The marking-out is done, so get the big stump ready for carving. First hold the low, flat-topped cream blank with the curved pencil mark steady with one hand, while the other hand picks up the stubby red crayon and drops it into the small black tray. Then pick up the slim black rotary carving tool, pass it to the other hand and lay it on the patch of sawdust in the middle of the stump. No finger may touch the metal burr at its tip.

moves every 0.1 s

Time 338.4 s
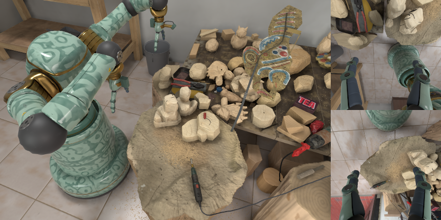C547 R462620366500600500535500594083t500451596i500549597e435588311 L493614444500600500466500406083t500550596i500451597e460594492

R499499500 L499499500
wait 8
R500501499t500501500i500499500 L500500498t500499500i500501500
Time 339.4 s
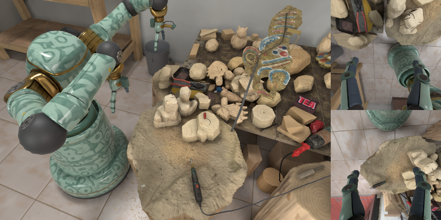C547 R462620366500600500535500594083t500451596i500549597e435588311 L493614444500600500466500406083t500550596i500451597e460594492

R506506501500499498500t500509500i500488500 L505504493500504499500t500491499i500511497
R513511503500497497500t500512500 L511509488501509499500t500488496i500512496
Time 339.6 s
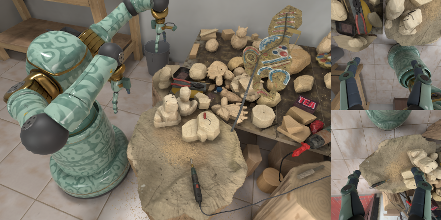C547 R464622367502600500533500594077t500455597i500543598e435588311 L495616442500600500462500408077t500545597i500457597e460594491

R521518505499496495500t500511500i500489500 L517515482501514499500t500488494i500512493e517498486
R527523506499495494500t500508499i500490499 L522519477501517499500t500491492i500512490
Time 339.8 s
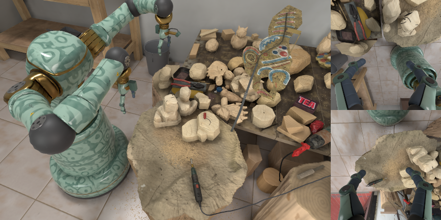C547 R470627368506600499530499595064t500462597i500537597e438590312 L500620438501600501451501413061t500537592i500465592e464593488

R530525507500494493500t500507500i500496500 L524520475501518498500t500487491i500511491
R531526507500494493500t500506500i500496500 L524520475501519498500t500489493i500510494
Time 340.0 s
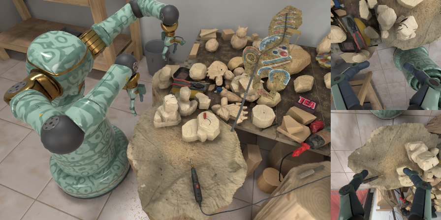C547 R477632369511599499526498597056t500467596i500533597e441594314 L505624432502600502439503421046t500529587i500472586e468592484

R532527508499494493500t500503501i500494500 L524521475500519498500t500492496i500510497
R532527508499494493500t500513500i500471494 L525521475500518498500t500492498i500508499
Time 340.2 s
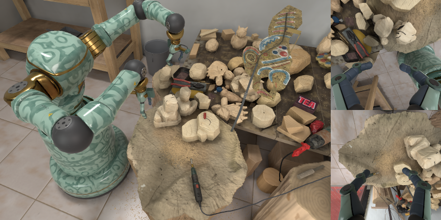C547 R484639371516599499521498598050t500469597i500530597e445597317 L511629426504600501429503430036t500525585i500477585e473592479

R531527508499494493500t500500499i500498500 L525520476501518498500
R531527507499494492500t500500499e513514514 L524520476501519499500t500495500e519501471
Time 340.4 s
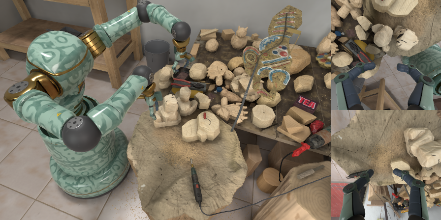C547 R492645373521598499516498599035t500473597i500519596e448601320 L517634421505600502419505441029t500520584i500481585e477593473

R532526507499494492500 L524520475501519499500t500498500
R532526508500494493500 L524520475501518498500
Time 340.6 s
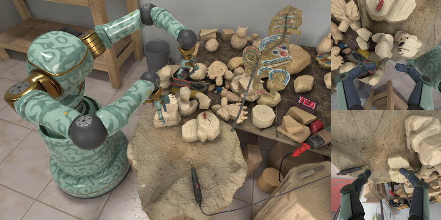C547 R499651374527596499511498599047t500471596i500528597e450604323 L523639415506600502412506453027t500519584i500481585e481593467

R532527508500494493500 L524522476501518498500
R531527508499494493500 L523523477501519498500
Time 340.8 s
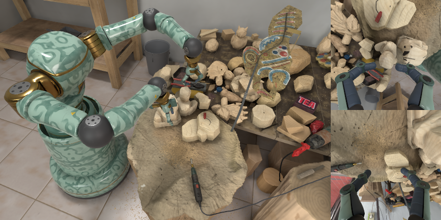C547 R507657376531595500507497600048t500471596i500529597e453608327 L528644410507600501406507466027t500519584i500481585e484595460

R530528508499494493500 L522525478500519498500
R529529509499494493500 L520528480500518498500
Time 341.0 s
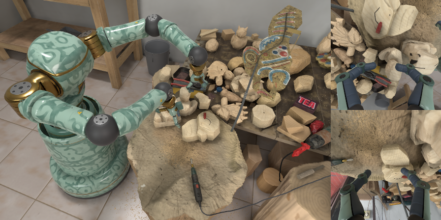C547 R514664378536593501502498600048t500471596i500529597e455612331 L533650405508600500402508480027t500519584i500481585e487599454

R525529510499494493500 L518530482501518499500
R521528511500494493500 L516530483501518499500
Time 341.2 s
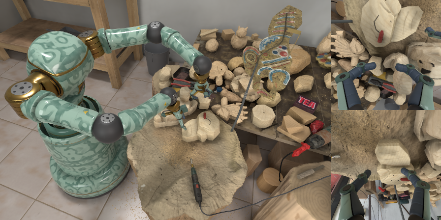C547 R520671381541591502497499600048t500471596i500529597e457617336 L538657401509600500401509494027t500519584i500481585e489603448

R516525510500495494500 L514527485501516498500e504518470
R511521508499497495500 L511523488501513498500
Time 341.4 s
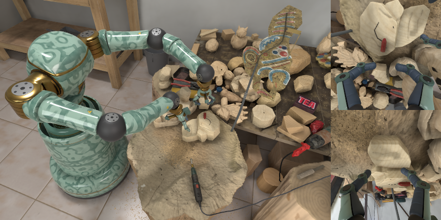C547 R523676383545589503493499600048t500471596i500529597e458621340 L541663398510599499401510506027t500519584i500481585e490607441

R508515506500498496500 L508516491500510499500
R505510504500498498500 L505511494500507500500
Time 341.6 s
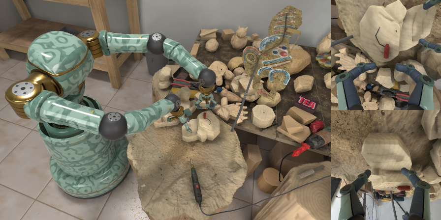C547 R525679384546588504492500600048t500471596i500529597e458624343 L543667396510599499401510513027t500519584i500481585e490610437

R501505502 L501505497
L499501500500501499500
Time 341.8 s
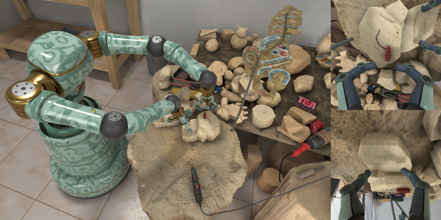C547 R525680384547588504491500600048t500471596i500529597e458625344 L543668396510599498402510514027t500519584i500481585e490611435

L498499500
hold
hold
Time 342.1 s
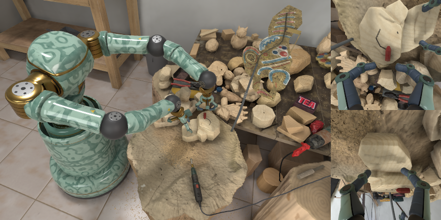C547 R525680384547588504491500600048t500471596i500529597e458625344 L543668396511599498402511515027t500519584i500481585e490611436

hold
L497498500
R498498499 L496497500
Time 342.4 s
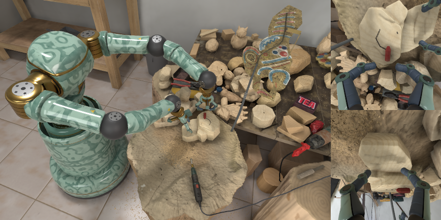C547 R525680384547588504491500600048t500471596i500529597e458625344 L543668396511599498402511515027t500519584i500481585e490611436

hold
hold
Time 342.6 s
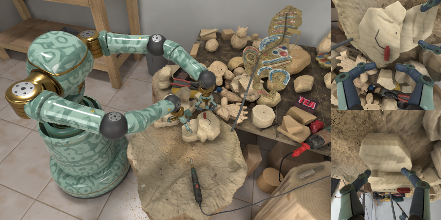C547 R525680384547588504491500600048t500471596i500529597e458625344 L543667396511599498402511515027t500519584i500481585e490611436

hold
R498503500
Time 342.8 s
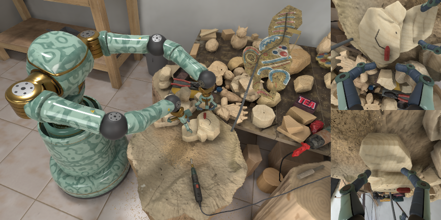C547 R525680384547588504491500600048t500471596i500529597e458625344 L543667396511599498402511515027t500519584i500481585e490611436

R497509500501499499500
R496512500
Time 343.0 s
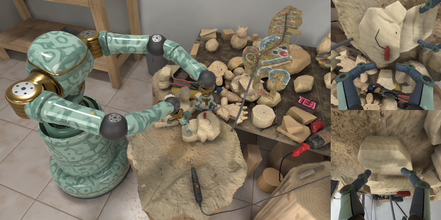C547 R525683384547588505491499600048t500471596i500529597e458626344 L543667396511599498402511515027t500519584i500481585e490611436

R496511499
R498507500
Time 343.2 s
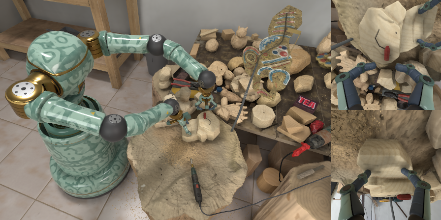C547 R524684384548588505491499600048t500471596i500530597e457627343 L542667396511599498402511514027t500519584i500481585e490611436

R498507500
R498505499
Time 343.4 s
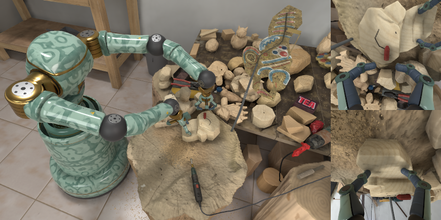C547 R524684384548588505491499600048t500470596i500529596e457628344 L542667396511599498402511514027t500519584i500481585e490611436

R498504499t500500501
hold
hold
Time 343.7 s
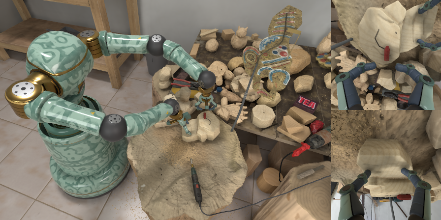C547 R524684384548588505491499600048t500471596i500530596e457627344 L542667396511599498402511514027t500519584i500481585e490611436

L500504500501500502500
R498503500 L501510500501500504500
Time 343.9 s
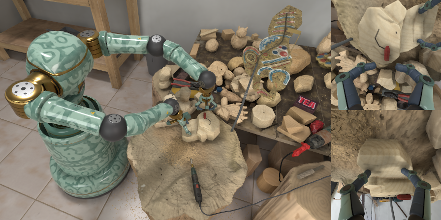C547 R524684384548588505491499600048t500471596i500529596e457627344 L543668396509600499402510515027t500519584i500481585e490612435

Ri500500501 L500515500500500504500
L499518500500500503500
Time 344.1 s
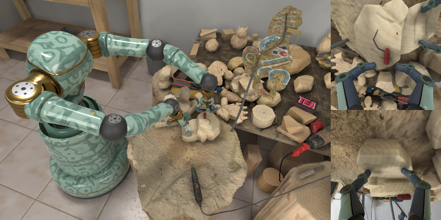C547 R524684384548588505491499600048t500470596i500529597e457627344 L543672396506600499401506515027t500519584i500481585e489615432

R498503499 L499516500
L499513500
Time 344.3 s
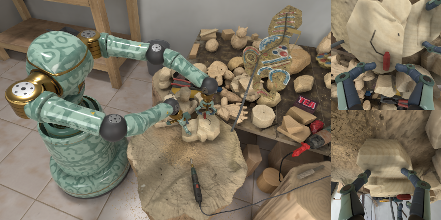C547 R524684384548588505491499600048t500471596i500529597e457627344 L543676396505600499401505514027t500519584i500481585e489618429

L498509500
L498505501
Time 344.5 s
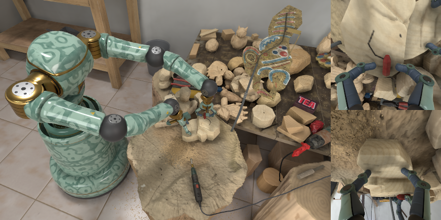C547 R524684384548588505491499600048t500471596i500529597e457627343 L543678396505600499401505515027t500519584i500481585e489620428

L498502501
hold
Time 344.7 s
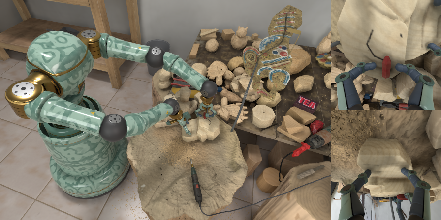C547 R524684384548588505491499600048t500471596i500529597e457627343 L543679396505600499401505515027t500519584i500481585e489620428

hold
Lt500497500i500505500
hold
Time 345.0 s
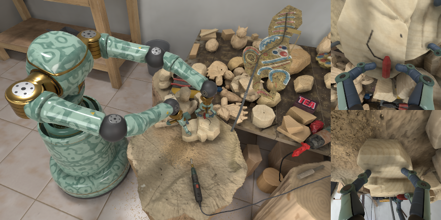C547 R524684384548588505491499600048t500471596i500529597e457627343 L543679396505600499401505515026t500519584i500482585e488620428

Lt500497500i500505500
Ri500499500 Lt500497500i500505500
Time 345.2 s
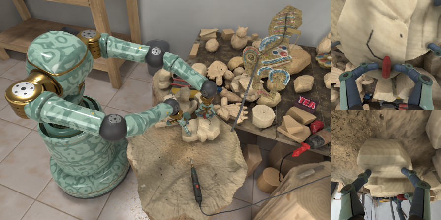C547 R524684384548588505491499600048t500471596i500529597e457627343 L543679396505600499401505515020t500516584i500485585e488620428

Rt500499500 Li500505500
Lt500497500i500505500
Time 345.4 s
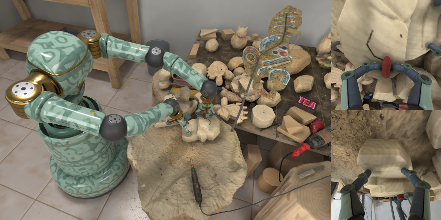C547 R524684384548588505491499600048t500471596i500529597e457627343 L543679396505600499401505515016t500515584i500488585e488620428

Lt500497500i500505500
L498499500t500496500i500505500
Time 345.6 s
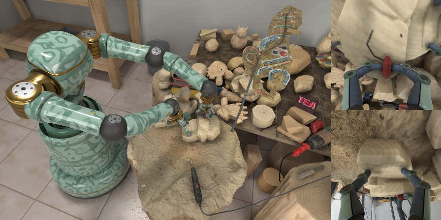C547 R524684384548588505491499600048t500470596i500529597e457627343 L543679396505600499401505515012t500513584i500490585e488620428

Lt500499500i500502500
Lt500499498i500504497
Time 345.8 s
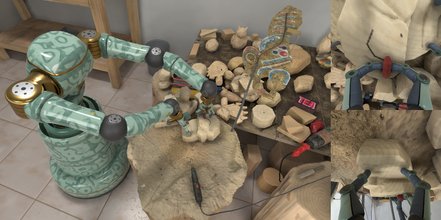C547 R524684384548588505491499600048t500470596i500529597e457627343 L543679396505600499401505515010t500512585i500491586e488620428

Lt500497497i500507494
R498504500 Li500507495
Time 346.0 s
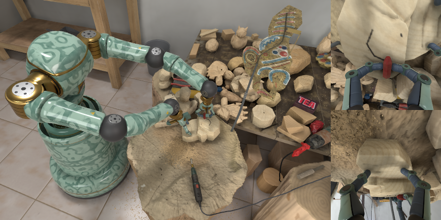C547 R525684384548588505491499600048t500470596i500529596e457627343 L543679396505600499401505515010t500513584i500492584e488620428

L498494501500501500500t500495498i500507496
Ri500501501 L497485501500504500500i500507498
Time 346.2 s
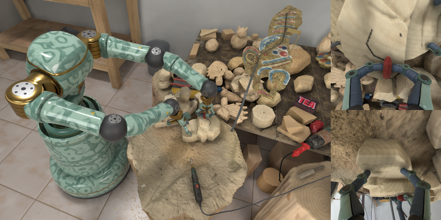C547 R525684384548588505491499600048t500469596i500528596e457627344 L543679396505600499401505515009t500512583i500492583e489620428

L497474507500509500500
R497503500t500501501 L497465517501513500500i500507497
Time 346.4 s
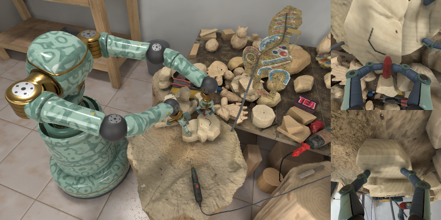C547 R525684384548588505491499600048t500469596i500528597e457627344 L543673397505600499402505522008t500512583i500493585e489616432

L500465529501514500500e501479529
L503473541501515500500t500495499i500508495e499483531
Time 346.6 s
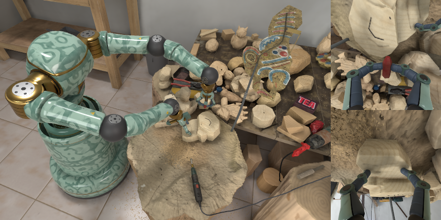C547 R524684384548588505491499600048t500470597i500529597e457627343 L543666403505600499405505532008t500511583i500493585e490611439

L503483549501515501500e496491533
L500490551501515501500e494494534
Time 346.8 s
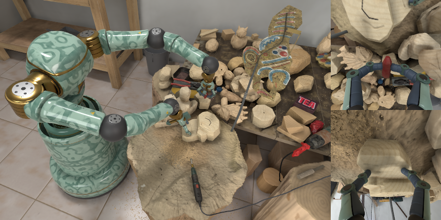C547 R524684384548588505491499600048t500470597i500530597e457627344 L544662414504600499410504543007t500511584i500493585e489609447

L496497551501515500500
L491504551501515500500
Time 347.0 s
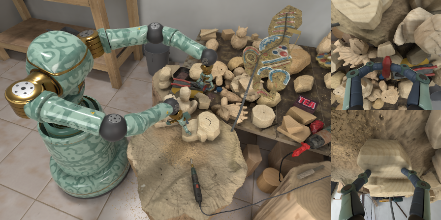C547 R524684384548588505491499600048t500471597i500530597e457627344 L544661426504600499415504553007t500511584i500493585e487608456

L487509550501515500500
L484511548502515501500
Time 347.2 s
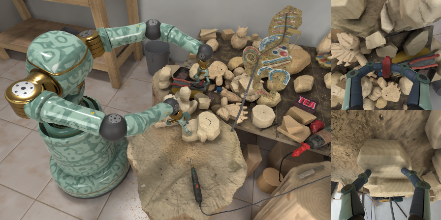C547 R524684385548588505491499600048t500471597i500530597e457627344 L541663437504600499422503563007t500511584i500493585e484608465

L484512548502515501500
L484513548501515500500
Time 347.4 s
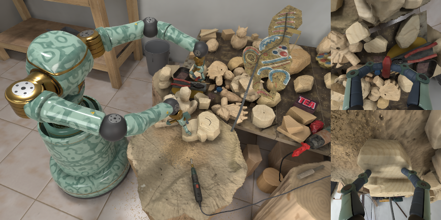C547 R524684384548588505490499600048t500471597i500530597e457627344 L538666448503600500430502571007t500511584i500493585e480610473

Rt500500499 L484513548501515500500
R498504499i500499500 L483513548501515500500
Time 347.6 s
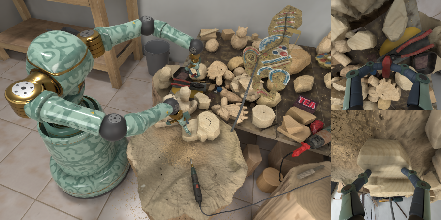C547 R524684384548588505490499600048t500471597i500530597e457627344 L535669459503600501439502579007t500511584i500493585e475611480

L483513548501515500500
Ri500499500 L484512548502515501500
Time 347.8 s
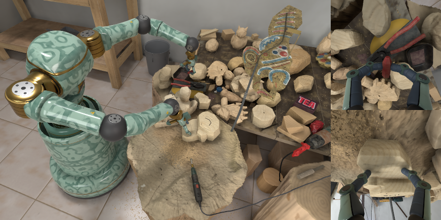C547 R524684384548588505491499600049t500470596i500530597e457627343 L531672469503600501448501586007t500511584i500493585e471612485

R498503499 L485512548502515500500
Rt500500501 L484514547501515500500
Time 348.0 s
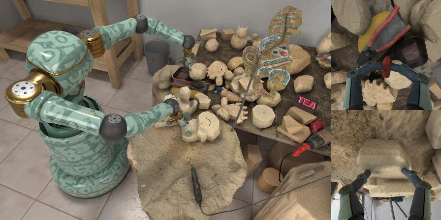C547 R524684384548588505491499600049t500470596i500530596e457627343 L528675480503600502459500591007t500511584i500493585e467614489

L485518545501513500500
L488524542501510500500e499507501
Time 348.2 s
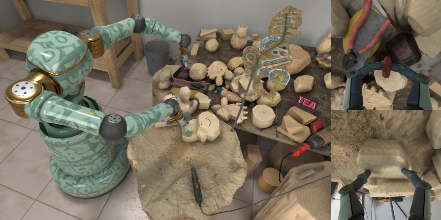C547 R524684384548588505491499600049t500470596i500530596e457627343 L525680491503600502468499595007t500511584i500493585e464615491

R498504500 L492528535501506500500e507509494
L496528526501503500500
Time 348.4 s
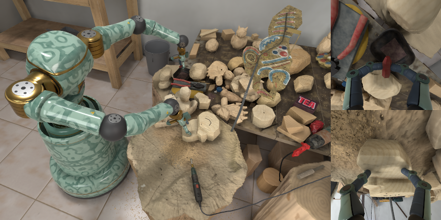C547 R524684384548588505490500600049t500470596i500529596e457627344 L523686499503600502473499596007t500511584i500493585e464616491

L497525518
R498503499i500499501 L498518512
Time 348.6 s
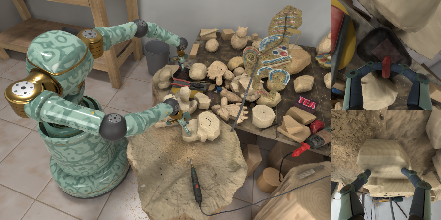C547 R524684384548588505491500600049t500470596i500529596e457627344 L523692503503600503474498596007t500511584i500493585e467620488

L498510507
hold
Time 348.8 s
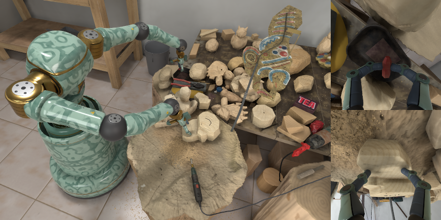C547 R525684384548588505490499600049t500470596i500529597e457627344 L523695505503600503474498596007t500511584i500493585e468622487

hold
L499499499
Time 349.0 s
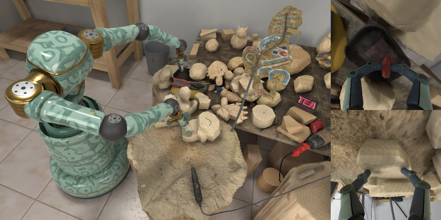C547 R525684384548588505491499600049t500470596i500529597e457627343 L523695505503600503474498596007t500511584i500493585e468622487

Rt500501500 L499499499
hold
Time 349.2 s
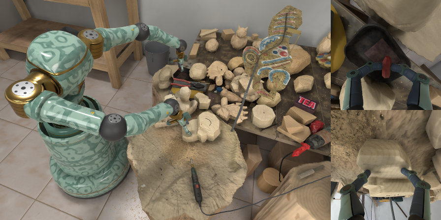C547 R525684384548588505491499600049t500470596i500529597e457627343 L523695505503600503474498596007t500511584i500493585e468622487

hold
hold
L499498498
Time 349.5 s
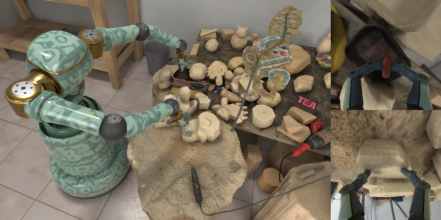C547 R525684384548588505491499600049t500470596i500529597e457627343 L523695505503600503474498596007t500511584i500493585e468622487

L500498498
hold
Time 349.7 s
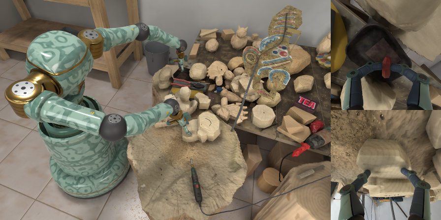C547 R525684384548588505491499600049t500470596i500529597e457627343 L523695505503600503474498596007t500511584i500493585e468622486

Rt500502501
hold
Lt500497499i500509495
Rt500502500 Lt500501504i500504501
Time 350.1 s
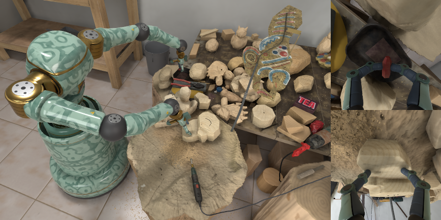C547 R524684384548588505491499600048t500470597i500529597e457627343 L523695505503600503474498596007t500511584i500493585e468622486

Lt500512511i500490511
Lt500528513i500470513
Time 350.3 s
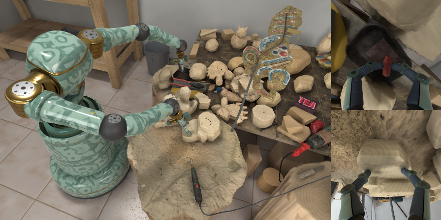C547 R525684384548588505491499600048t500470597i500529597e457627343 L523695505503600503474498596011t500514589i500492588e468622486

Lt500533508i500462509
Lt500524503
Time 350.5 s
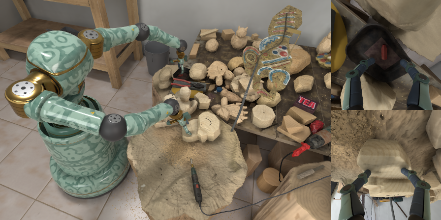C547 R525684384548588505491499600048t500470597i500529597e457627343 L523695505503600503474498596054t500535598i500470599e468622486

Lt500512499i500482498
Lt500506499i500491498
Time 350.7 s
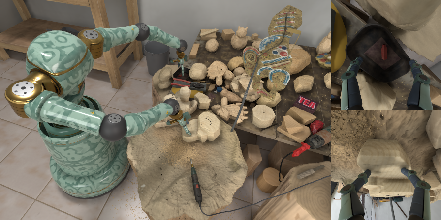C547 R525684384548588505491499600048t500470597i500529597e457627343 L523695505503600503474498596079t500546598i500456598e468622486

Lt500504499
R497503500 L498497499t500499499i500505499
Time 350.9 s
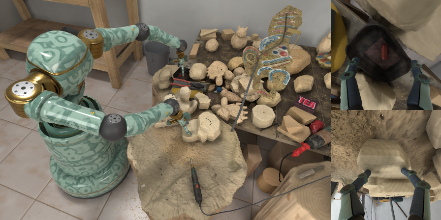C547 R525684384548588505491499600048t500470597i500529597e457627343 L523695505503600503474498596083t500549597i500452597e468622486

R496498498501503501500 L498487499499503500500t500489500i500512500
R495493496503506501500 L498474498497506500500
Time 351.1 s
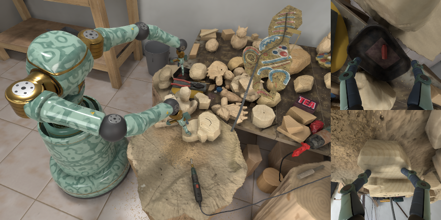C547 R524684384547588505493499600047t500471597i500529597e457627343 L523693505503600502475499597077t500545597i500458597e467621488

R494484494505509501500 L497460496496508499500t500489500i500511500
R493479491506511501500t500499500 L496451495496510499500t500492499i500511499
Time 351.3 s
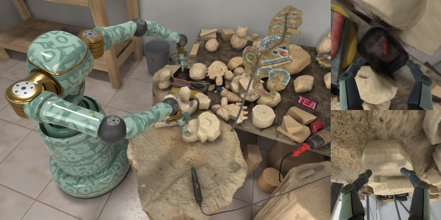C547 R523681383547588505499495600046t500472597i500529597e457626340 L523685504503600499481502598063t500538597i500464597e464617491

R494478487507513501500i500501500 L496450488495511499500i500511500
R494480483507514501500 L497453480495511500500t500495500i500504500
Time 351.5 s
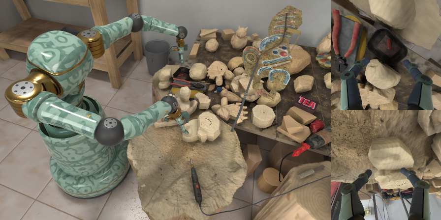C547 R522676380547588505509490599047t500471597i500529597e456624336 L522674502504600495490506599051t500533596i500471597e460614494

R495484480507514501500 L497461468495512500500t500495500i500504500
R496488477507513501500 L497469458495512500500t500497500i500502500
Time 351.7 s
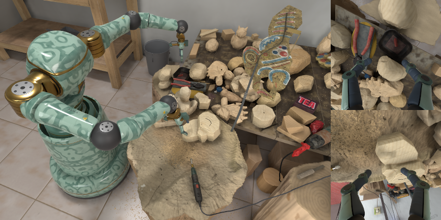C547 R521673376547588505520485597048t500471597i500529597e454623332 L521665495503600491499510600047t500531597i500472597e457612496

R497492475507513501500 L498474454495511499500t500499500i500510499
R497495474507514501500e492498484 L498477452495511499500t500499500i500501500
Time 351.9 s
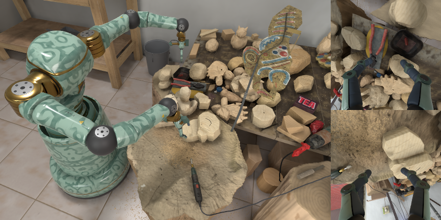C547 R520671370546589505530480593048t500471597i500529597e452622328 L521659485503599487508513599043t500529596i500475597e457611496

R498497474507514501500 L498479451495512500500i500501500
R499497473507513501500 L498479451494512500500t500494499i500504499e512494493
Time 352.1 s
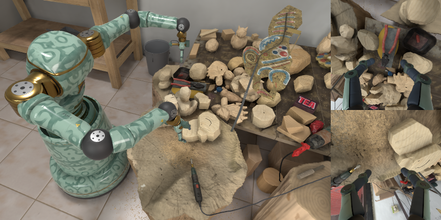C547 R520670364546589504540475588048t500471597i500529597e450622324 L521655474501599483517517597041t500529597i500477597e458610495

R498497473507513501500 L498479451494511499500t500497500i500498500e515493491
R498498474507514501500 L498480451495511499500e516492489
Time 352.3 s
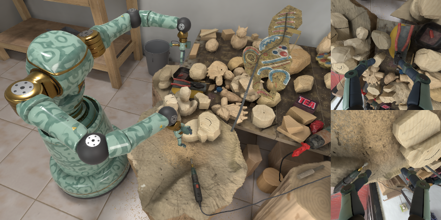C547 R520670358546589505549471582048t500471597i500529597e448622321 L520650463500598478525521594036t500525596i500479596e460609494

R499498474507514501500 L498483450495512500500
R499497474507514501500 L497487449495512500500
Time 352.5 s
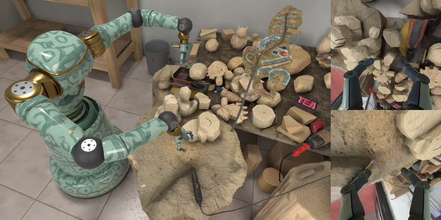C547 R520670353546589504557467575048t500471597i500529597e446622318 L520646452498597475534524591039t500526596i500476597e464607491

R498497473507514501500 L497494448495511499500
R498498473506513500500 L497498447494511499500
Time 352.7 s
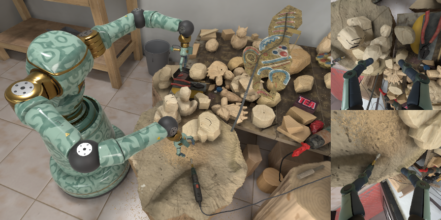C547 R520669347545589504565464566048t500471597i500529597e444623316 L520645441496596471542527587040t500526596i500475597e468607488

R498499474506513500500 L497500447495512500500
R499499474507514501500 L497501448495512500500e523495473
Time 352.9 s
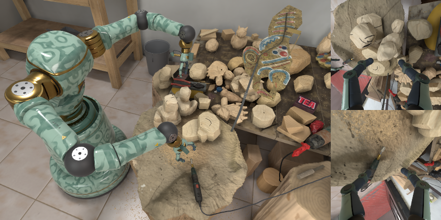C547 R519669341546589504572461558048t500471597i500529597e442623314 L519645429493595468549531581040t500526596i500475597e473606483

R499500473507514501500 L497502448495511499500
R499501474507513501500 L497501448495511499500
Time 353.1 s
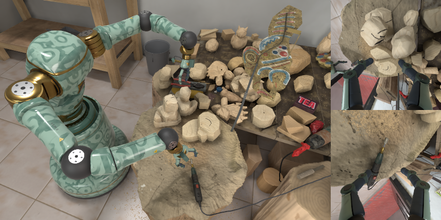C547 R519669335545589504578458547048t500471597i500529597e440623312 L519646417491593465556533575040t500526596i500475597e477605477

R499504474507513501500 L497501447495512500500
R500505475507514501500 L497502448494512499500
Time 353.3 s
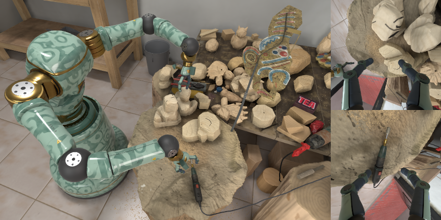C547 R519670329545589504582457537048t500471597i500529597e439624311 L518646405487592463563536569040t500526596i500475597e482606469

R500506476507513501500 L497502448494511499500e518503460
R500506478506512501500 L497501450495511499500e515502459
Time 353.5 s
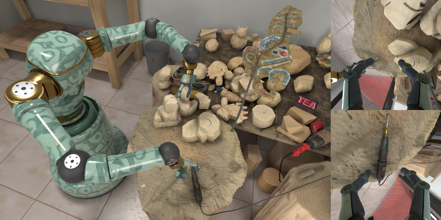C547 R520672324545589505586456525048t500471597i500529597e438625310 L518647394485590460569539561040t500526596i500475597e485606461

R499506481505511500500 L497501456496510499500e512504461
R499504486504509500500 L497501463496508500500
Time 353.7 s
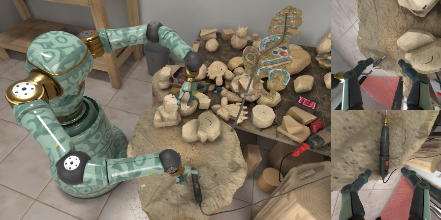C547 R520673319545589504588455516048t500471597i500529597e438626310 L517647383482589458574540554040t500526596i500475597e488607453

R500503490503506500500 L498500472497506500500
R500502493502504500500 L499499481498504499500
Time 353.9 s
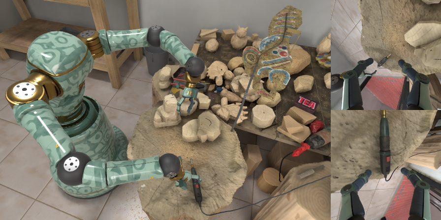C547 R520674317545589504589455510048t500471597i500529597e438627310 L517647377480588457576542549040t500526596i500475597e489608447

L499500491
R498499500 L499500498
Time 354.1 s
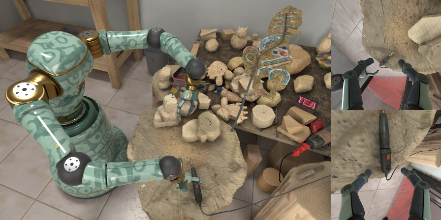C547 R520675315545589504589455508048t500471597i500529597e438627310 L517648374479588457577542548040t500526596i500475597e489608445

L499499501500500500500
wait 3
R499499501
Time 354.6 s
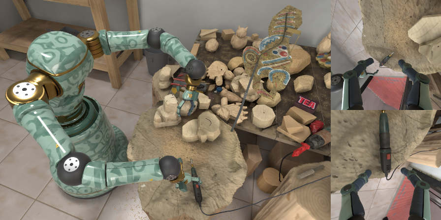C547 R520675316545589504589455509048t500471597i500529597e438627310 L517648374479588457577542548040t500526596i500475597e489608445

R499499502 L499500502
hold
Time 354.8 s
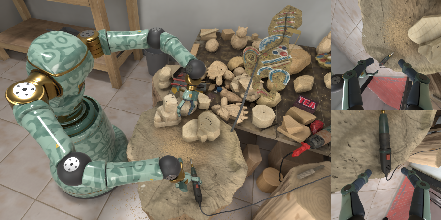C547 R520675316545589504589455509048t500471597i500529597e438627310 L517648374479588457577542548040t500526596i500475597e489608445

R499499501
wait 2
R502504501t500504500i500496500
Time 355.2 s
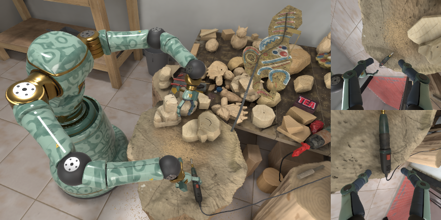C547 R520675316545589504589455509048t500471597i500529597e438627310 L517648374479588457577542548040t500526596i500475597e489608445

R505510501500499501500
R508514501500498501500t500504500
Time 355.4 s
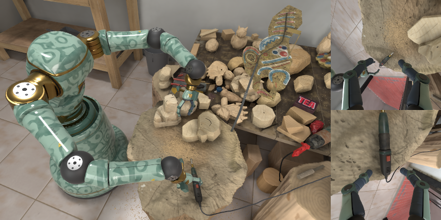C547 R521677316544590504589456509043t500473597i500527597e439628312 L517648374479588457577542548040t500526596i500475597e489608445

R510516502t500505499i500493499
R508516502500499500500t500515496i500478494
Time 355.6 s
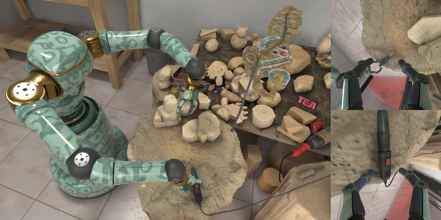C547 R524681316544590505589456510039t500476596i500525597e442630316 L517648374479588457577542548040t500526596i500475597e489608445

R506514502t500499500i500499500
R504510501t500496501
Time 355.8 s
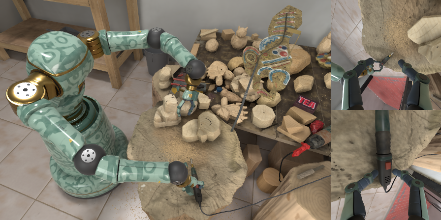C547 R526684316543590506589456511020t500483595i500514595e445631320 L517648374479588457577542548040t500526596i500475597e489608445

R502506501
R500503501
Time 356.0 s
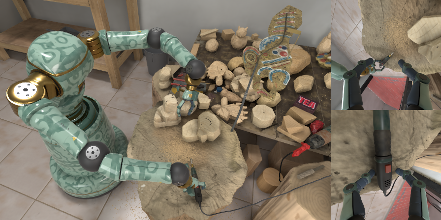C547 R527686316543590505589456511035t500476596i500522597e446632323 L517648374479588457577542548040t500526596i500475597e489608445

hold
hold
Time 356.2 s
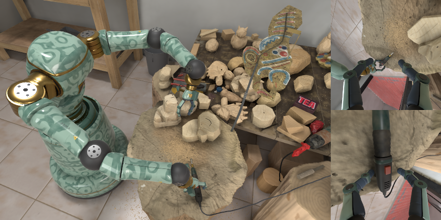C547 R527687317543590505589456511037t500476596i500524597e447632323 L517648375479588457577542548040t500526596i500475597e489608445

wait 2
Rt500505500i500495500
hold
Rt500505500i500494500
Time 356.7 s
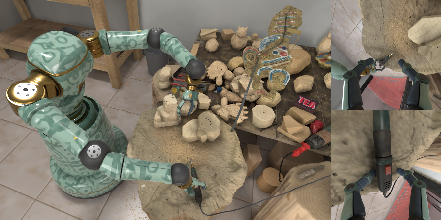C547 R527687316543590505589456511031t500479597i500521597e447632323 L517648374479588457577542548040t500526596i500475597e489608445

Rt500505500i500494500
Rt500505500i500494500
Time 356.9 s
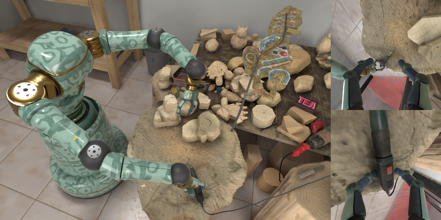C547 R527687317543590505589456511026t500481597i500518597e447632323 L517648374479588457577542548040t500526596i500475597e489608445

Rt500505500i500494500
Rt500508498i500488496
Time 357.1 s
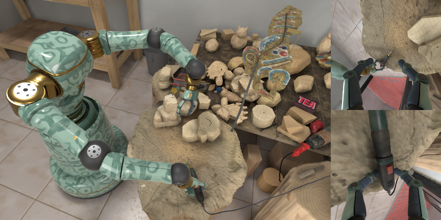C547 R527687317543590505589456511024t500483597i500517598e447632323 L517648374479588457577542548040t500526596i500475597e489608445

Rt500523488i500467479
Rt500533474i500458457
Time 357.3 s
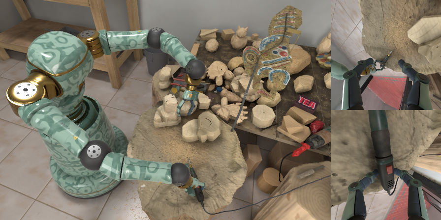C547 R527687316543590505589456511021t500484597i500515597e447632323 L517648374479588457577542548040t500526596i500475597e489608445

Rt500535470i500459452
R497494501500499500500i500459452 L499500500
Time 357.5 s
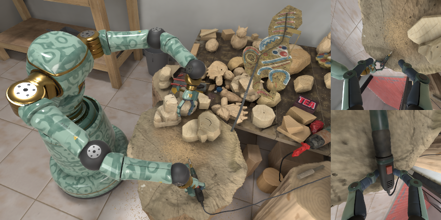C547 R527687316543590505589456511018t500486595i500515596e447632323 L517648374479588457577542548040t500526596i500475597e489608445

R496485502500496499500t500533472 L498502498
R493476506500492499500t500528477e493489486 L497505496
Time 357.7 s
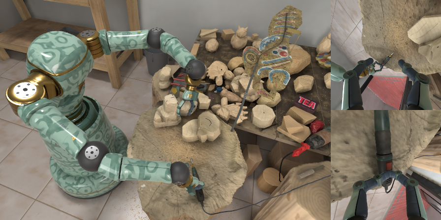C547 R526684317544590507589456513000t500501587i500504591e446631321 L516648374479588457577542548040t500526596i500475597e489609445

R491468514501488499500t500517488i500468465e491486482 L497508494
R488469525501485498500i500467464e490489483 L495509493
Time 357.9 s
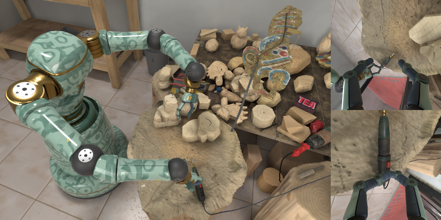C547 R525677320544589511587455521000t500501588i500504592e443628316 L516650373479588457577542548040t500526596i500475597e490609444

R489481528501487498500t500491509i500503505 L496509494
R494492516t500493508i500501504 L497504497
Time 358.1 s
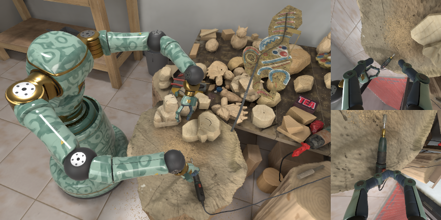C547 R523673326544589516584453529000t500500591i500504594e441626313 L515652371479588457577542548040t500526596i500475597e490610443

R498498505500498500500t500495506i500499503
Rt500502502i500496500
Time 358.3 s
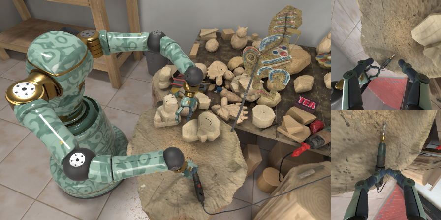C547 R522672327543589517583454531000t500494596i500505597e441626313 L515653371479588457577542548040t500526596i500475597e490611443

Rt500514493i500481489
Rt500527479i500466466
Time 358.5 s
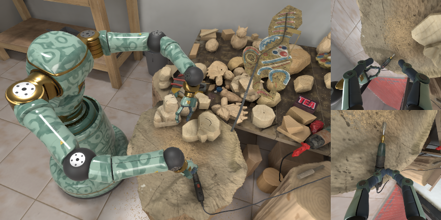C547 R522672327543589517583454531000t500496596i500504597e441626313 L515653371479588457577542548040t500526596i500475597e490611443

Rt500525480i500468468
Rt500516489i500475481
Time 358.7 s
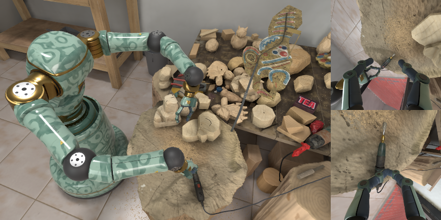C547 R522672327543589517583454531000t500500594i500504597e441626313 L515653371479588457577542548040t500526596i500475597e490611443

Rt500506496i500485491
Rt500498501i500494497
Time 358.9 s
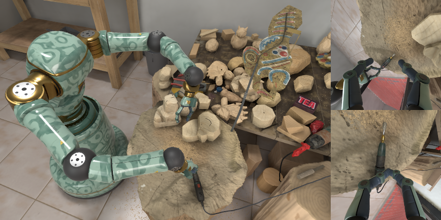C547 R522672327543589517583454531000t500501593i500505597e441626313 L515653371479588457577542548040t500526596i500475597e490611443

Rt500498500i500494497
Rt500499499
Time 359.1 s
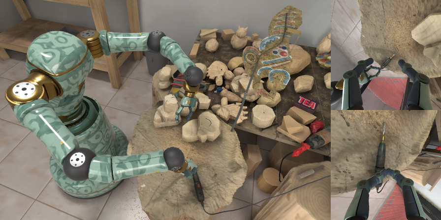C547 R522672327543589517583454531000t500497595i500505597e441626313 L515653371479588457577542548040t500526596i500475597e490611443

Ri500495497
hold
hold
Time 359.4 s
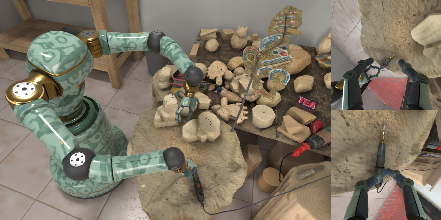C547 R522672327543589517583454531000t500496594i500504597e441626313 L515653371479588457577542548040t500526596i500475597e490611443

R499500499499502500500t500498500i500499499
R499500497497504501500t500488502i500510501
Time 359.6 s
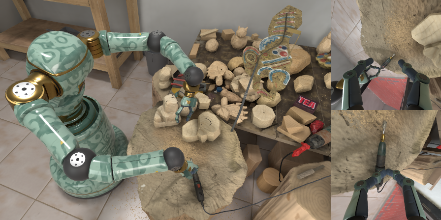C547 R522673326543589515584454530000t500495594i500504596e441626313 L515653371479588457577542548040t500526596i500475597e490611443

R500501495494507502500t500479502i500520501
R500503493492509502500t500480501i500521501
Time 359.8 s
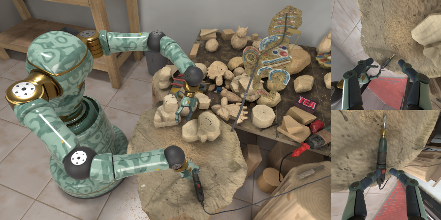C547 R523673325542590508586457527022t500483596i500515598e441626314 L515653371479588457577542548040t500526596i500475597e490611443

R500504491492510502500t500487500
R501503491492511502500
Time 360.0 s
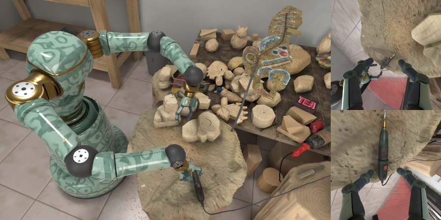C547 R523675322541591499589460522039t500475596i500524598e442625315 L515653371479588457577542548040t500526596i500475597e490611443

R501503493492510502500t500499500i500503499
R500502494494508502500i500500499
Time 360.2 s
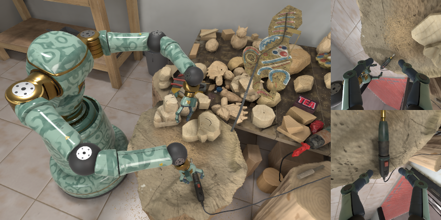C547 R523675321539591491591463518041t500474596i500525597e444625316 L515653371479588457577542548040t500526596i500475597e490611443

R499502495496506502500
R499501497497504501500
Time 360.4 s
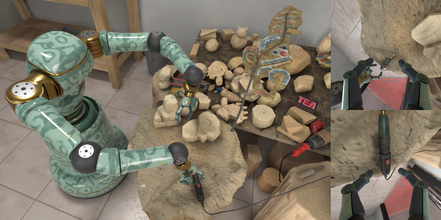C547 R523676320537592487592465515040t500474596i500525597e445625317 L515653371479588457577542548040t500526596i500475597e490611443

R499500498498503500500t500501501
R499499500499501500500
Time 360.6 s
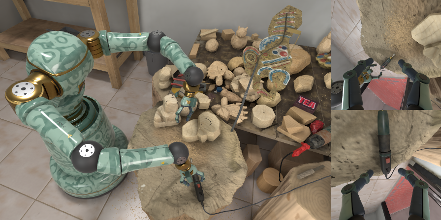C547 R523676319537592485593465514039t500475596i500525597e445625318 L515653371479588457577542548040t500526596i500475597e490611443

hold
hold
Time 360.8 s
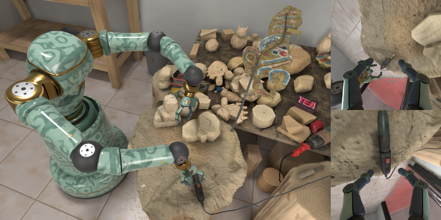C547 R524676319537592485593465514039t500475597i500525597e445625318 L515653371479588457577542548040t500526596i500475597e490611443

R500504499t500502500i500498500
R502510498t500506499i500492499
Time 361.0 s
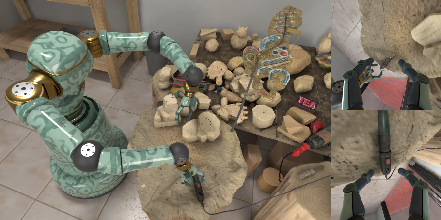C547 R524678319537592485593465514037t500476597i500524597e446625318 L515653371479588457577542548040t500526596i500475597e490611443

R505514498t500501500i500499500
R506516497500499499500i500500501
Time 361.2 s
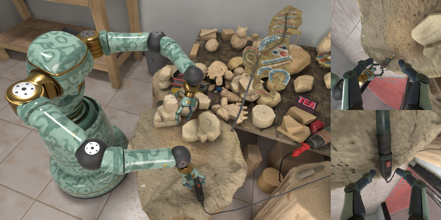C547 R526681318537592485592465515032t500478596i500521596e447627321 L515653371479588457577542548040t500526596i500475597e490611443

R505515498t500498500i500502500
R504513498i500501500
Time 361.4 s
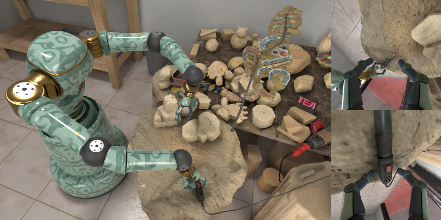C547 R527685318538591485592464515035t500477597i500522597e448629324 L515653371479588457577542548040t500526596i500475597e490611443

R503509499
R501506499
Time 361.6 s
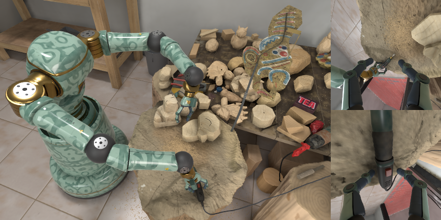C547 R528687317538591485592464515035t500477596i500523597e450630328 L515653371479588457577542548040t500526596i500475597e490611443

R500502500
hold
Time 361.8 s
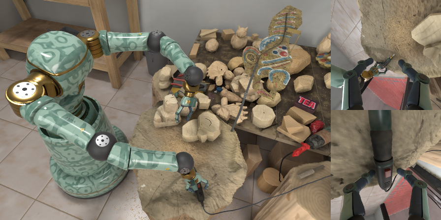C547 R528687317538591485592464515035t500477596i500523597e451631329 L515653371479588457577542548040t500526596i500475597e490611443

L499500500
hold
Rt500504501i500495500
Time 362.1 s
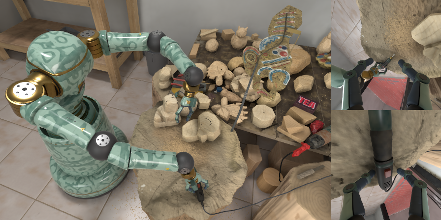C547 R528687317538591485592464515034t500477596i500523597e451631330 L515653371479588457577542548040t500526596i500475597e490611443

hold
Rt500504500i500495500
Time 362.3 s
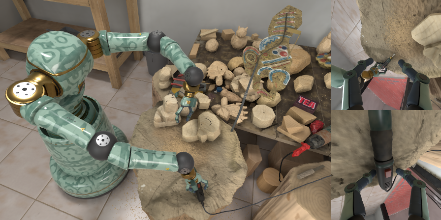C547 R529687317538591485592465515029t500480596i500520597e451631330 L515653371479588457577542548040t500526596i500475597e490611443

Rt500505500i500495500
R497499501t500505500i500495500
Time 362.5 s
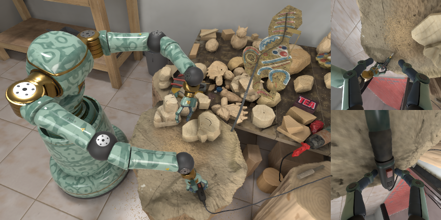C547 R529688317538591485592464515025t500482596i500518597e451631330 L515653371479588457577542548040t500526596i500475597e490611443

Rt500501500i500499500
Rt500515494i500476489
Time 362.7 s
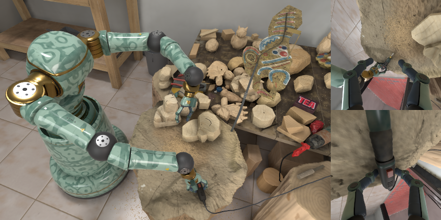C547 R528688317538591485592464515024t500484597i500518597e451631329 L515653371479588457577542548040t500526596i500475597e490611443

Rt500528482i500461469
Rt500534471i500458452
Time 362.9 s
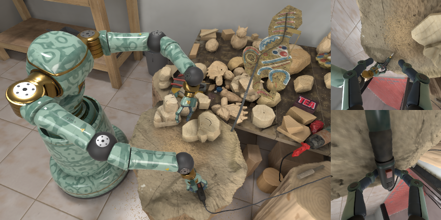C547 R528688317538591485592464515020t500484596i500515596e451631329 L515653371479588457577542548040t500526596i500475597e490611443

R497491501501498499500t500534471i500459455 L498499499
R495483502502495499500 L498500498501499501500
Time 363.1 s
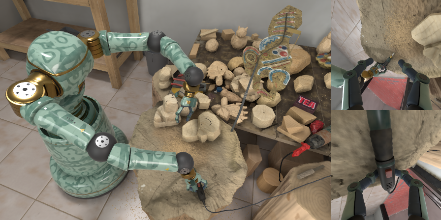C547 R528687317538591486592464516019t500485595i500515595e450630328 L515653371479588457577542548040t500526596i500475597e490611443

R493475505504491498500 L498501497502498502500
R490469511506487497500t500533473i500458456 L498502496503498503500
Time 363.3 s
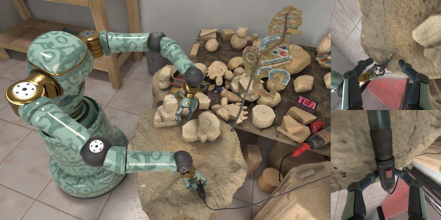C547 R527682318540591491590462521019t500486595i500515595e448629323 L515653370478588458576542549040t500526596i500475597e490611442

R487471520507486496500e485489475 L497503495503497503500
R486478529507486496500 L497503494504497503500
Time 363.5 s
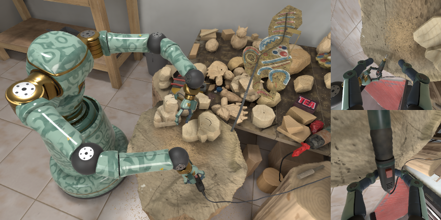C547 R525675322544590501586458529019t500486595i500515595e444626316 L514654369477589460574543552040t500526596i500475597e490611440

R486486535507485496500 L498503494504497503500
R487491537507485496500 L498503494503497503500
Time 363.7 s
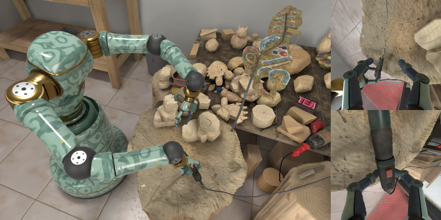C547 R522672330546588510581454536019t500486595i500515595e441626313 L514655368476589462572543555040t500526596i500475597e490611437

R487494538507485496500 L497503495503497503500
R488495536506486497500 L497502496503498503500
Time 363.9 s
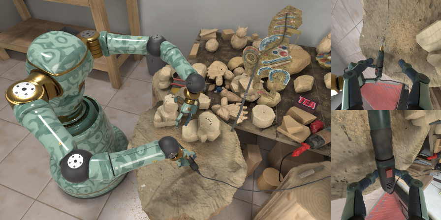C547 R520671339547586520575449542019t500486595i500515595e439627312 L514656366475590463569543558040t500526596i500475597e490611435

R490495531505488497500 L498501497502498502500
R491495525505490497500 L499501498502498502500
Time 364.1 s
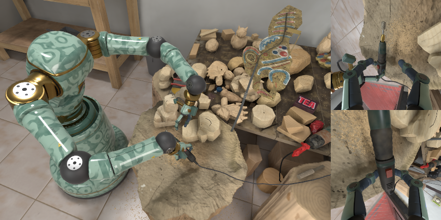C547 R518670346546584528570446547019t500486595i500515595e439628311 L514656365473590465568543559040t500526596i500475597e490612433

R493496519504493498500 L498501498
R495497513503495499500 L498501498501499501500
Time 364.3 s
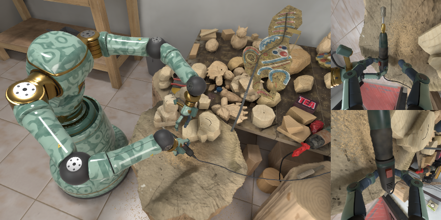C547 R516669350546582533566443549019t500486595i500515595e438629311 L513656365472590466567544560040t500526596i500475597e490612432

R497498507
hold
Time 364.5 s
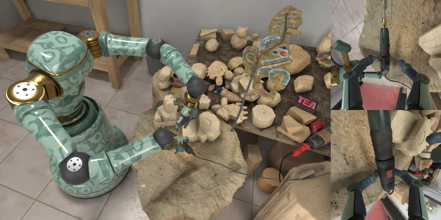C547 R516669352545582536565442550019t500486595i500515595e438629311 L513657365472590466566544561040t500526596i500475597e489612432

hold
hold
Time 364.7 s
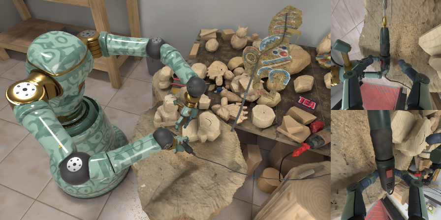C547 R516669352545582536565442550019t500486595i500515595e438629312 L513657365472590466566544561040t500526596i500475597e489612432

hold
hold
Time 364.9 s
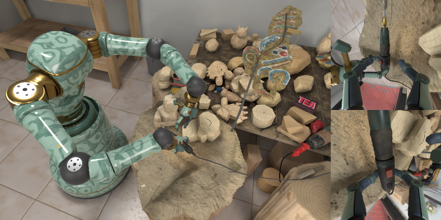C547 R516669352545582535565442550019t500486595i500515595e438629312 L513657365472590466566544561040t500526596i500475597e489612432

hold
hold
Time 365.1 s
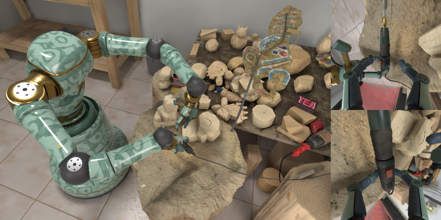C547 R516669352545582535565442550019t500486595i500515595e438629312 L513657365472590466566544561040t500526596i500475597e489612432

hold
hold
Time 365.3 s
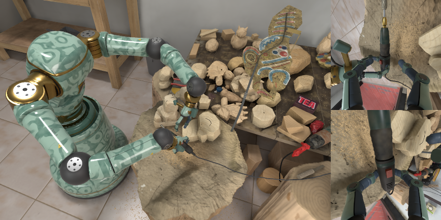C547 R516669352545582535565442550019t500486595i500515595e438629312 L513657365472590466566544561040t500526596i500475597e489612432

hold
hold
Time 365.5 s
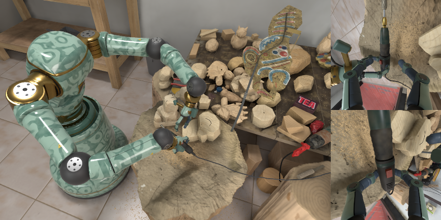C547 R516669352545582535565443550019t500486595i500515595e438629312 L513657365472590466566544561040t500526596i500475597e489612432

L495505498501497501500
L492511496503495502500
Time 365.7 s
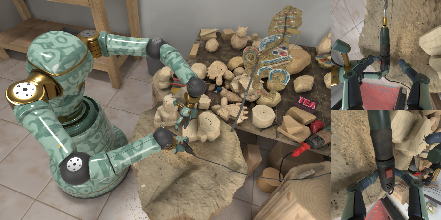C547 R516669352545582535565442550019t500486595i500515595e438629312 L513658364472590466564544563040t500526596i500475597e489612431

L490515494503495501500
L490516493501496501500
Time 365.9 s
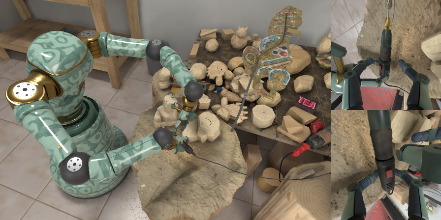C547 R516669352545582535565443550019t500486595i500515595e438629312 L511661363473590467561543566040t500526596i500475597e489614430

L492515494
L495511496
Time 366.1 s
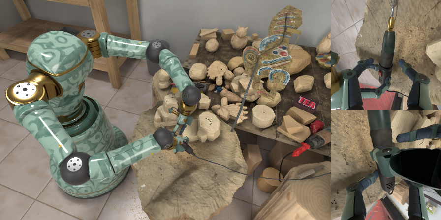C547 R516669352545582535565443550019t500486595i500515595e438629312 L509665361472590467560543567040t500526596i500475597e489616430

L497505498
L498501500
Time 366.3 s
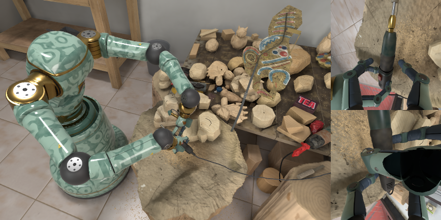C547 R516669352545582535565442550019t500486595i500515595e438629312 L509666361472590467560543567040t500526596i500475597e489617429

hold
hold
Lt500495500i500505500
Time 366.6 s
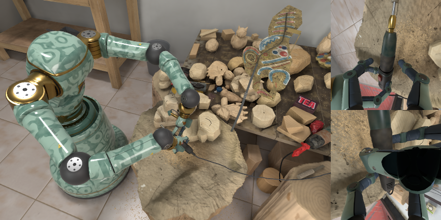C547 R516669352545582535565442550019t500486595i500515595e438629312 L509667361472590467560543567040t500526596i500475597e489617429

hold
Lt500495500i500505500
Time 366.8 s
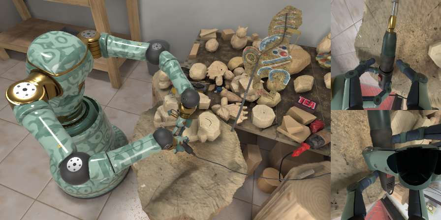C547 R516669352545582535565442550019t500486595i500515595e438629312 L509667361472590467560543567032t500522597i500478597e489617429

Lt500495500i500505500
Lt500495500i500505500
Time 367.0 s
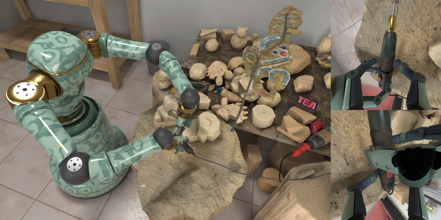C547 R516669352545582535565442550019t500486595i500515595e438629312 L509667361472590467560543567027t500519597i500481597e489617429

Lt500495500i500505500
Lt500495500i500505500
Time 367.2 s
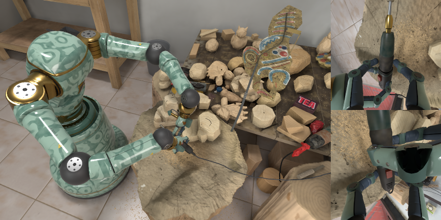C547 R516669352545582535565443550019t500485595i500515595e438629312 L509667361472590467560543567022t500517597i500484597e489617429

Lt500499500i500505500
Li500505500
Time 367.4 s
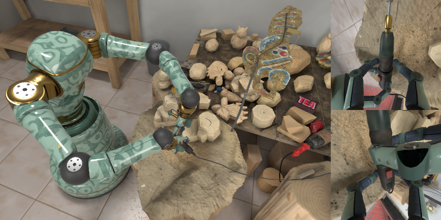C547 R516669352545582535565443550019t500485595i500515595e438629311 L509667361472590467560543567021t500517597i500485597e489617429

Lt500484493i500522490
Lt500469480i500536471
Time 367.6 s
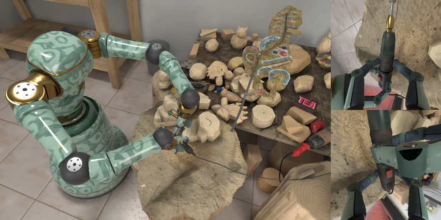C547 R516669352545582535565443550019t500485595i500515595e438629312 L509667361472590467560543567017t500516596i500487597e489617429

Lt500463468i500540453
Lt500465469
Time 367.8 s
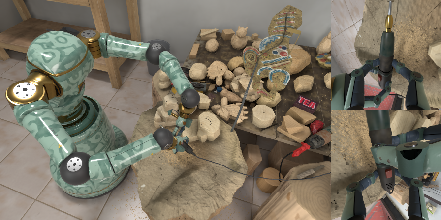C547 R516669352545582535565442550019t500485595i500515595e438629311 L509667361472590467560543567015t500513595i500488596e489617429

hold
Lt500466471
hold
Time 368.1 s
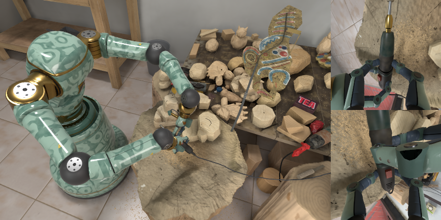C547 R516669352545582536565442550019t500485595i500515595e438629311 L509667361472590467560543567015t500513595i500488595e489617429

hold
Rt500520490i500470483
Rt500499500i500498500
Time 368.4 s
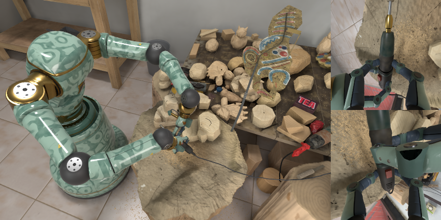C547 R516669352545582536565442550020t500485595i500515596e438629311 L509667361472590467560543567015t500513595i500488595e489617429

Rt500498500i500502500
Rt500497500i500504500
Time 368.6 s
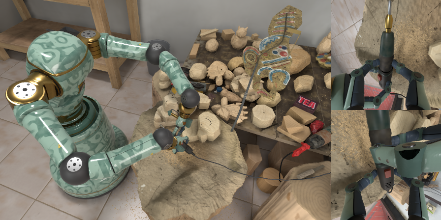C547 R516669352545582536565442550024t500482595i500517596e438629311 L509667361472590467560543567015t500513595i500488595e489617429

Rt500495500i500507500
Rt500493501i500507501
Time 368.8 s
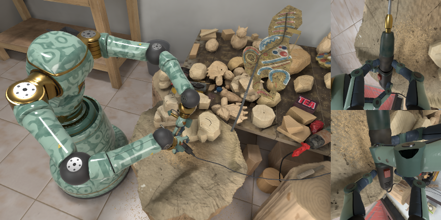C547 R516669352545582536565442550030t500479595i500520596e438629311 L509667361472590467560543567014t500513595i500488595e489617429

Rt500494501
Rt500497501
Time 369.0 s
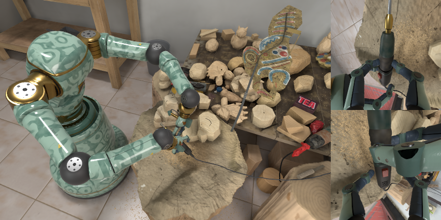C547 R516669352545582535565442550037t500475596i500523597e438629311 L509667361472590467560543567014t500513594i500488595e489617429

R496494498
R491485494
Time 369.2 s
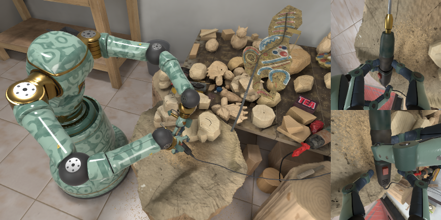C547 R515667351545582535565442550038t500475596i500524597e438629311 L509667361472590467560543567014t500513594i500488595e489617429

R485476488 L499502502500500498500
R481471482 L498509504499500496500e501502502
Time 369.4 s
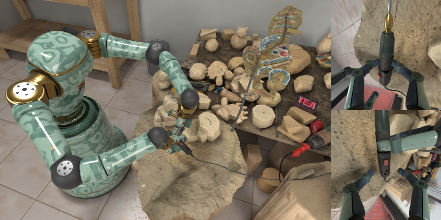C547 R511662348545582535565442550038t500475596i500524597e435626308 L509668361474591467561542567014t500513594i500488595e489617429

R479471477e481484482 L496517505498501495500t500466473e500505506
R479474474 L496523507497502493500
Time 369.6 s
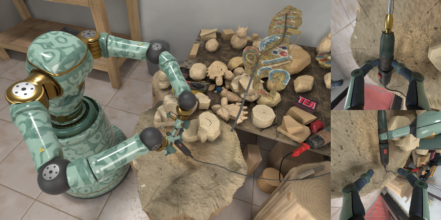C547 R507656342545582535565442550038t500475596i500524597e430623303 L508673362478591465563541566014t500513595i500488595e489618431

R482479475 L495527508496502491500
R485484477 L495529508496502491500
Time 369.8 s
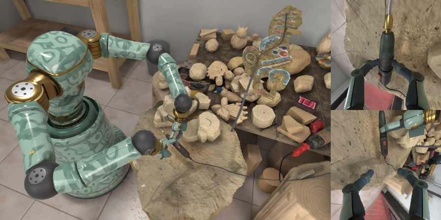C547 R503651337545582536565442550038t500475596i500524597e425620300 L507679364483591463567538564014t500513595i500488595e489620434

R488488482 L496526507497502492500
R491492487 L497523505498501495500
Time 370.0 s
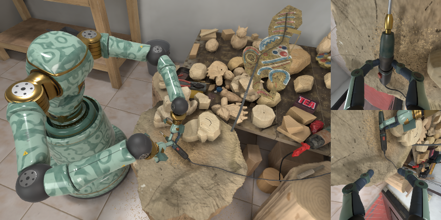C547 R501649333545582536565442550038t500475596i500524597e422619298 L507685365488591461570536562014t500513595i500488595e489623436

R495495492 L498520503
R498497497 L498516502499500499500
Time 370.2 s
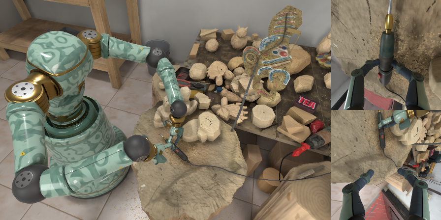C547 R500649331545582536565442550038t500475596i500524597e420619297 L507690365488591461570536562014t500513595i500488595e488626436

L499512501
R499499501 L499508501
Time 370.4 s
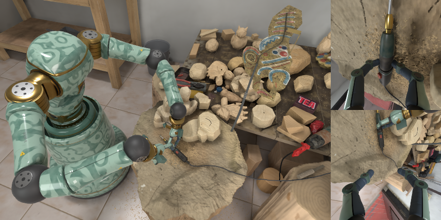C547 R500648331545582536565442550038t500475596i500524597e420619297 L506692365489591460570535562014t500513595i500488595e488628436

L499504501
Le500499496
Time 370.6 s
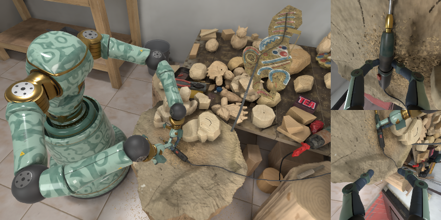C547 R500648331545582536565442550038t500475596i500524597e420619297 L506693365489591460570536561015t500513594i500487595e487629436

hold
hold
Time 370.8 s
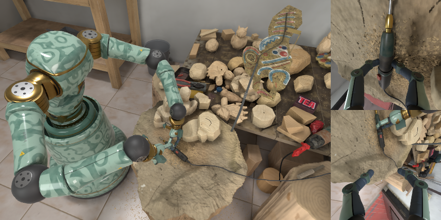C547 R500649331545582536565442550038t500475596i500524597e420619297 L506693365489591460570536562015t500513594i500487595e488628435

hold
L499499501
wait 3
Lt500477487i500532476
Lt500496499i500507498
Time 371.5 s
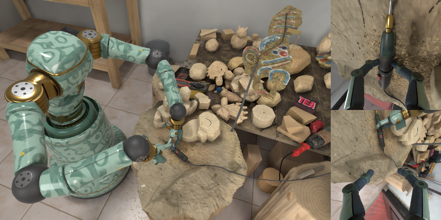C547 R500649331545582536565442550038t500475596i500524597e420619297 L506693365489591460570535562015t500513595i500487596e488628436

Lt500502500i500499500
Lt500504500i500497500
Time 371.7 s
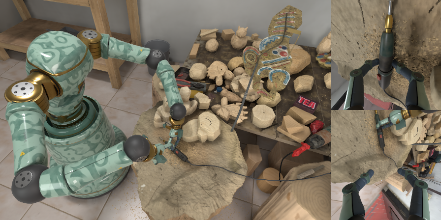C547 R500649331545582536565442550038t500475596i500524597e420619297 L506693365489591460570535562018t500515595i500486596e488628436

Lt500504500i500497500
hold
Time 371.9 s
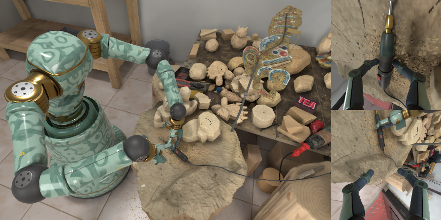C547 R500649331545582536565442550038t500475596i500524597e420619297 L506693365489591460570535562022t500517595i500484596e488628436

Lt500501500
Li500497500
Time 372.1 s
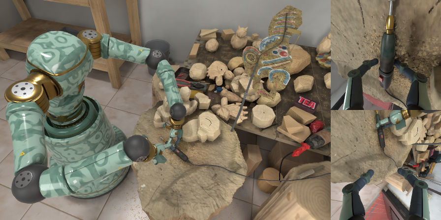C547 R500649331545582536565442550038t500475596i500524597e420619297 L506693365489591460570535562024t500518595i500483596e488628436

L499495500
L499487500
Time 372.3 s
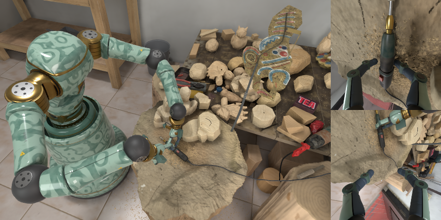C547 R500649331545582536565442550038t500475596i500524597e420619297 L506692365489591460570535562026t500518595i500481596e488627436

L499477501
L499467502t500501501i500499500
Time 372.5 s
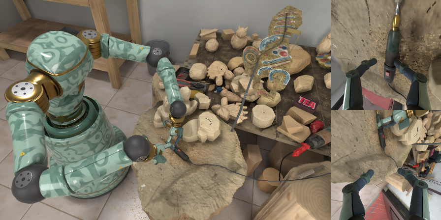C547 R500649331545582536565442550038t500475596i500524597e420619297 L506688365489591460570535562027t500518595i500481596e488625437

L499460503t500502501
L498457505t500503501i500499500e503476509
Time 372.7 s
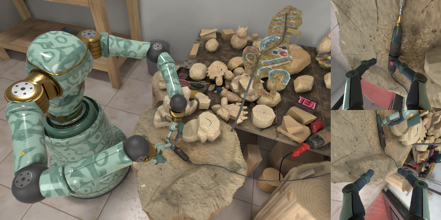C547 R500649331545582536565442550038t500475596i500524597e420619297 L506679366489591460570535562028t500519596i500480596e489620439

L497459507i500499501
L497464508
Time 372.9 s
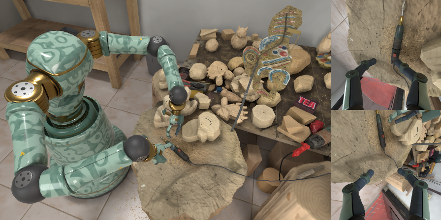C547 R500649331545582536565442550038t500475596i500524597e420619297 L506670367489591460570535562030t500521596i500480596e490614442

L498470507
L498477505
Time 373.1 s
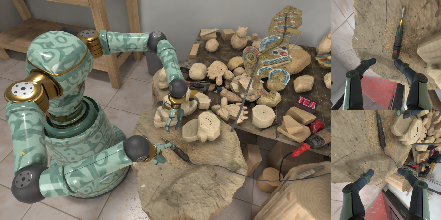C547 R500649331545582536565442550038t500475596i500524597e420619297 L506663369489591460570535562031t500521596i500479597e489611445

L498484503
L499492502
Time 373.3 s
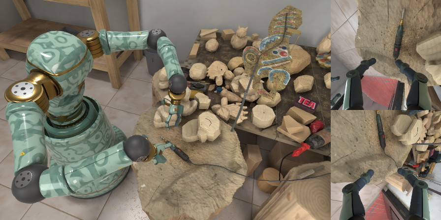C547 R500649331545582536565442550038t500475596i500524597e420619297 L505660369489591460570535562031t500521596i500479597e489610446

hold
hold
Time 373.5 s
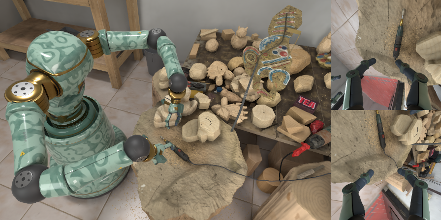C547 R500649331545582536565442550038t500475596i500524597e420619297 L505659370489591460570535562031t500521596i500479597e489609446

hold
hold
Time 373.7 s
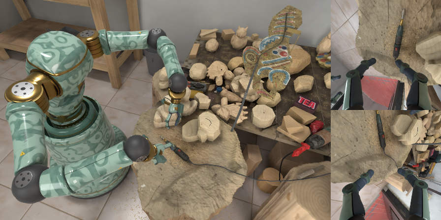C547 R500649331545582536565442550038t500475596i500524597e420619297 L505659370489591460570535562031t500521596i500479597e489609446

hold
hold
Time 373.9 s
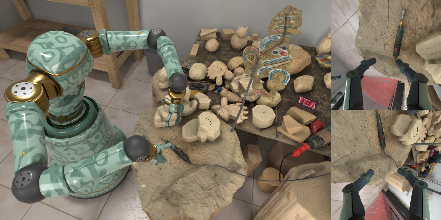C547 R500649331545582536565442550038t500475596i500524597e420619297 L505659370489591460570535562031t500521596i500479597e489609446

hold
hold
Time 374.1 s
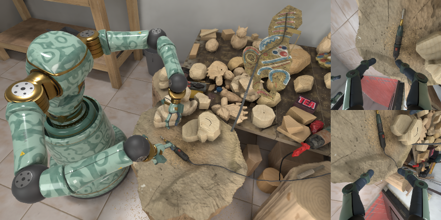C547 R500649331545582536565442550038t500475596i500524597e420619297 L505659370489591460570535562031t500521596i500479597e489609446

done
